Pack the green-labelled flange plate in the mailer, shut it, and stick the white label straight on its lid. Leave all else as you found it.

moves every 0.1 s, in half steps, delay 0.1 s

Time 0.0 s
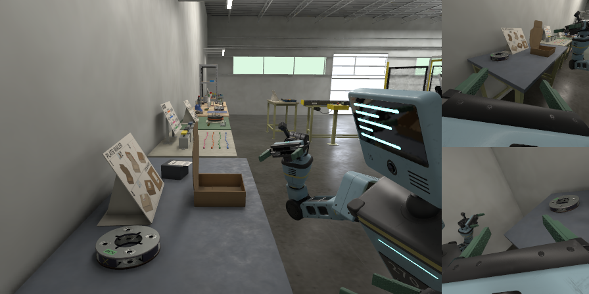C513 R547566490445511417420521556110e588635547 L559586357436510576576522561110e631644289

hold
R500496500 L500496500
R500490500e503490502 L500490500e505486496
R502480501e506480502 L502480501e509474494
R502470501e508472503 L502470501e509464497
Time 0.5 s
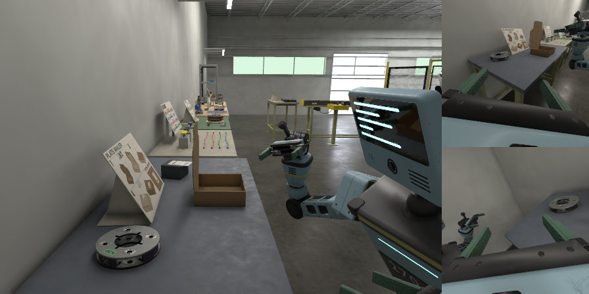C513 R547564490445511417420521556110e588634548 L559585357436509576576522561110e631643289

R502462501e508462503 L500462500e509456497
R500456500e507454505 L501456498e508450496
R500448500e507448507 L501448498500500500500e501448496
R500446500499500502500e506446509 L500446500e498446496
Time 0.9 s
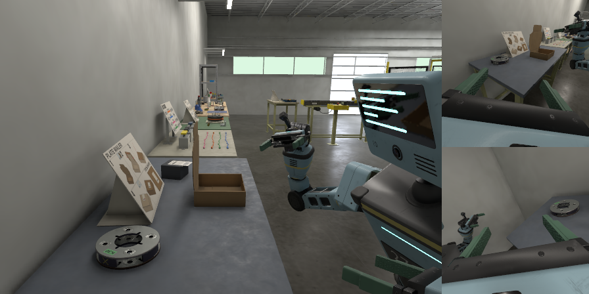C513 R548555490445511417420521556110e590625549 L559575357436510576576522561110e633633288

R502458501e505458503 L499456502e504454498
R500460500e503458502 L500458500e506456499
R501460498e503458502 L500460500499500502500e506458499
R501462498e503460502 L500462500e504460501
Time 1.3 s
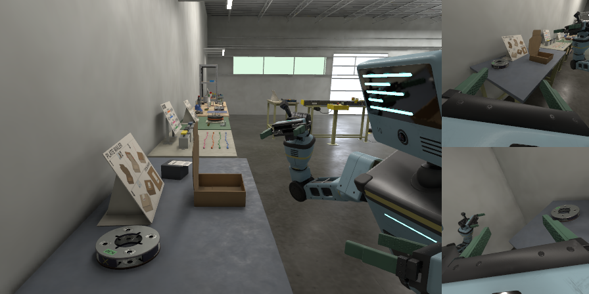C513 R548544490445510417420521556110e591615550 L559565357436509576576523561110e633622287

R502460501e503458502 L500460500e504458501
R501458503e504458501 L502460501e506458502
R502456501e504458501 L502458501e506456502
R500456500e504456501 L500454500e506452502
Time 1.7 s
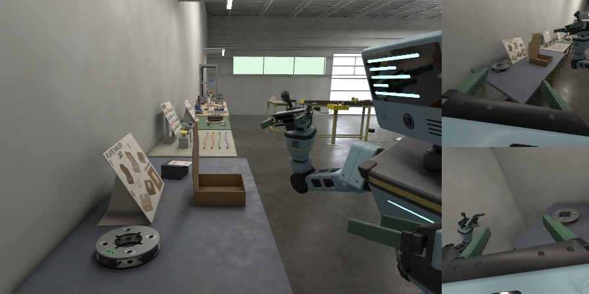C513 R548535491445510417420521556110e592605550 L560556357436509576576523561110e634613288

R500454500e504454501 L501454498e507450500
R502454501e504454501 L501454498e509452501
R503456499501500503500e507456500 L502454501e509452501
R503456499e507458500 L502454501501500503500e511452502
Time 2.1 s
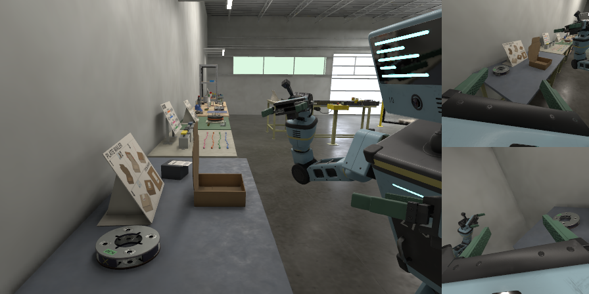C513 R548525491445510417419521556110e593595551 L560545357436509576576523561110e635602288

R502458501e507458500 L500458500e512454504
R502460501e508460498 L500460500e511454505
R502460501e508458498 L502460501e513454506
R500460500e510458500 L502460501e513452506
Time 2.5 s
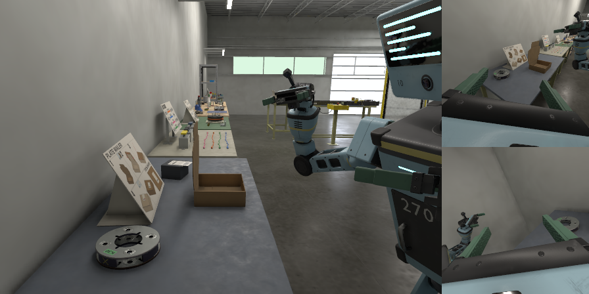C513 R549516491445509417419520556110e595586550 L560536357436508576575524561110e637592289

R500460500e513458499 L500460500e514452507
R500462500e514458500 L500462500e516452509
R498466499e517460500 L500466500e518454510
R496476499499500497500e518468498 L497478498499500497500e521460512
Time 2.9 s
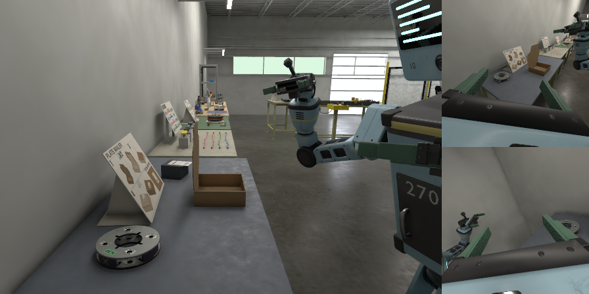C513 R549507491445509417419520556110e597576550 L560527357436508576575524561110e640581290

R494484498e518474498 L494488498499500497500e521468512
R492498497501500498500e513486502 L493502500501500496500e513484506
R491506499502500497500 L494508498
R497502501
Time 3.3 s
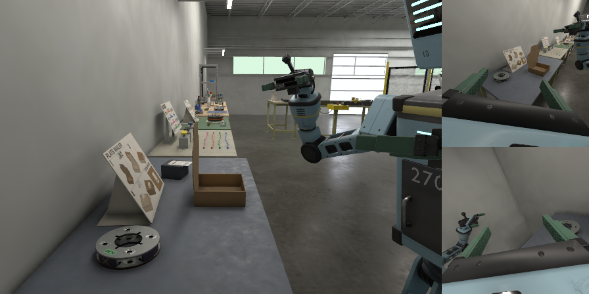C513 R547505490446511417420521555110e601571550 L559526357436510576576522561110e644574292

hold
hold
hold
B501499499
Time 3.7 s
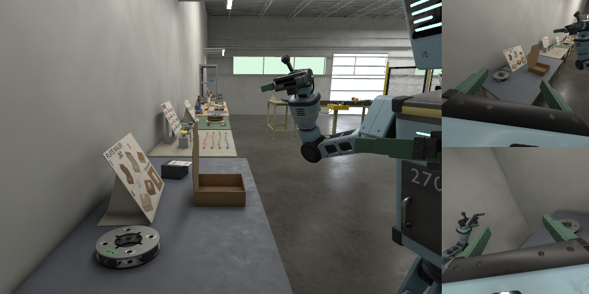C513 R547505490446511417420521556110e601571551 L559526357436510576576522561110e644575292

B504496494
B508491488
B512486482
B516482476
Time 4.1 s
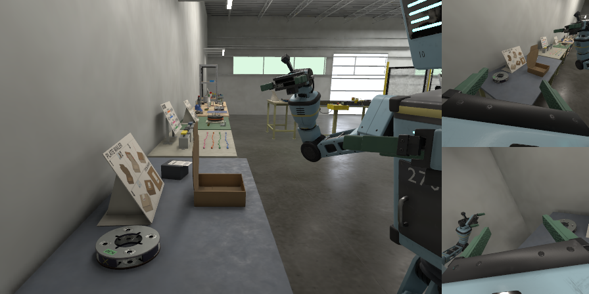C513 R547505494443511418421521558110e601571553 L555526361438509578578522559110e640575294

B519478470
B522474466
B525471462
B527468457
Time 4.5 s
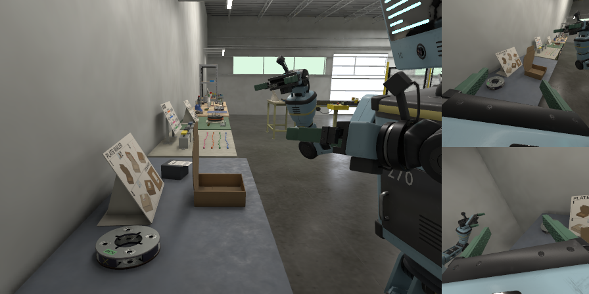C513 R542505513436511424427521565110e602571565 L538526379446510583583522551110e618575303

B529465454
B531463452
B532462450
B532462449
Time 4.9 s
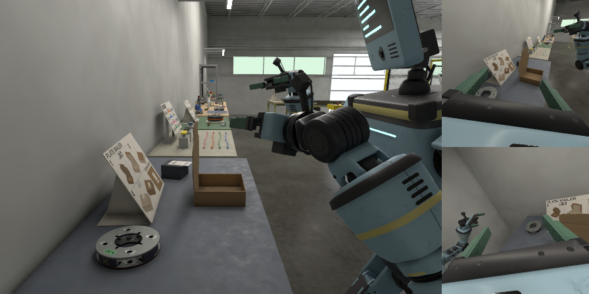C513 R540505541426511434437521575110e606571583 L516526409458510590589522539110e586575322

B532462449
B531462450
B530463452
B529465454
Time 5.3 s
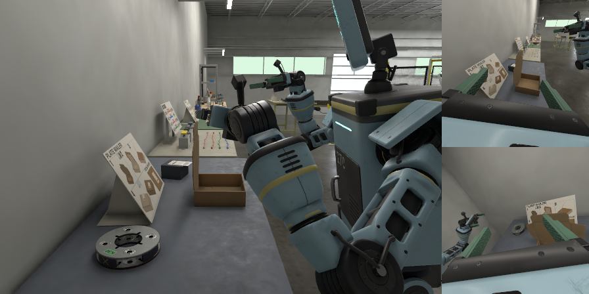C513 R542505571416511446449521584110e614571602 L498526445473510596594522525110e553575348

B527468457
B525470460
B523473464
B520477469
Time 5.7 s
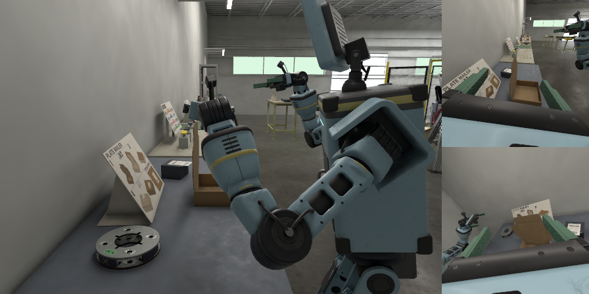C513 R547505596410511458460521589110e623571618 L487526477485510598597522512110e529575374

B517481475
B513486481
B509490486
B505495492
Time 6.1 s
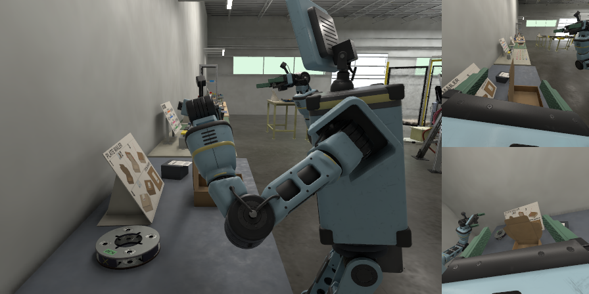C513 R551505610407511464467521592110e630571627 L483526495492510599597522505110e516575391

hold
hold
hold
hold
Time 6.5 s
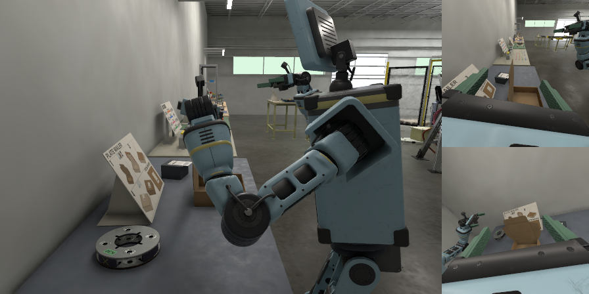C513 R552505611407511465468521592110e631571628 L483526496493510599597522504110e513575394

hold
hold
hold
hold
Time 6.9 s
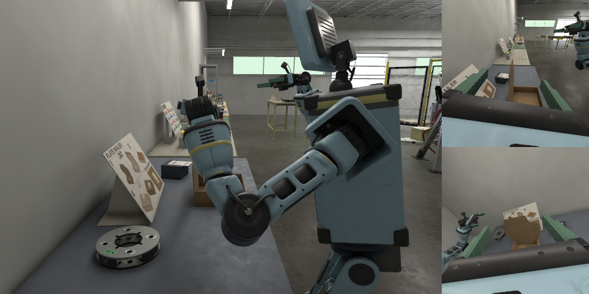C513 R552505611407511465468521592110e631571628 L483526496493510599597522504110e514575394

R494510498502502497460 L493510495497496498460
R486524495503504492460 L485522490493490493460
R475544490505506489460 L475538480486484485460
R465560488507508483460 L466552472479478481460
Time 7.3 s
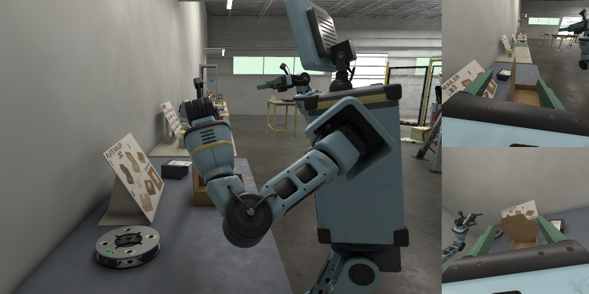C513 R550509610407515467470521593081e631571628 L480529495489514598598519509084e514574392

R457574485508510478460 L459564464475474476460
R451584483511512476460 L454572461474470475460
R449590482513512475460 L452576457472468473500
R451588483511512474469 L452574457472468473500
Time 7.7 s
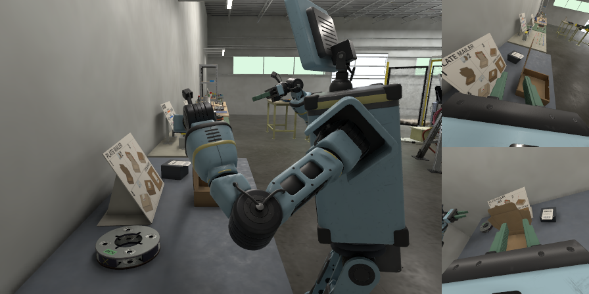C513 R539526607409533476481518597024e634571628 L471544487474535590596504527027e518570384

R451586483510512475500 L454572458471470475500
R453584484510512475500e495456514 L456572458471470475500
R454586485510512475500e463486508 L457572456472468473500
R453584484511512476500e434514503 L457574456472468473500
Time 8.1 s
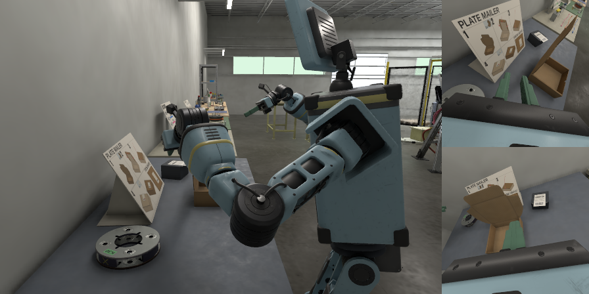C513 R529545604415552488494513599000e635562630 L461560478464559572587494549023e518566382

R449588482511512476500e419528495 L456576455472468473500
R453584484511514476500 L457572456472468473500
R457574485510512478500 L459568454471468475500
R463566487509510480500 L461574454472470473500
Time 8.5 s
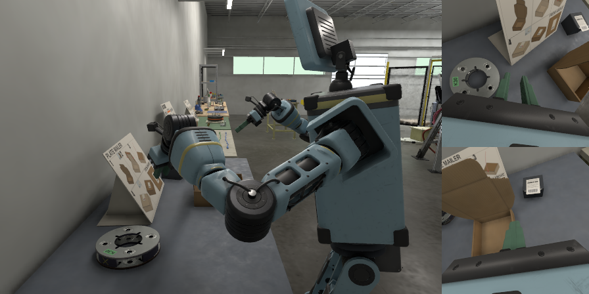C513 R518564600426567500505505600000e619567630 L452576468463579549571490570023e515565385

R472548491506508485500 L461572454472470473500
R483532493504504491500 L461570454471468475500
R492514497503502495500 L465562459473470476500
R500506500 L471554465476474479500
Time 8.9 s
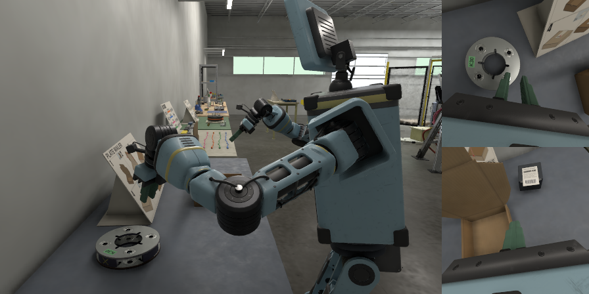C513 R513573598433574506509500600000e608572627 L443592458472593523550494586023e510565392

L477540474483482486500
L485526483490488490500
L494512491493494495500
L499504497
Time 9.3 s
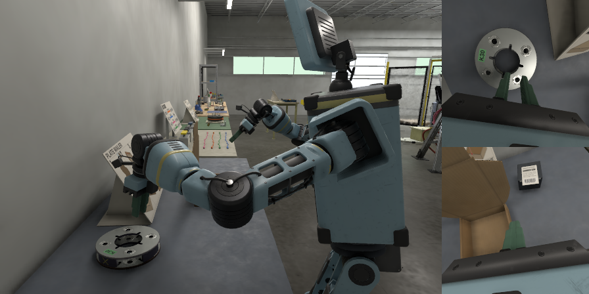C513 R513574598434574507510499600000e608572626 L439600453481598509539499592023e507565399

hold
hold
L495508497
L490516493
L485528490
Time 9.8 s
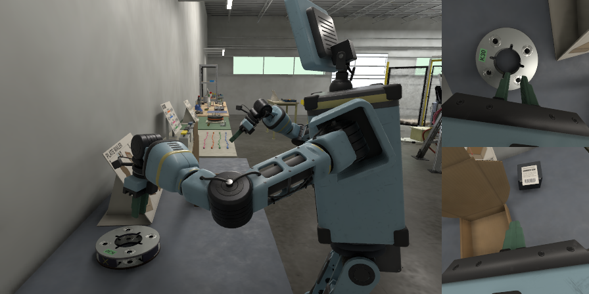C513 R513574598434574507510499600000e608572626 L438600452481598508539500592023e506565400

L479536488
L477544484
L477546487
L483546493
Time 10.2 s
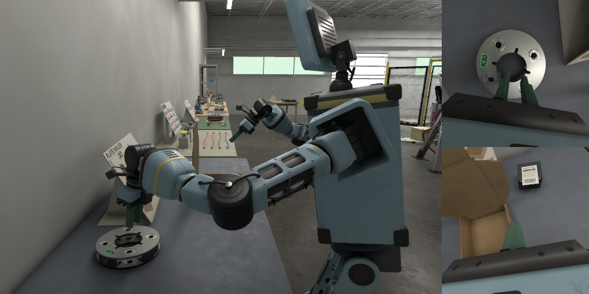C513 R513574598434574507510499600000e608572626 L434608449481598508539500592023e507567401

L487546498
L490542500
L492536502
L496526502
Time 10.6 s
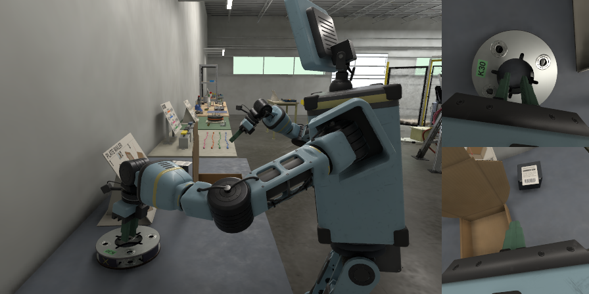C513 R513574598434574507510499600000e608572626 L431618448481598508539500592023e507570403

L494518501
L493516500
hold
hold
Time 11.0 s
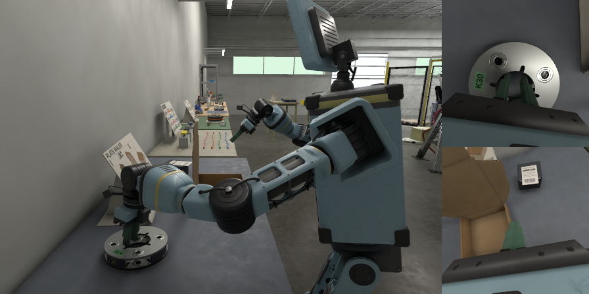C513 R514574598433574507510499600000e608572626 L432621449482598507539500592021e507571404

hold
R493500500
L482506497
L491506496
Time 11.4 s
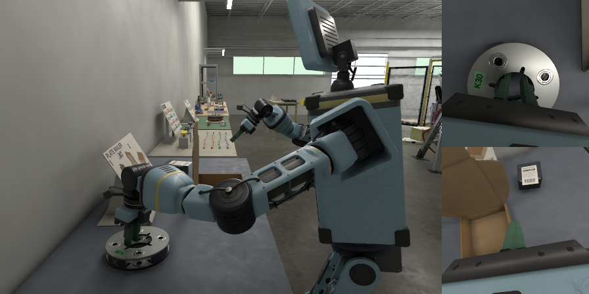C513 R514573598433574507510499600000e608572626 L433621449483598507538500592021e507572404

L499506494
L509504494
L519504494
L525502495
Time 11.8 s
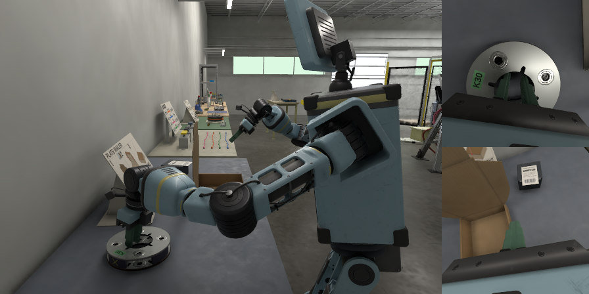C513 R513574598434574507510499600000e608572626 L434622448481598508539500592023e508572401

L521498498
hold
L502500501501500498500
hold
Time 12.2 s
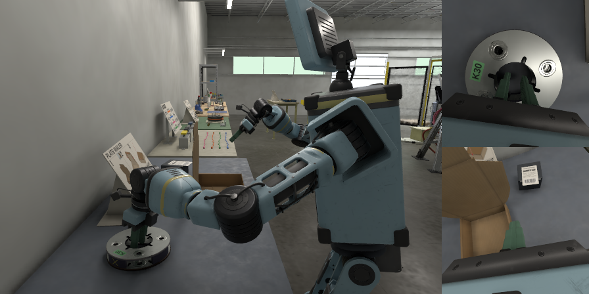C513 R513573598433574507510499600000e608572626 L438622448481598508539500592023e511573397

L500500500
hold
L501500498
L501500498
L504500498
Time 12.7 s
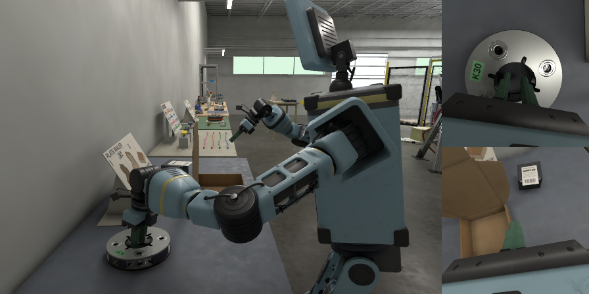C513 R513574598434574507510499600000e608572626 L438622447481598508539500592023e511573398

hold
L501500498
hold
hold
L500500500500500500540
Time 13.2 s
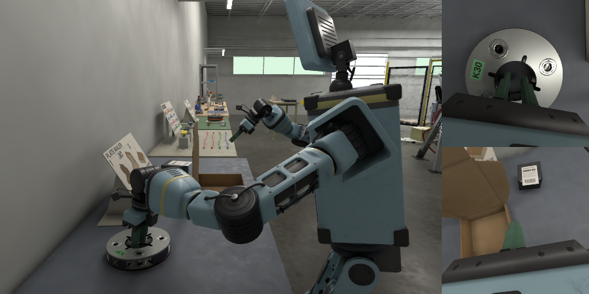C513 R513574598434574507510499600000e608572626 L438622447481598508539500592023e511573397

L500500500500500500540
L500500500500500500540
L500500500500500500531
hold
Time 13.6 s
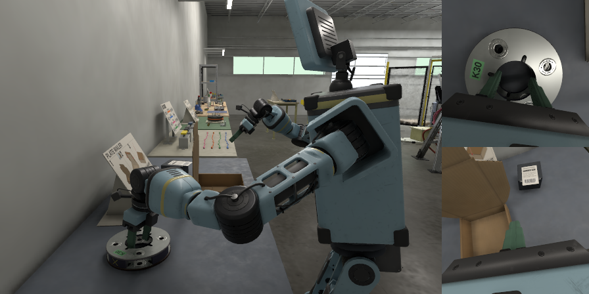C513 R513574598434574507510499600000e608572626 L439622447481598508539500592058e511573397

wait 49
L498494499
L498484499
L498468499
L498450499
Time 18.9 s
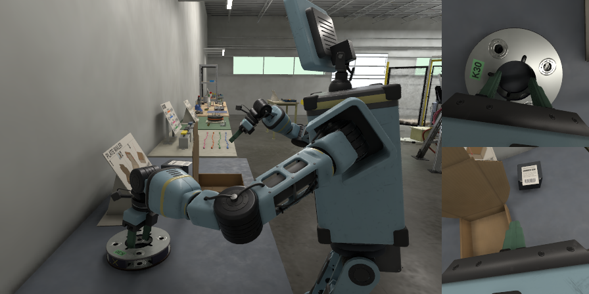C513 R513574598434574507510499600000e608572626 L439622447482598508539500592058e511573397

L499432502
L502432504
L503448502
L502464501
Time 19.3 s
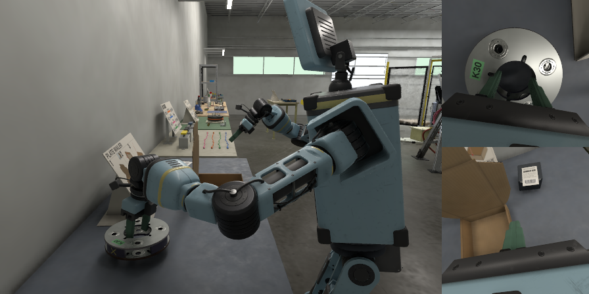C513 R513573598433574507510499600000e607572626 L438613447481598508539500592058e510569396

hold
L502482501
hold
hold
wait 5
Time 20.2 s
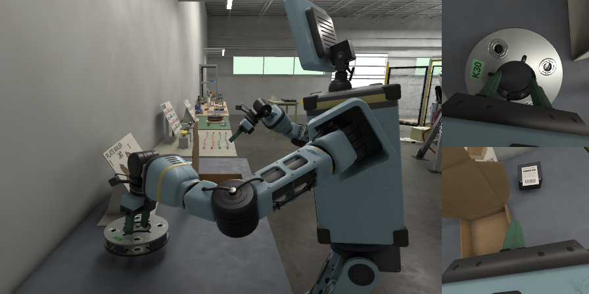C513 R512573598434574507510499600000e607572626 L438611447481598508539500592058e509568396

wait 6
L513480509501502503500
L525474520501504503500
L542466534503508502500
L555460543505512503500
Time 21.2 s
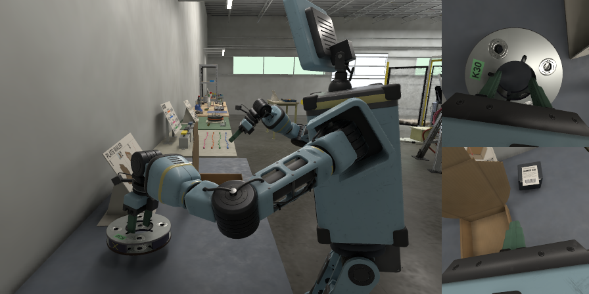C513 R512574598434574507510499600000e607572626 L440610449481598509540500592058e510569396

L566458553507514505500
L572456557507514505500
L574456558507514505500
L573454560508514506500
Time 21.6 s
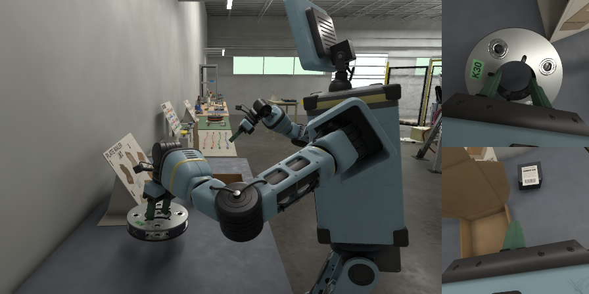C513 R513574598434574507510499600000e608572626 L453604460479597514549497587058e511569393

L573456560508516506500
L574454561508516506500
L574456561507516505500
L573456560507516505500
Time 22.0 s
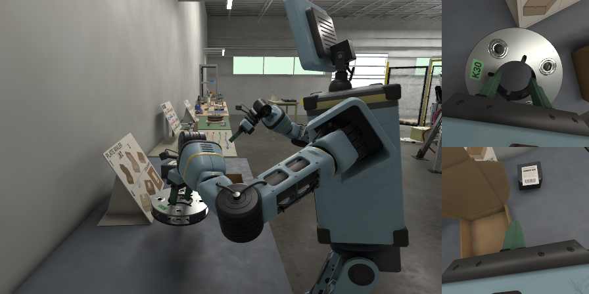C513 R513574598434574507510499600000e608572626 L469598473478595522558495581058e511570394

L573456560508514506500
L573454560508514506500
L573454560508516506500
L576456560508516506500
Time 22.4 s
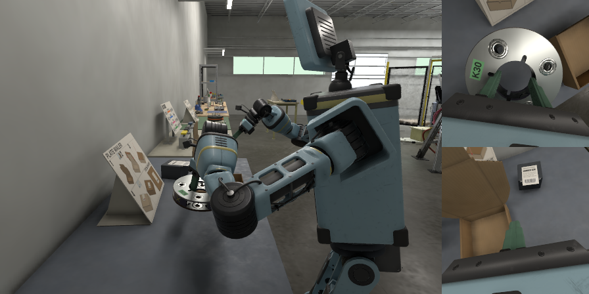C513 R513574598434574507510499600000e608572626 L484591486477593528566494574058e508571401

L576456560508516506500e476490552
L572456557507516505500e475476551
L573454560508516506500e471462553
L570456561508514506500e471458556
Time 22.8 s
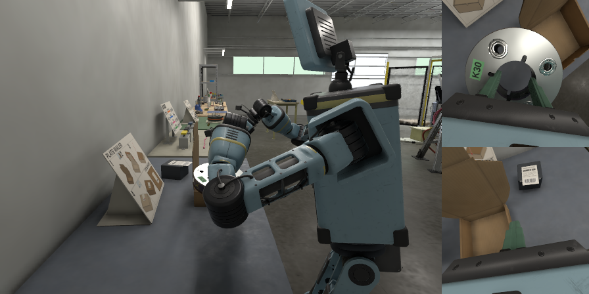C513 R513574598434575507510499600000e608572626 L500585499478591535575493566058e504570412

L560466561505514503500
L543474564502514501500
L519490571497512501500
L501504576494510498500
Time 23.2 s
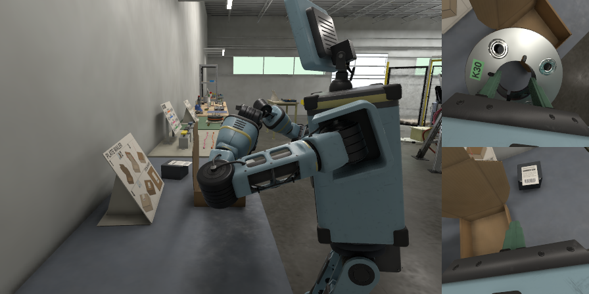C513 R513574598434574507510499600000e608572626 L513580513480590539582493558058e499565427

L488512581489510498500
L482514582489510498500
L479516583489508498500
L479516580488506496500
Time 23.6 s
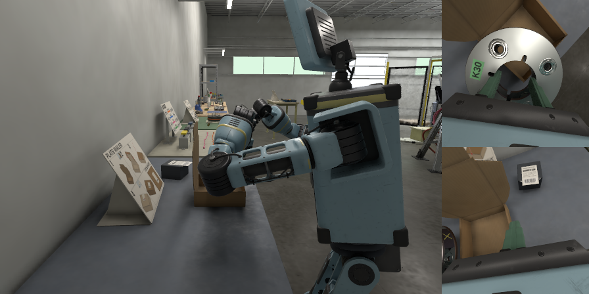C513 R513574598434575507510499600000e607572626 L511586531485593533586496551058e500564444

L478514582488508496500
L479514580488508496500
L479512576489508498500
L483508566491506499500
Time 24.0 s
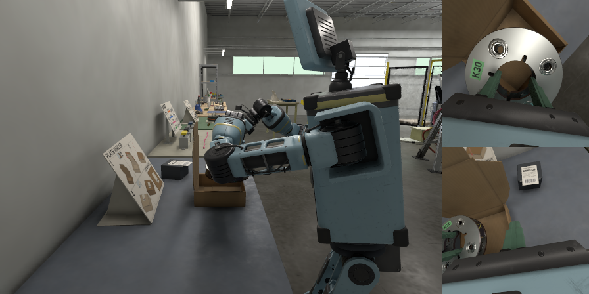C513 R513574598434575507510499600000e607572626 L506593549490597522589498546058e504561463

L489500548494504498500
L492494529497502498500
L496490512
hold
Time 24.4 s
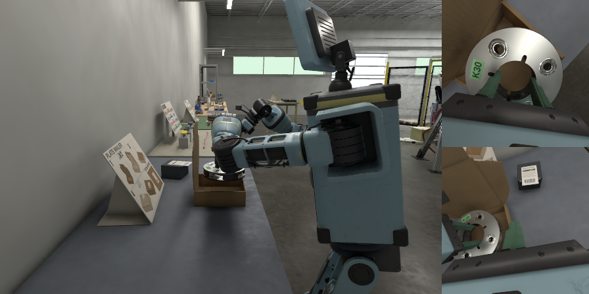C513 R513574599434574507510499600000e608572626 L503597561493598517591499543058e509558475

hold
hold
hold
hold
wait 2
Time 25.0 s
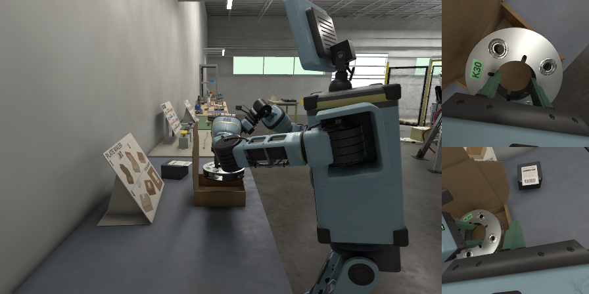C513 R513574598434574507510499600000e608572626 L503597561493598517590499543058e510558476

hold
hold
hold
hold
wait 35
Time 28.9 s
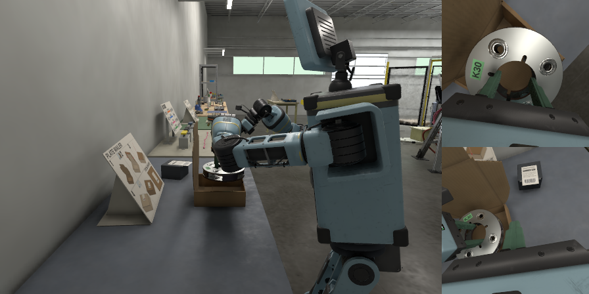C513 R513574598434574507510499600000e608572626 L503597561493598517590499543058e510558476

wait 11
L497488498499500502500
L491496496497500501500
L486510495497500498500
L486524495497500498500
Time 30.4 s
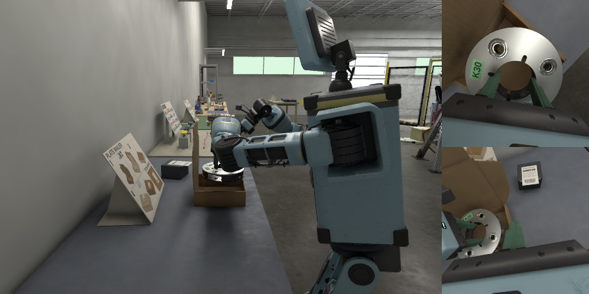C513 R513574598434574507510499600000e608572626 L502598561493599516590500543058e510558476

L489536498
L497540498
L501540498500500500500
L502538497
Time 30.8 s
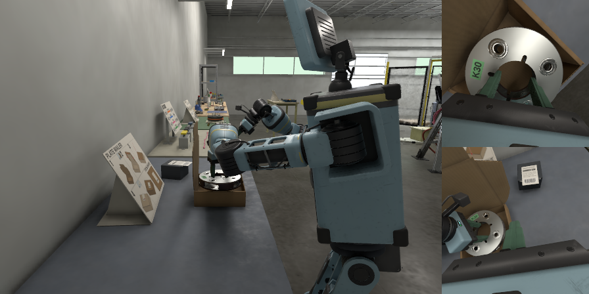C513 R513574598434575507510499600000e608572626 L499609560494599514590500543058e511562476

L503528499
L503518499
L503510499
L503506499
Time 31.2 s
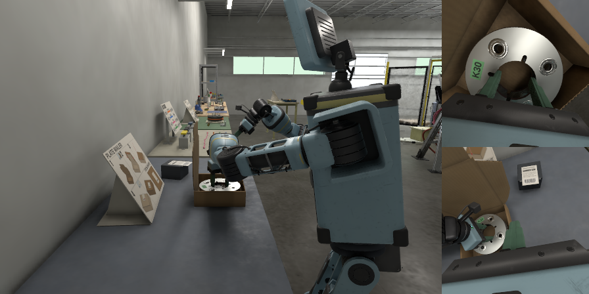C513 R513574598434574507510499600000e608572626 L499619560494599513590500543058e513567476

L502500501
L500498500
L500500500
hold
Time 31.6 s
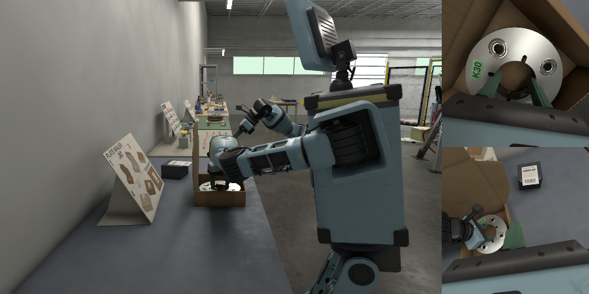C513 R513574598434574507510499600000e608572626 L499621560494599513590500543058e514567477

hold
hold
hold
hold
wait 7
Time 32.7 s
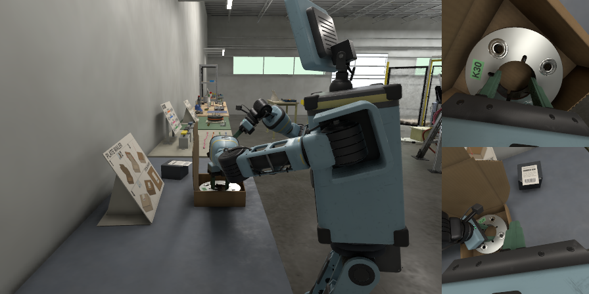C513 R513574598434574507510499600000e608572626 L499621560494599513590500543058e514567477

hold
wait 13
L500500500500500500490
L500500500500500500490
L501504498500500500490
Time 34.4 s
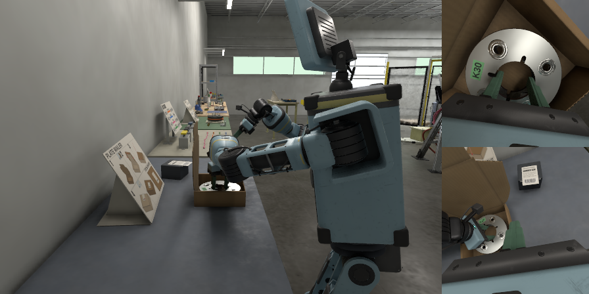C513 R513573598433574507510499600000e608572626 L499621561494599514590500543048e514567477

hold
hold
hold
hold
hold
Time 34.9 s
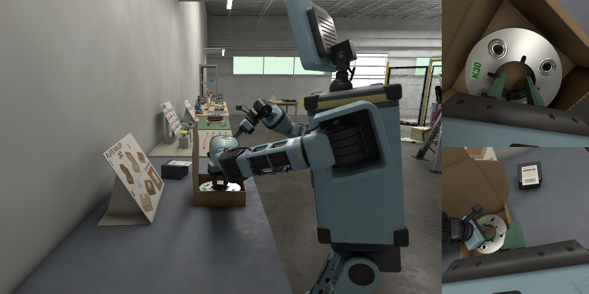C513 R513574598434574507510499600000e608572626 L499621561494599514590500543040e513567477

L499492497500500500460
L501484496
L502470497
L504458498
L506446495
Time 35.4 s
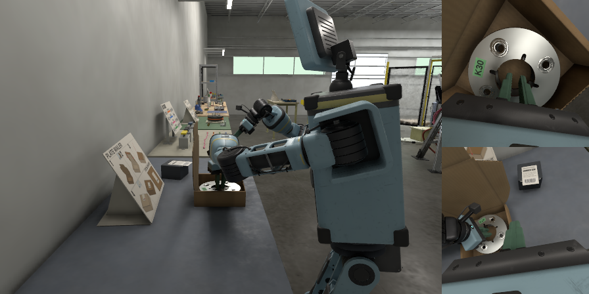C513 R513574598434574507510499600000e608572626 L499618560494599514590500543008e512566476

L506440487502498501500
L502440472504496505500
L498444457507494507500e472496449
L491452435513490509500
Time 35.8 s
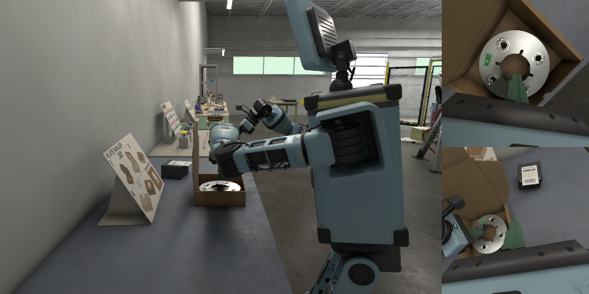C513 R513574598434574507510499600000e608572626 L501605557492598516590500544000e508562472

L486460422515488510500
L486466422515490510500
L488472433513492509500
L492482451508494506500
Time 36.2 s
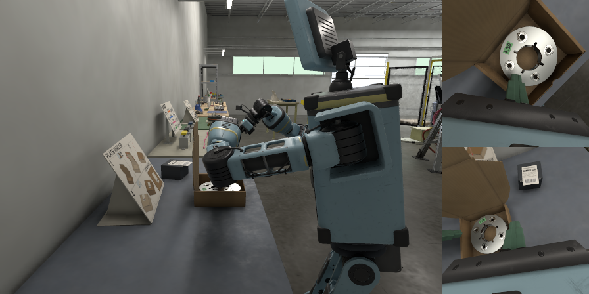C513 R513574598433574507510499600000e608572626 L498596542483595525586502551000e501563453

L494488469505494503500
L496494485
hold
hold
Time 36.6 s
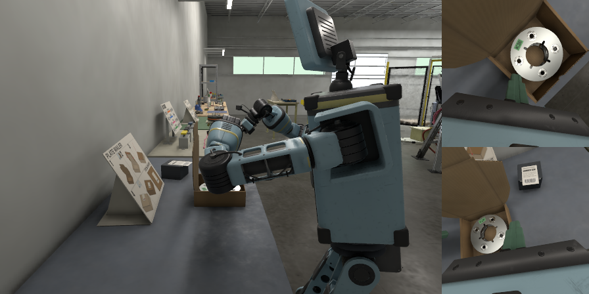C513 R513574598434574507510499600000e608572626 L496593534478593529584502555000e500563444

hold
hold
B499496503
B497492506
B495487509
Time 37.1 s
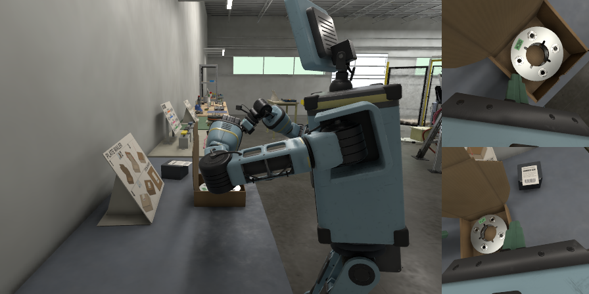C513 R513574598434574507509499600000e607572627 L496593534478593529584502555000e500563445

B494483511
B493480514
B492476517
B491473520
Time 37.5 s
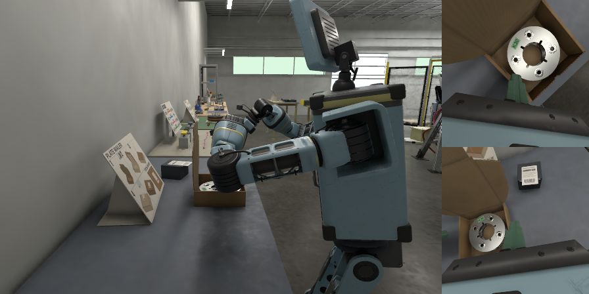C513 R514574601433574505506499600000e608572633 L500593536477593528582502557000e506563447

B490470521
B489468522
B488466524
B487464526
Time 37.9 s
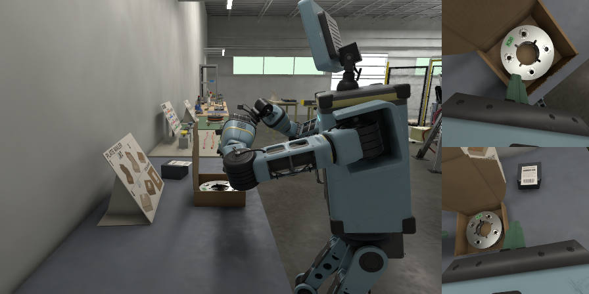C513 R516574606433574500500499600000e607572643 L506593540476593527578502563000e518563451

B487463526
B488462526
B488462527
B487463527
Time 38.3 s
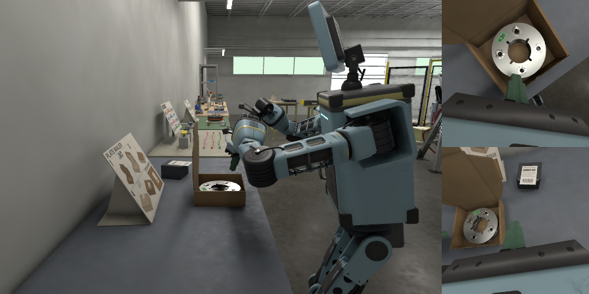C513 R518573612433574495492499600000e606572656 L513593545474593525573502569000e532563458

B487464525
B488465524
L500500500 B489467524
B490469523
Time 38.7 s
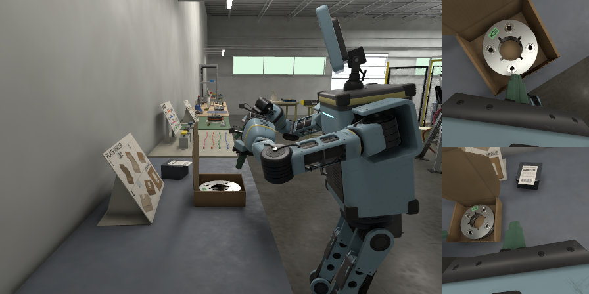C513 R519573618434574490484499599000e603572669 L520593552472593523567502574000e546563466

B490471520
B491474517
B492478515
B494482513
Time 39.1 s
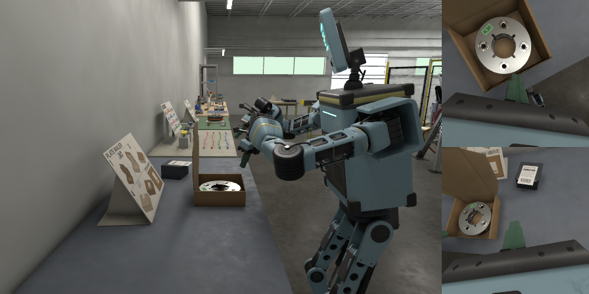C513 R520574623435574485478499597000e600572680 L524593557470593521562503578000e556563473

B495486511
B496490508
B498493505
hold
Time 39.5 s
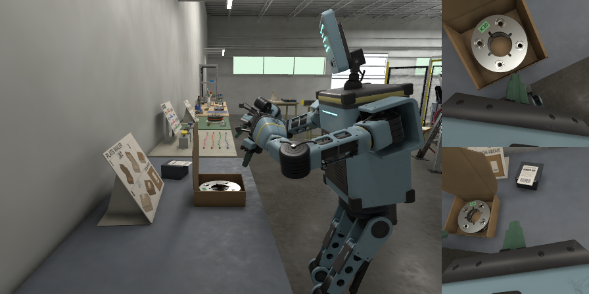C513 R519574626435574483474499597000e598572685 L527593559470593520560503580000e561563477

hold
hold
hold
hold
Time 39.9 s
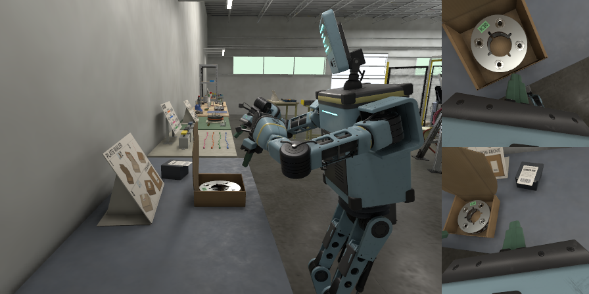C513 R519574626435574483474499597000e598572685 L526593560470593520559502581000e561563477

hold
hold
hold
R490498493 L491496492502498501500
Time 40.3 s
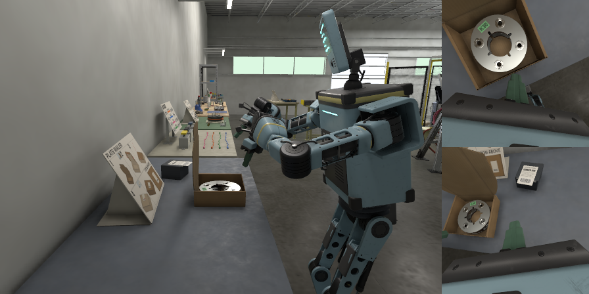C513 R519574626435574483474499597000e598572685 L527593560470593519559502581000e561563477

R477494484499498502500 L479490481502498504500
R458490469497496505500 L462484464504496508500
R442490460497494505500 L449480450508492510500
R426490456498494506500 L438474438508492513500
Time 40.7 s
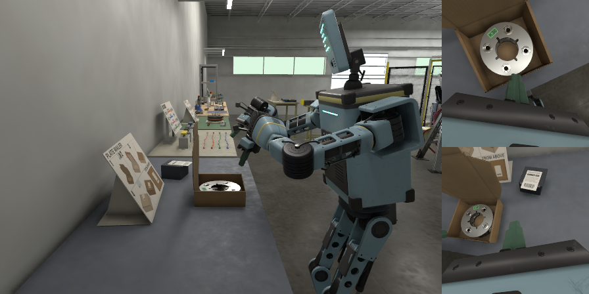C513 R513572621434573480472500596000e593573682 L521590554465591521557503582000e562562473

R415492454498492506500 L432470433510492514500
R409498459498492503500 L427468430510490517500
R408504468499494502500 L430470429510490517500
R411508475501494503500 L430468429510490517500
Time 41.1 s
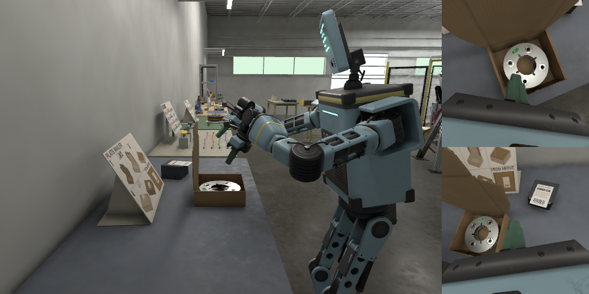C513 R494571612434571476467501594000e581573670 L505584539454585525551503586000e565561463

R414508480502494501500 L430468429510490514500
R423506485 L428468428510490514500
R434506491 L427468430510490517500
R447504495501500503500 L431472438509490516500
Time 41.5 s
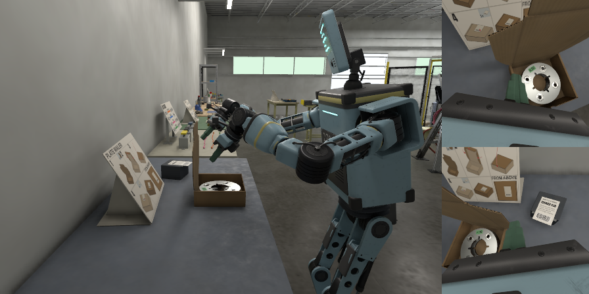C513 R476573608435571474463500593000e571570659 L489577524443577527544501590000e569559455

R458502498 L433476449506492512500
R468500500 L438482467504496508500
R480502501 L440490481504496505500
R490500500 L449496494502498504500
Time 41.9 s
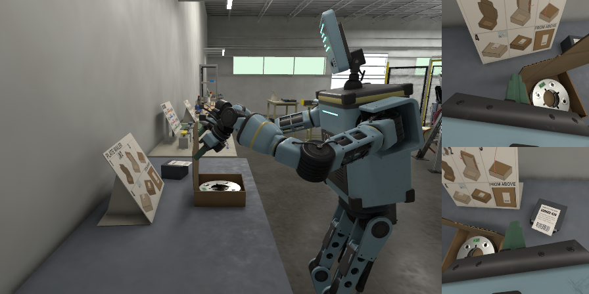C513 R467574607434571474463500593000e567567653 L475572514436572528540500592000e569558454

L458500500
L469500503
L481500504
L492500502
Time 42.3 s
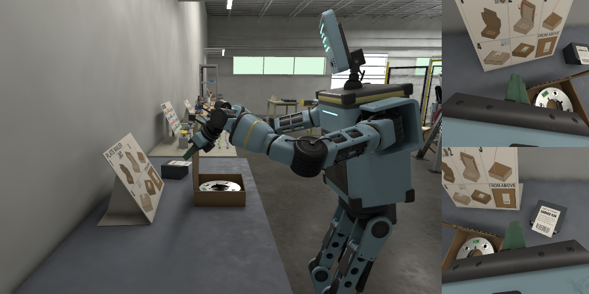C513 R467574607434570474463500593000e567566652 L467572514435571528539500592000e565556459

hold
hold
R501500496 L501502503500498500500
R501500491 L503502507
R503500482 L508504513500496500500
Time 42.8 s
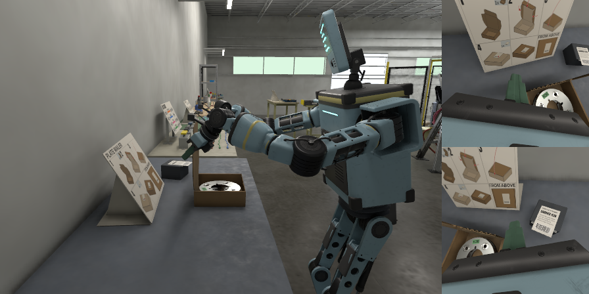C513 R467574607434570474463500593000e567566652 L466572514435571527539500592000e565556460

R506500477 L513504516500494500500
R519500479 L523502516500494500500
R530500484500502500500 L531500514500496500500
R540500488500504500500 L540502516500496500500
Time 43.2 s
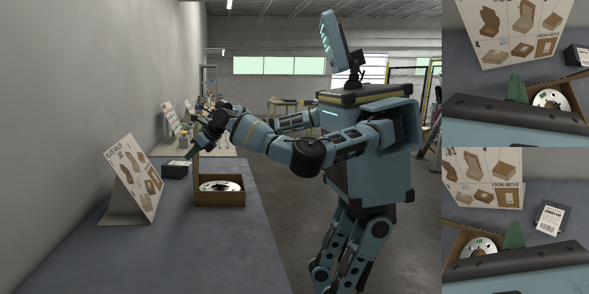C513 R469574603434570474463500593000e567567651 L469573516434571525535500594000e565557460

R542500488498506499500 L544502521500496500500
R540500484498506499500 L542500524500494500500
R534500479498506499500 L534500528503494499500
R530498477499508502500 L530498530503494499500
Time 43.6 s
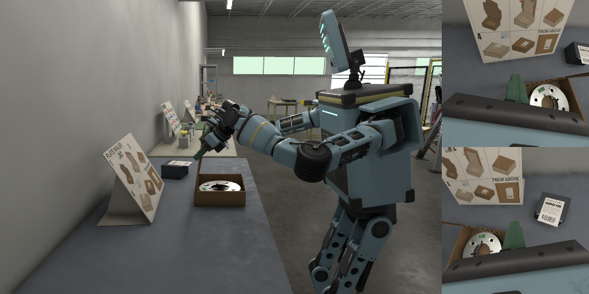C513 R477574602433571478468500595000e569570655 L477573517432571520530501595000e568559456

R529500476499510502500 L528502529501492498500
R526502477498508499500 L527504528500492500500
R523502477498506499500 L523504530500494500500
R520502475500500500500 L520502531501500498500
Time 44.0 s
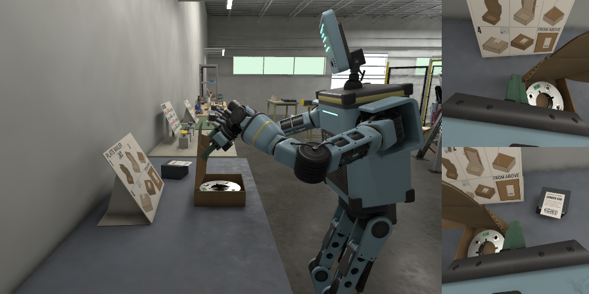C513 R483574598431570482475500597000e570572654 L483573522431571516524501597000e568560457

R519500472500494500500 L517502531501508498500
R517500473500486500500 L514502532502516501500
R517500473500478500500 L514500529502522501500
R519504476500474500500 L518504527501526498500
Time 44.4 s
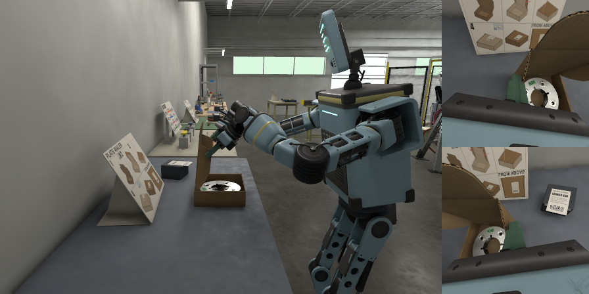C513 R486575592432570480471500596000e570573653 L487574527432571519528500596000e567561458

R522508482500472500500 L523506523500530500500
R532514486500474500500 L532514517502528501500
R540522491498476499500 L541520511503524499500
R545526495498478499500e526526523 L546526507501522498500
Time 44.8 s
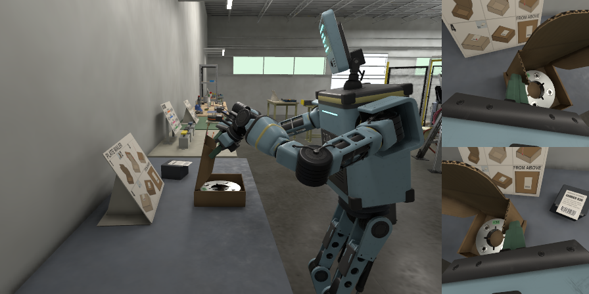C513 R491577589437570467454499589000e572575656 L491576531437571532545501589000e569562455

R546530497500480500500 L547528506500520500500
R543534498500484500500 L545534505500518500500
R540538498501486498500 L541536504501514498500
R537544499501488498500 L538542505501512498500e522514479
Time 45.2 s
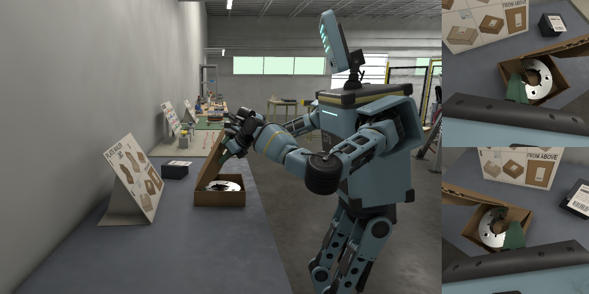C513 R501583589442570459442500581000e579580662 L501582531442570540557501582000e575566448

R534548499498490499500 L537546503501510498500
R532550500498492499500 L533548501500510500500
R529548500501492498500 L530546502500508500500
R522536500 L523534501501506498500
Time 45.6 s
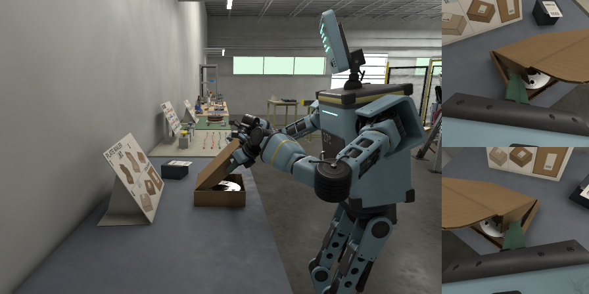C513 R508592589445570454436500577000e586585666 L509591531445571545563500578000e580570444

R516524499500496500500 L518522503501506498500
R510514500 L511512502500504500500
R506506499
hold
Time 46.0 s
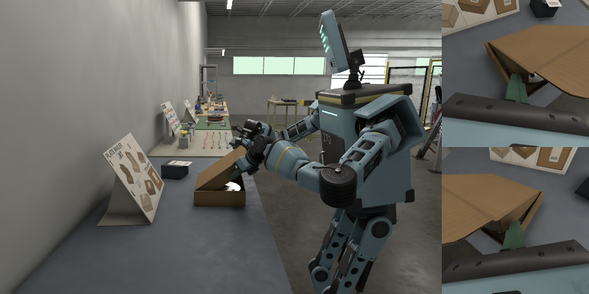C513 R512598589447570453434500575000e589587668 L512597531447571546565500576000e583572442

hold
R501500506
R503496514
R504486522
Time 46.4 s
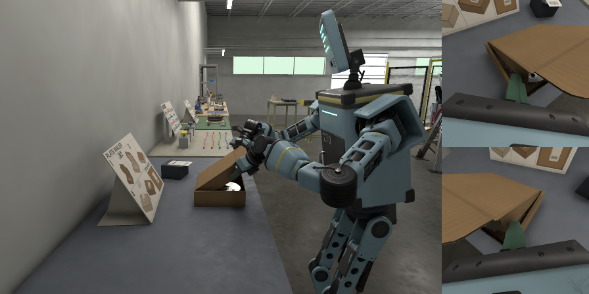C513 R512598590447571453433500575000e589587669 L512597531446571546565500576000e583572442

R506470526501502498500
R509444526502510497500
R513420516505516493500
R515412506506520492500 L502500504
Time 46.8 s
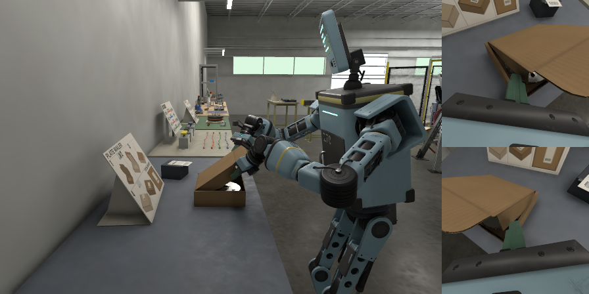C513 R513591594446571455436500577000e589583672 L512597531446571546565500576000e583572442

R517414493506522492500
R518440466506524492500
R518468442504526491500
R521494434504526491500
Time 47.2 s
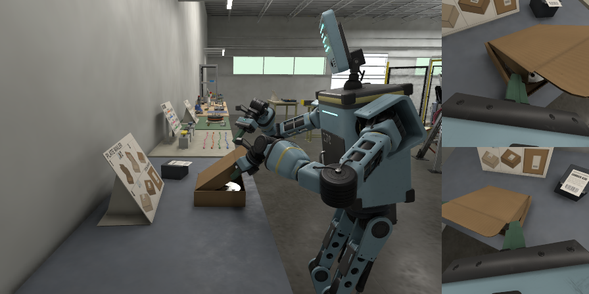C513 R517573592444576467449500586000e579575666 L512597531446571546565500576000e583572442

R522508440505522493500e460486441 L503500502
R523520453503516495500e475482466 L504502498502500501500
R522526464501510496500e485484483 L509506494503500502500
R517524475499506497500e493490493 L515510489505500506500
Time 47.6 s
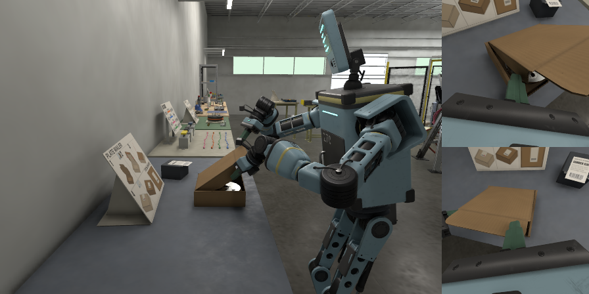C513 R522574579444580479465500594000e569572654 L512597531446570546565500576000e583572442

R514518483501504498500e495492497 L519512486509502508500
R508510491500502500500e498494499 L526514494510504510500
R502504497 L529520503509506511500
L520522514508506510500
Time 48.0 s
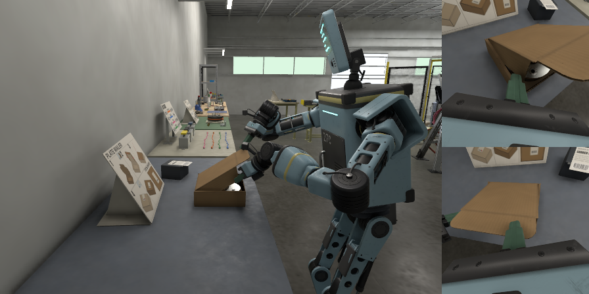C513 R524578575444581482468500595000e568570653 L517600529443564551566500575000e590575437

L504522522507504507500
R500502500 L483520525
R501506498 L471518524
R505516496 L475512519500502500500
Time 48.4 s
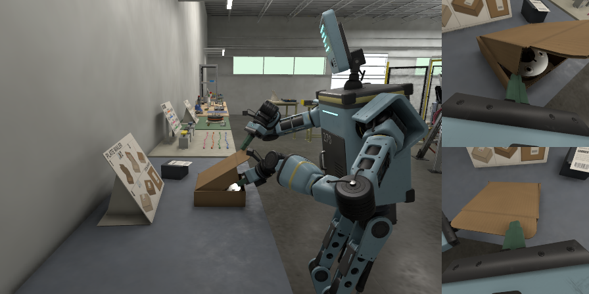C513 R524578575444581481468500595000e568570653 L518605532441559555568500573000e592579438

R509524494 L482508512
R507530493 L488500506
R506536492
R503540492 L492494502
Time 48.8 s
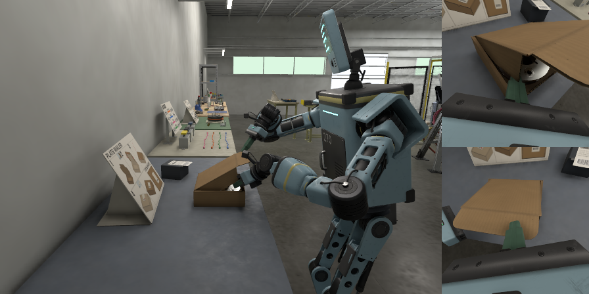C513 R526582574443580481468500595000e569572652 L515608535442559556569500572000e590581441

R500540493
R498540496
R497540498 L496490499
R492536497 L497488498
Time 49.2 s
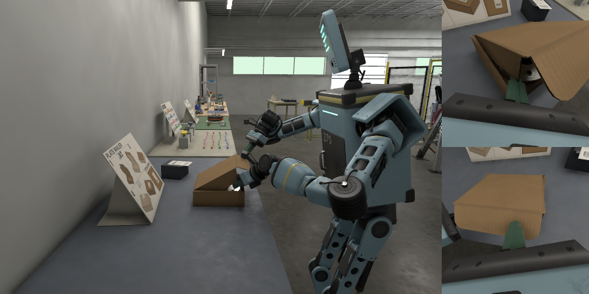C513 R525589573443580481469500595000e571576653 L514608536442560556569500572000e589581442

R487530498 L501484496
R484524499 L511476488
R486524500 L522470479
R490520500 L528468471
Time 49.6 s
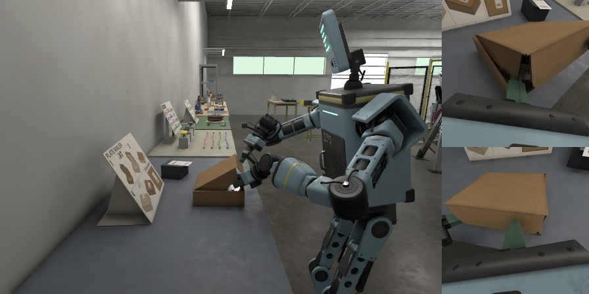C513 R523593573443580481468500595000e572577653 L515607534442559555569500573000e590580440

R493510500 L525474464498498499500
R496510499 L505476465496496495500
R500516500 L482474470494494491500e487466491
R500522500 L464464482491494489500
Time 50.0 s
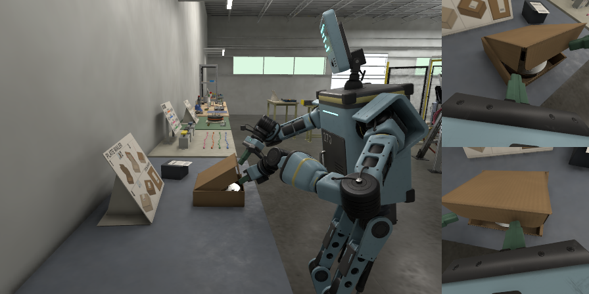C513 R522595573444580481468500595000e572578653 L520600527441560554568500574000e594576434

R502528501 L455454491491494489500
R502528501 L453452497491494489500
R502524501 L452450499490494490500
R500516500 L461460500493494493500
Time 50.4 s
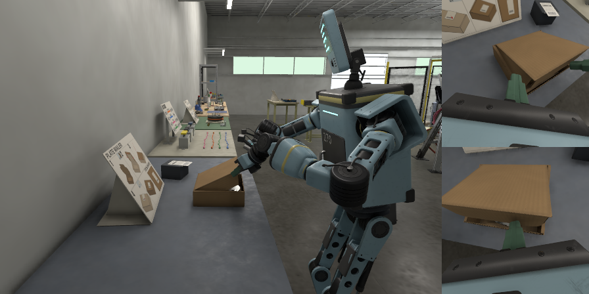C513 R524600573444581481468500595000e574580653 L511590525444568547564499577000e586569437

L476474500496496495500
R496504499 L488488499
hold
L498500499
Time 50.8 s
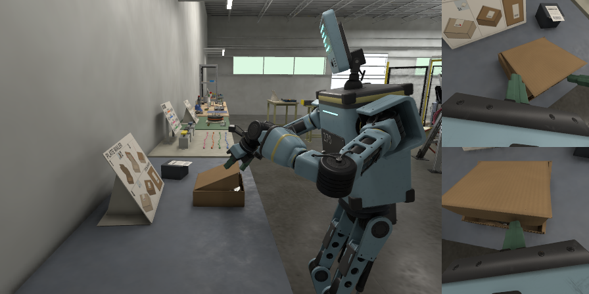C513 R524602573444581481468500595000e575581654 L505584525446572543562500578000e580565441

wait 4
L498502499
hold
hold
hold
R496506499 L496504512498500499500
R496512499 L496510527497500498500
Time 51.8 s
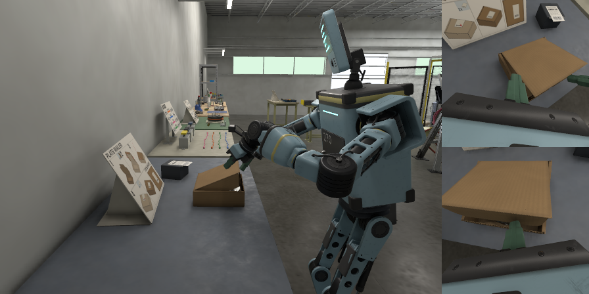C513 R524602573444581481468500595000e575581654 L505584525445572543562500579000e580565441

R496520499500502500500 L494516544496498495500
R497524498 L495520557496498495500
R498526499 L498524559496498495500
R499526497498502499500 L501526554496498495500
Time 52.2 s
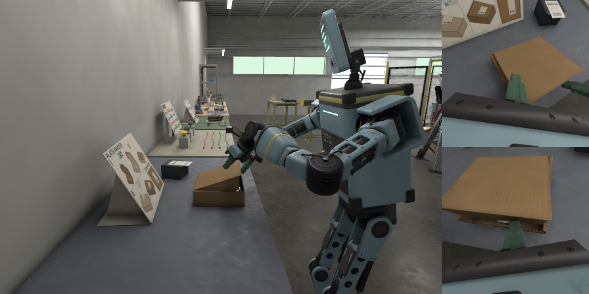C513 R524606573444581482469500595000e576583653 L504588536448575541561500579000e574566449

R498520496 L508532542
R495514497 L514538529498500499500
L516542519
R497504498 L515540513
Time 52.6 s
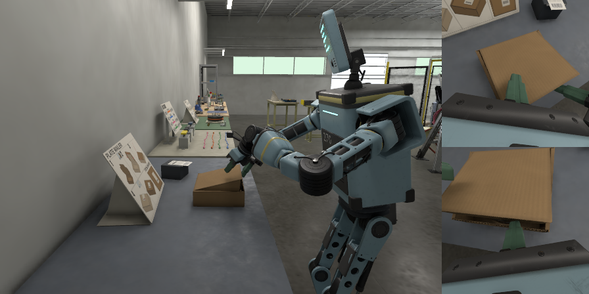C513 R525610573444581482470500596000e577585653 L507595544449577539561500579000e571570457

R499500497 L512532508
R505498496 L508526506e504508498
R516492499 L507522505
R522482503 L507526500
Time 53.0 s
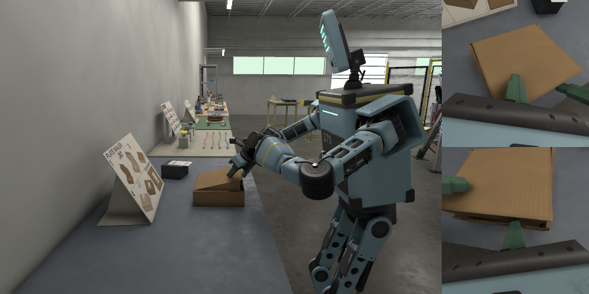C513 R526610572444581482470500596000e577585653 L509601546448576539561500579000e572573457

R520472521499496504500 L506526502
R515466537499494504500 L505522503
R506460555499492504500 L507522505
R498454567498492506500 L505520503
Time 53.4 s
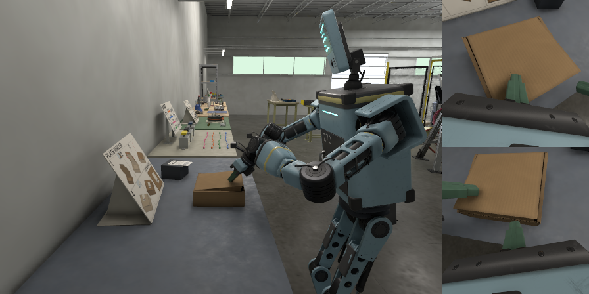C513 R530603578443580480467500595000e579583659 L510606546449576539561500580000e573575457

R496452570498490506500 L505520503
R496456563498490503500 L505520503
R497470544498494503500 L505516503
R499484523 L502514504
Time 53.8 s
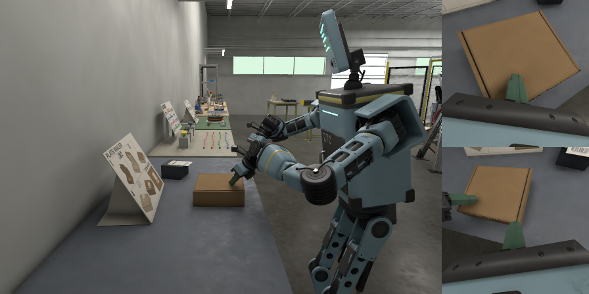C513 R529593592441577475461500592000e586576673 L511610547449577539561500579000e574577457

R499494509 L501510503
L502508501
R499500502
hold
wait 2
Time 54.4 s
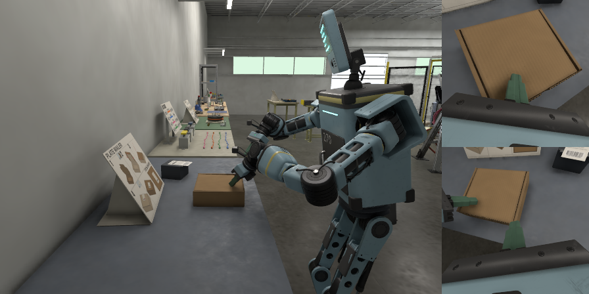C513 R530592594441577474461500592000e588574677 L511610547448576539561501579000e575578458

R488502506496504499528 L502502501
R475506515488508496500 L502496501
R461510524478516492500 L500482500
R449512535471522490500e522500520 L497468498500504500500
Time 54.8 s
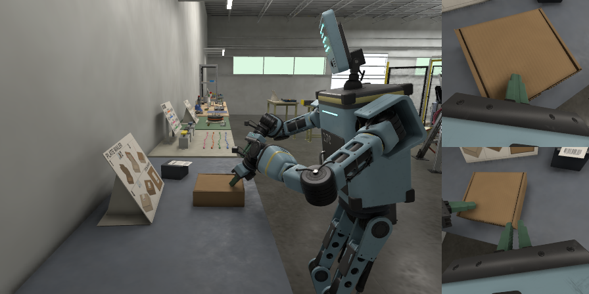C513 R526593596441576472465507593019e589575677 L512610547449577539561500579000e575578458

R437514542464526489500e525500520 L488462489502510501500
R429518546460530487500 L483464479504516501500
R427516546459530486500 L472466466505526503500
R427516546460530487500 L466472457505536503500
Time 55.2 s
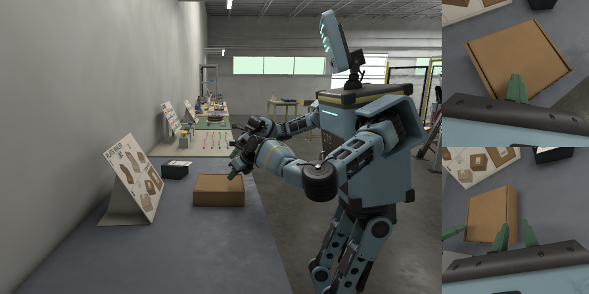C513 R512597606441572464487536592028e594575681 L509602544452575545568499573000e574573455

R427518546460530487500 L459472450505540503500
R427518546460530487500 L457474446507542505500
R426518551460532487500 L461476451508540506500
R425514548460532487500 L470480460507534505500
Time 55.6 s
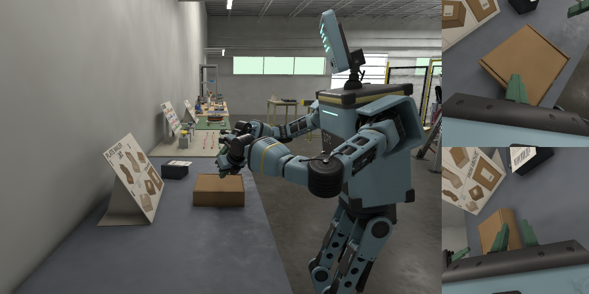C513 R496600616439566456512562577028e595579679 L500596533466572561587499550000e575568449

R425516548460530487500 L479486471503526502500
R427516549460530487500 L485492483502516501500
R432514545462528488500 L493498493
R440512541468526490500 L499500497499502502500
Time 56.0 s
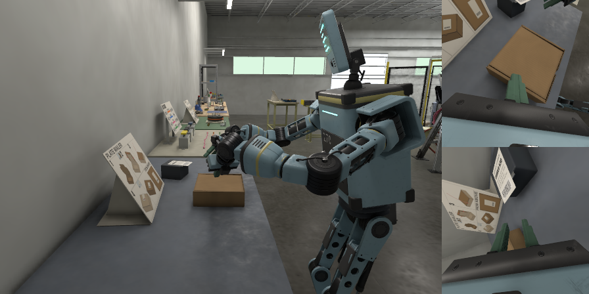C513 R480604627434558452534580549028e591582674 L495593527476570568594499535000e574566450

R455510530476520493500
R470506518483512496500
R486502510494506498500 L500500500
hold
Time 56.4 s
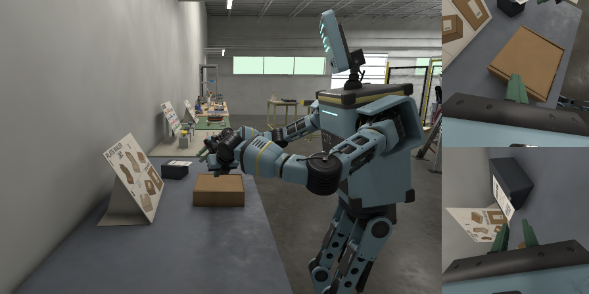C513 R471606633431553451543585530028e586583668 L496593527476570567594500534000e574566450

hold
hold
R495506497
R487510494
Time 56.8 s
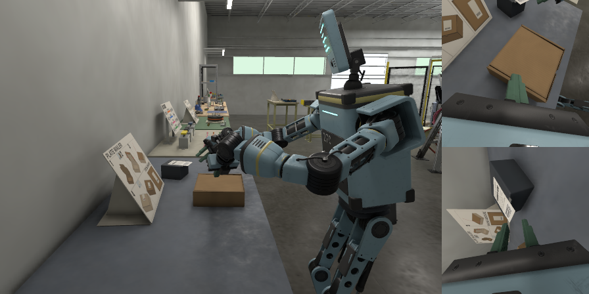C513 R471606633431553451543585531028e586583668 L496593527475570567594500534000e574566450

R478514490
R470518487500498500500
R470516484
R471512485
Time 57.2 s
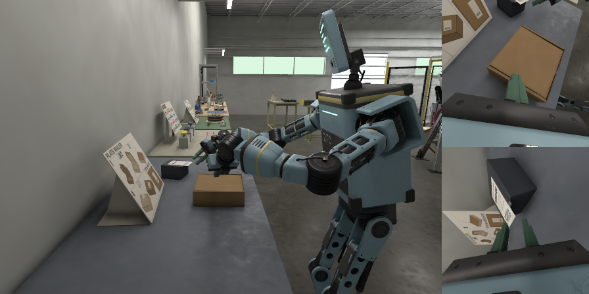C513 R466609631431553450543585531028e581583663 L496593527475570567594500534000e574566450

R471506485
R477502484
R482498487
R488500492
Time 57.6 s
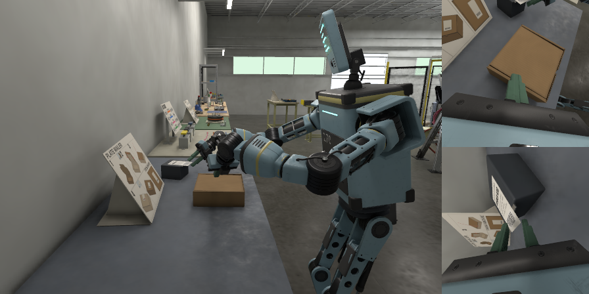C513 R460610627431553450543585531028e576581656 L496593527475570567594500534000e574566450

R495500497
hold
R497500498
hold
R497500498500500500472
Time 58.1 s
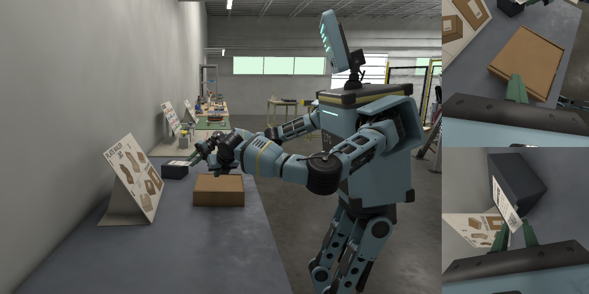C513 R460610627431553451543585531028e574580655 L496593527475570567594500534000e574566450

hold
hold
hold
hold
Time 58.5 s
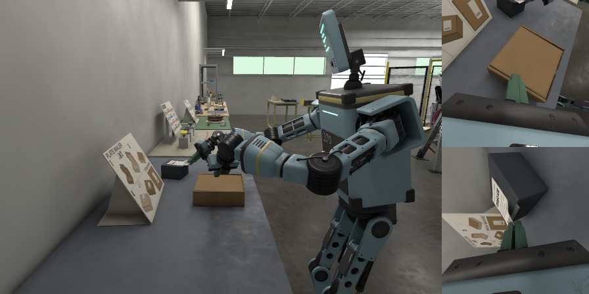C513 R459610627431553450543585531002e574579655 L496593527475570567594500534000e574566450

hold
hold
hold
hold
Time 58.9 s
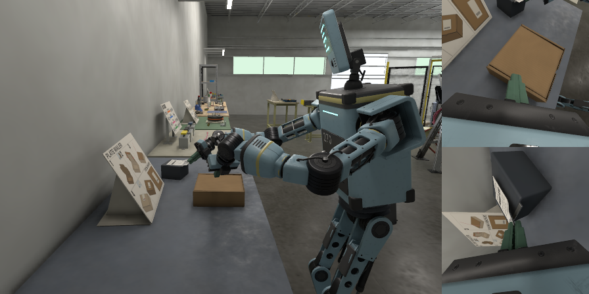C513 R459609626430551450542586530002e574580655 L496593527476570567594500534000e574566450

R501506503
R501498503
R501486503
R502476504
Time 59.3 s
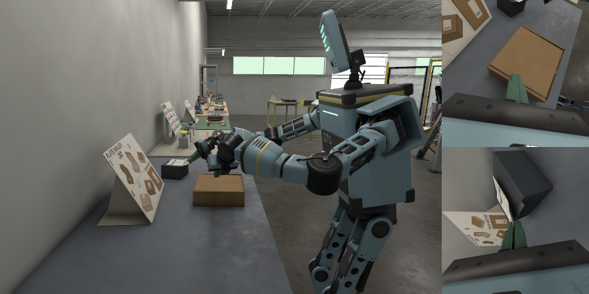C513 R459608626430551450542586530001e574579655 L496593527476570567594500534000e574566450

R504464505
R502450501
R500450500
R501454498
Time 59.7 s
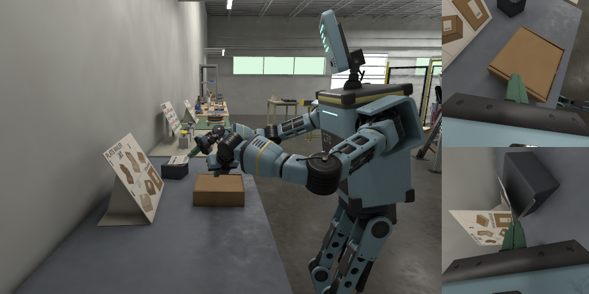C513 R459600627431553451543585531000e574576658 L496593527475570567594500534000e574566450

R510458490496498499500
R519466476490496500500
R534474458483492500500
R547482443475490497500
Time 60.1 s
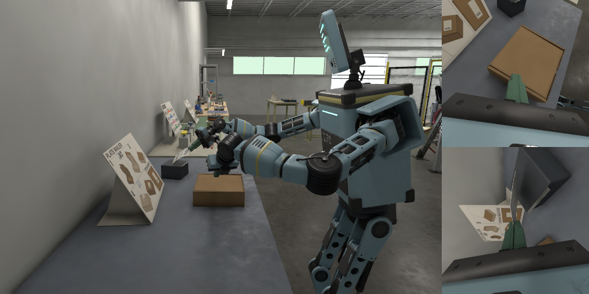C513 R461591624432551448543586529000e574575660 L496593527475570567594500534000e574566450

R556488429470488498500
R561490423467486499500
R565492421467484499500
R565490421467484499500
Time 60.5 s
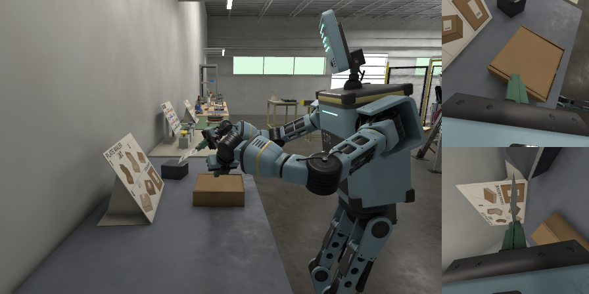C513 R473587609437539433542590513000e581583662 L496593527476570567594500534000e574566450

R565492421467486499500
R565492421470488501500
R562498424478492504500
R563502427488496506500
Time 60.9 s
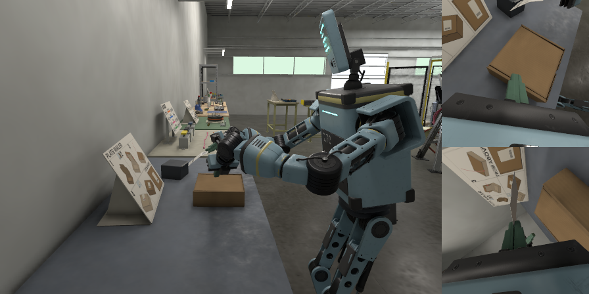C513 R487585592445521419541591496000e588593660 L496593527475570567594500534000e574566450

R563508429501502513500e536534491
R562512431509508516500e534534489
R558512438511510515500
R550512445511508515500
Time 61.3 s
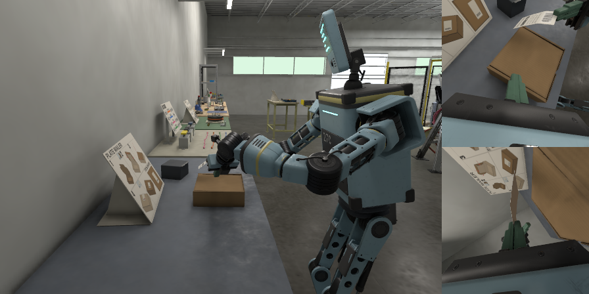C513 R500587576442515420533594494000e595601658 L496593527475570567594500534000e574566450

R534506461508508513500
R521506476507506507500
R511504488
hold
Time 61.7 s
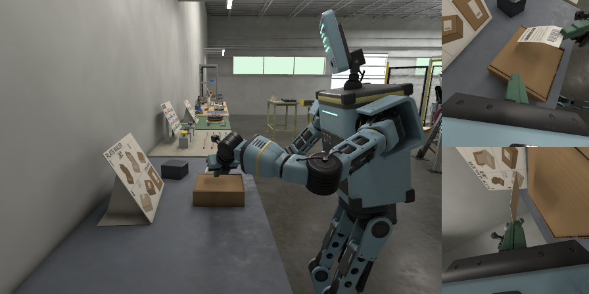C513 R508589567436516425525597499000e601607652 L496593527475570567594500534000e574566450

hold
hold
R499500502499500497500
R496502502500500490500 L499500502
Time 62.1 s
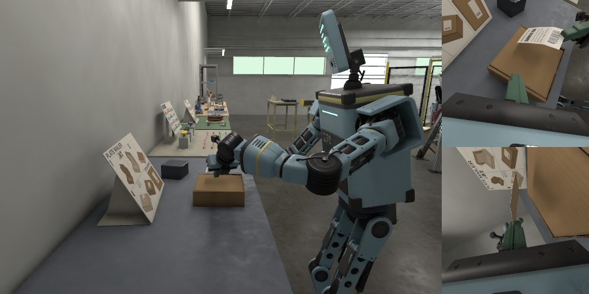C513 R508589566436516425525597500000e601608651 L496593527475570567594500534000e574566450

R491504503499498480500
R488504504499498473500
R483506503500498468500
R482508502501498464500e463476497
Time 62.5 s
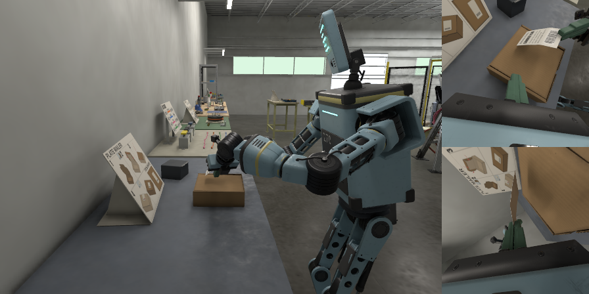C513 R506590567440526424540592499000e598606651 L495593527475570567594500534000e574566450

R482508502501500464500e463474497
R483510503501500467500
R490514500501500474500
R498518499501500481500
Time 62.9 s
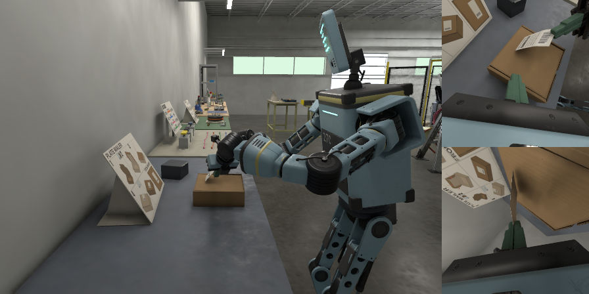C513 R503592567449540424562578499000e590601649 L495593527475570567594500534000e574566450

R507522500
R514524500
R519528501499500502500
R520526499499500504500
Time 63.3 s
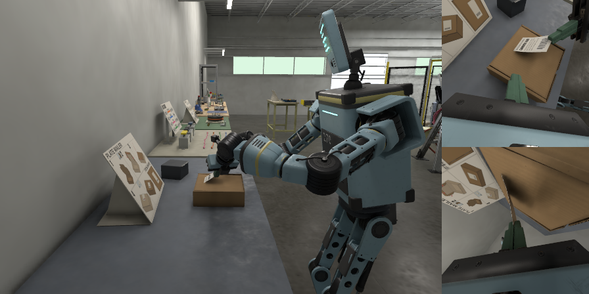C513 R505597567451543424567575499000e590601649 L495593527476570567594500534000e574566450

R517526500
R517522500501500503500
R512516501
R507510500499500502500
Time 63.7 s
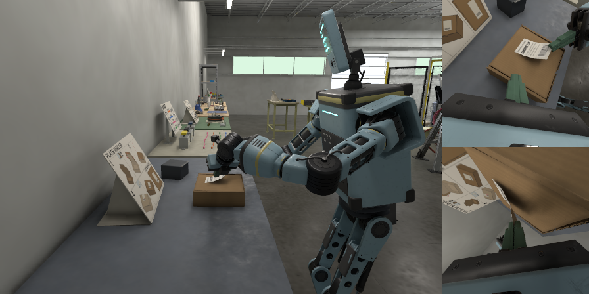C513 R509602567450542424565576499000e595605650 L495593527475570567594500534000e574566450

R503504499
hold
hold
R500502500498502499500
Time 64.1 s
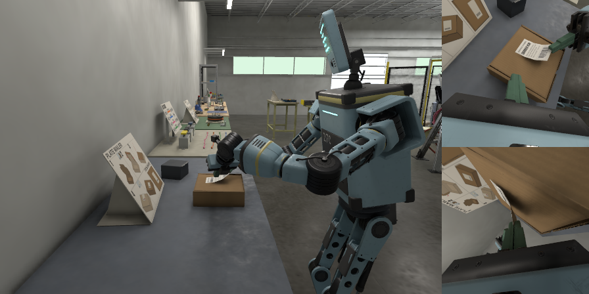C513 R509603567450541424564577499000e597605651 L495593527475570567594500534000e574566450

R500500500496504499500
R500500500493506500500
R499498502492506502500
R500498500492506502500
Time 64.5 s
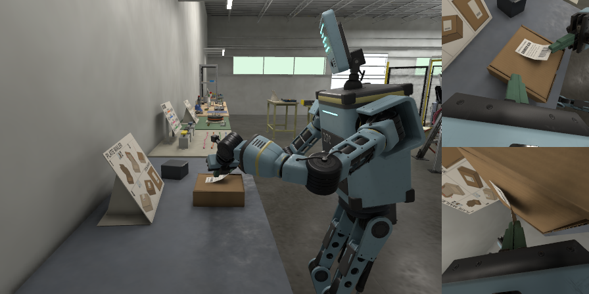C513 R509603567447538424564576494000e598607650 L495593527475570567594500534000e574566450

R500500500494504501500
hold
R500500500500502500500
hold
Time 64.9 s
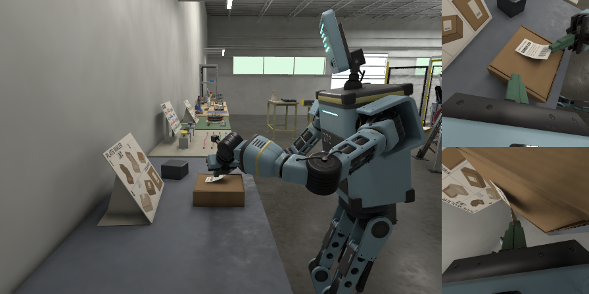C513 R509603567445535424563577489000e600608649 L495593527475570567594500534000e574566450

hold
R500500500501498498500
R500502500503496499500
R500502500507494500500
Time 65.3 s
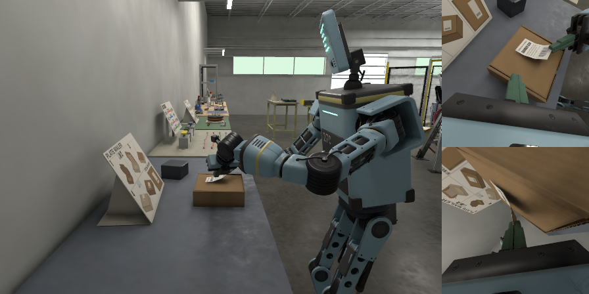C513 R509603567446536424564576490000e600608649 L495593527475570567594500534000e574566450

R500500500509494501500
R500498500507494500500
R500502500506496499500
R500500500503498499500
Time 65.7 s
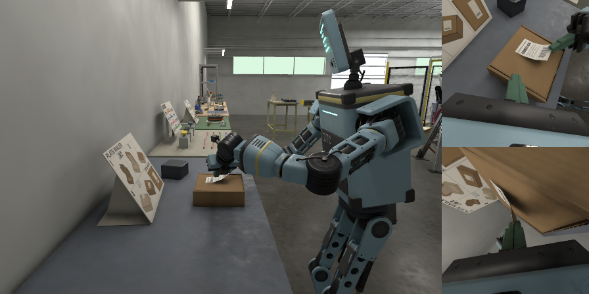C513 R509603567449540424564577497000e598606650 L495593527475570567594500534000e574566450

hold
hold
L494502508502502501500
L488504521503506499500
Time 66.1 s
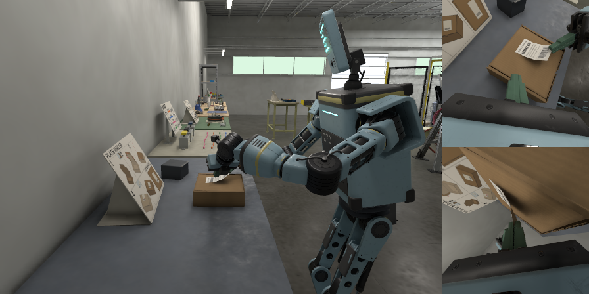C513 R509603567449541424564577498000e597606650 L495593527476570567594500534000e574566450

L481510538503512499500
L475512551502518501500
L468514560502520501500
L466516567502522501500
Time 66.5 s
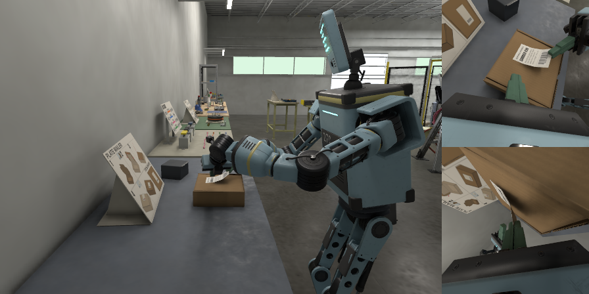C513 R509603567449541424564577498000e597606650 L491595537483568571597500524000e569567459

L472518566502520501500
L480518561502516501500
L490522556502510501500
L500524553
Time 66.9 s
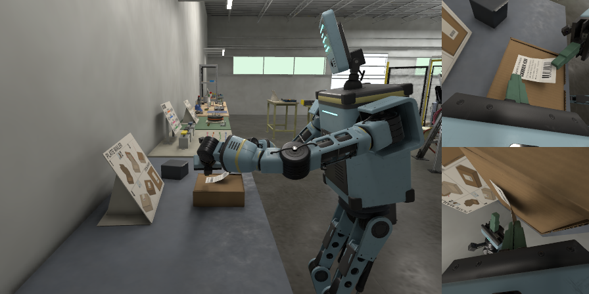C513 R509603567449541424564577498000e597606650 L485599551493567574600500509000e561565479

L505528549
L508526545500500500500
L508526535
L505524525
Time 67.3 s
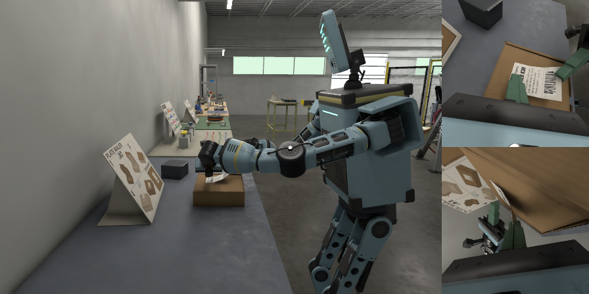C513 R509603567449541424564577498000e597606650 L487605561494567574600500508000e560566488

L502522511
L501518503
L500514500
L500510500
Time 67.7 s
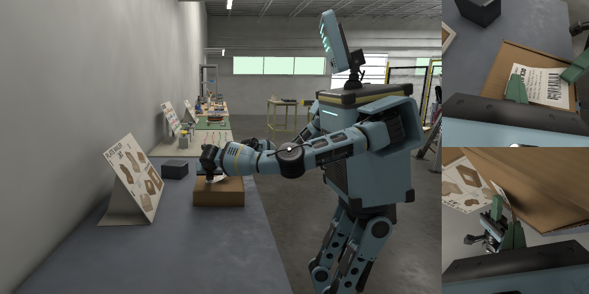C513 R509603567449541424564577498000e597606650 L487609564494567574600500508000e561568491

L500508500
hold
hold
hold
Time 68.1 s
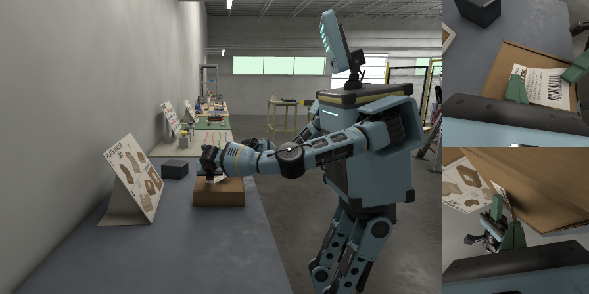C513 R509603567449541424564577498000e597606650 L487610564494566575600500508000e561568492

R500498500500500500520
hold
hold
hold
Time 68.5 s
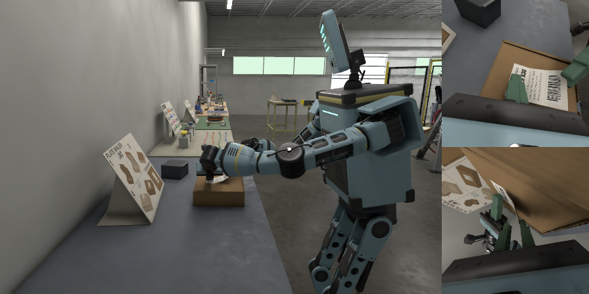C513 R509603567449541424564577498020e597606650 L487610564494566575600500508000e561568492

hold
hold
R502498504
R506496509 L499508497
R512490521
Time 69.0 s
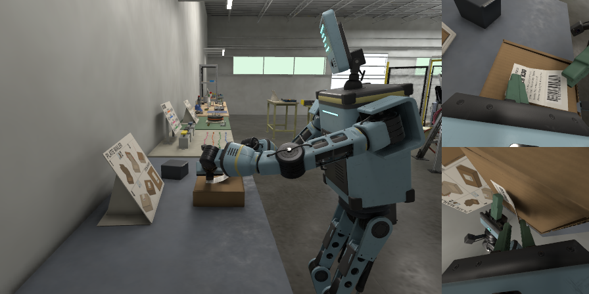C513 R510602568449541424564577498020e597606651 L487610564494566575600500508000e561568492

R519484532
R524478539502498501500
R525474541
R526466547508496503500 L506508499
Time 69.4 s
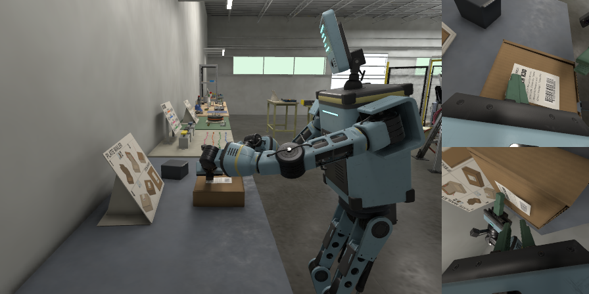C513 R514598575449541424564577499020e601605657 L487610564494566575600500508000e561568492

R526456554517494504500 L512510501
R525448559521492505500 L519510501
R525446559523492506500e493446559 L528510502
R521454551520492506500 L532510503
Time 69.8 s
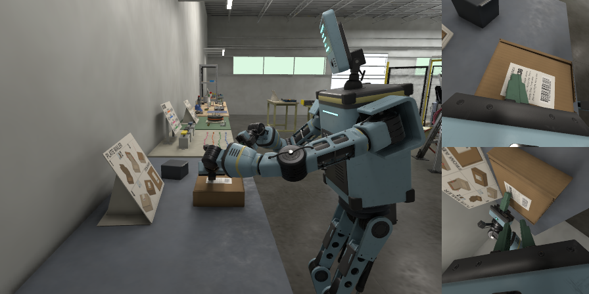C513 R520588587451549428561578511020e602598668 L490610564494566575600500508000e562570489

R516462540514494505500 L535510502
R510478524509496501500 L533512501
L535512502
L537512503
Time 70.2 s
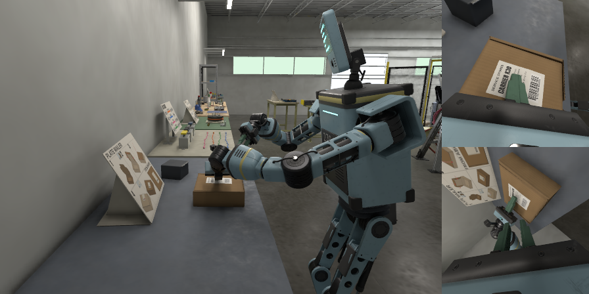C513 R524581595452554431558578521020e601590676 L497610565493566575600501509000e564573481

L538512502
L534512499
L534512499
L530512499
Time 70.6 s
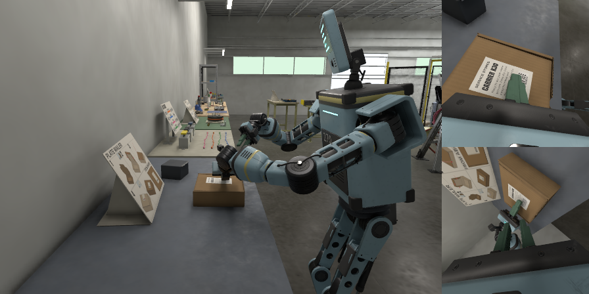C513 R524581594452554431558578521020e601589676 L504610566493566575600501509000e566576475

L524512500
L514512500
L507512500
hold
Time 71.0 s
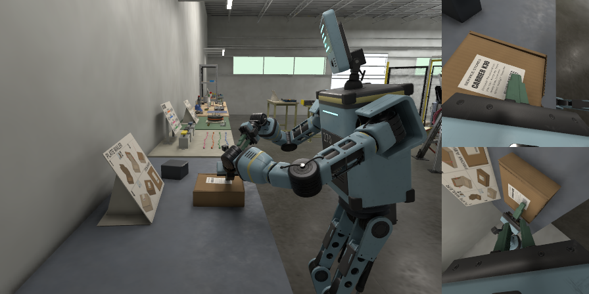C513 R524581594452554431558578521020e601589676 L508610566493566575600501509000e568577472

hold
R499500502500500500540 L501504498497500498540
R499500502500500500540 L501496496497500498540
R498498499500500500540 L504478491498498499540
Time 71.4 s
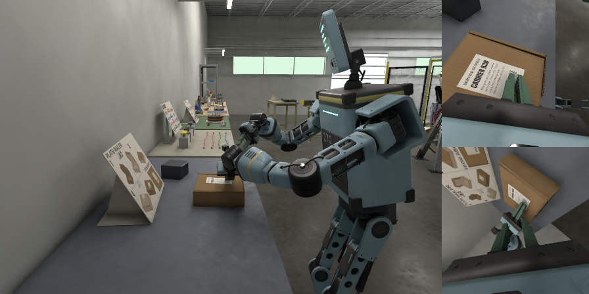C513 R524582595452554431558578521034e601589676 L509610566494567574600500509013e568577472

R500498500500500500528 L508460481498492499540
L516452463496484499535
L522450447496478499500
L529450433495472497500
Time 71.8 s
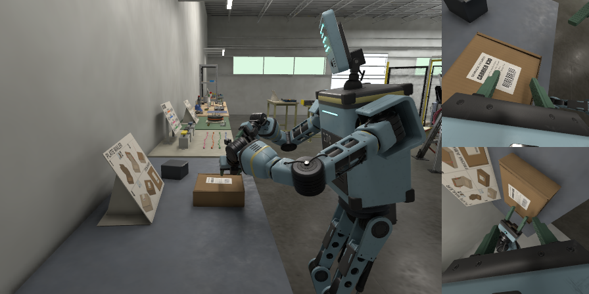C513 R524581595452554431558578521069e601589676 L511601560487568572598500517070e569573465

L533452423495470497500
L534452419494468498500
L534452419493468495500
L532456425493470495500
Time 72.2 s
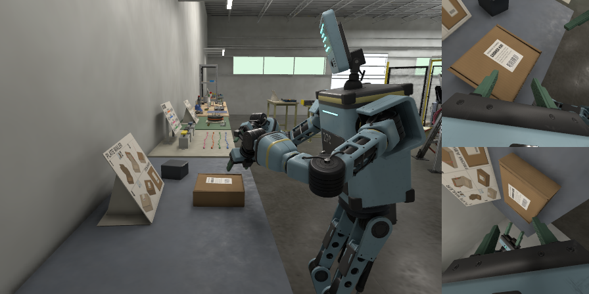C513 R524581595452554431558578521069e601589676 L518590542472571564592500540070e576567447

L527464436495474497500
L519474455497480498500
L510484471497488498500
L505494486
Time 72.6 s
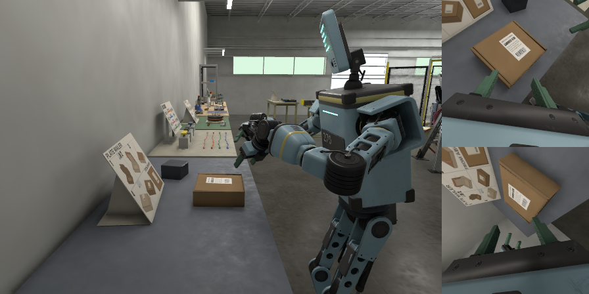C513 R524581595452554431558578521069e601589676 L523583530462574556583500556070e583561436

hold
L500500500500500500500
hold
hold
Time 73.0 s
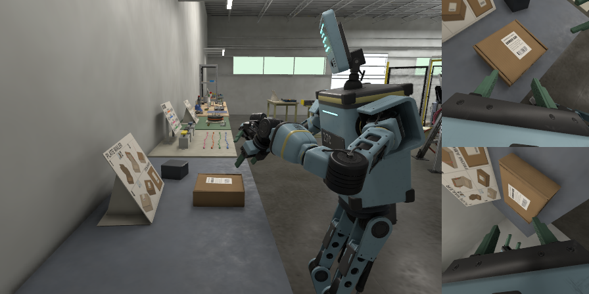C513 R524581595452554431558578521069e601589676 L524582529462574555582500557070e584560435

hold
hold
hold
hold
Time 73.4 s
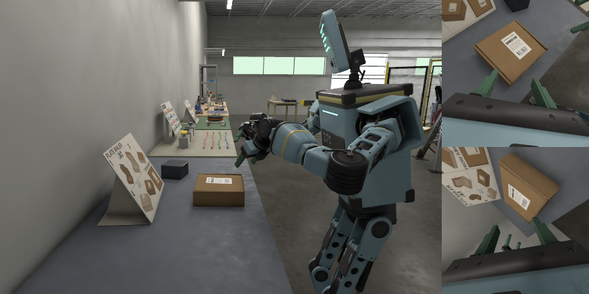C513 R524581595452554431558578521069e601589676 L524582529462574555582500557070e584560435

done
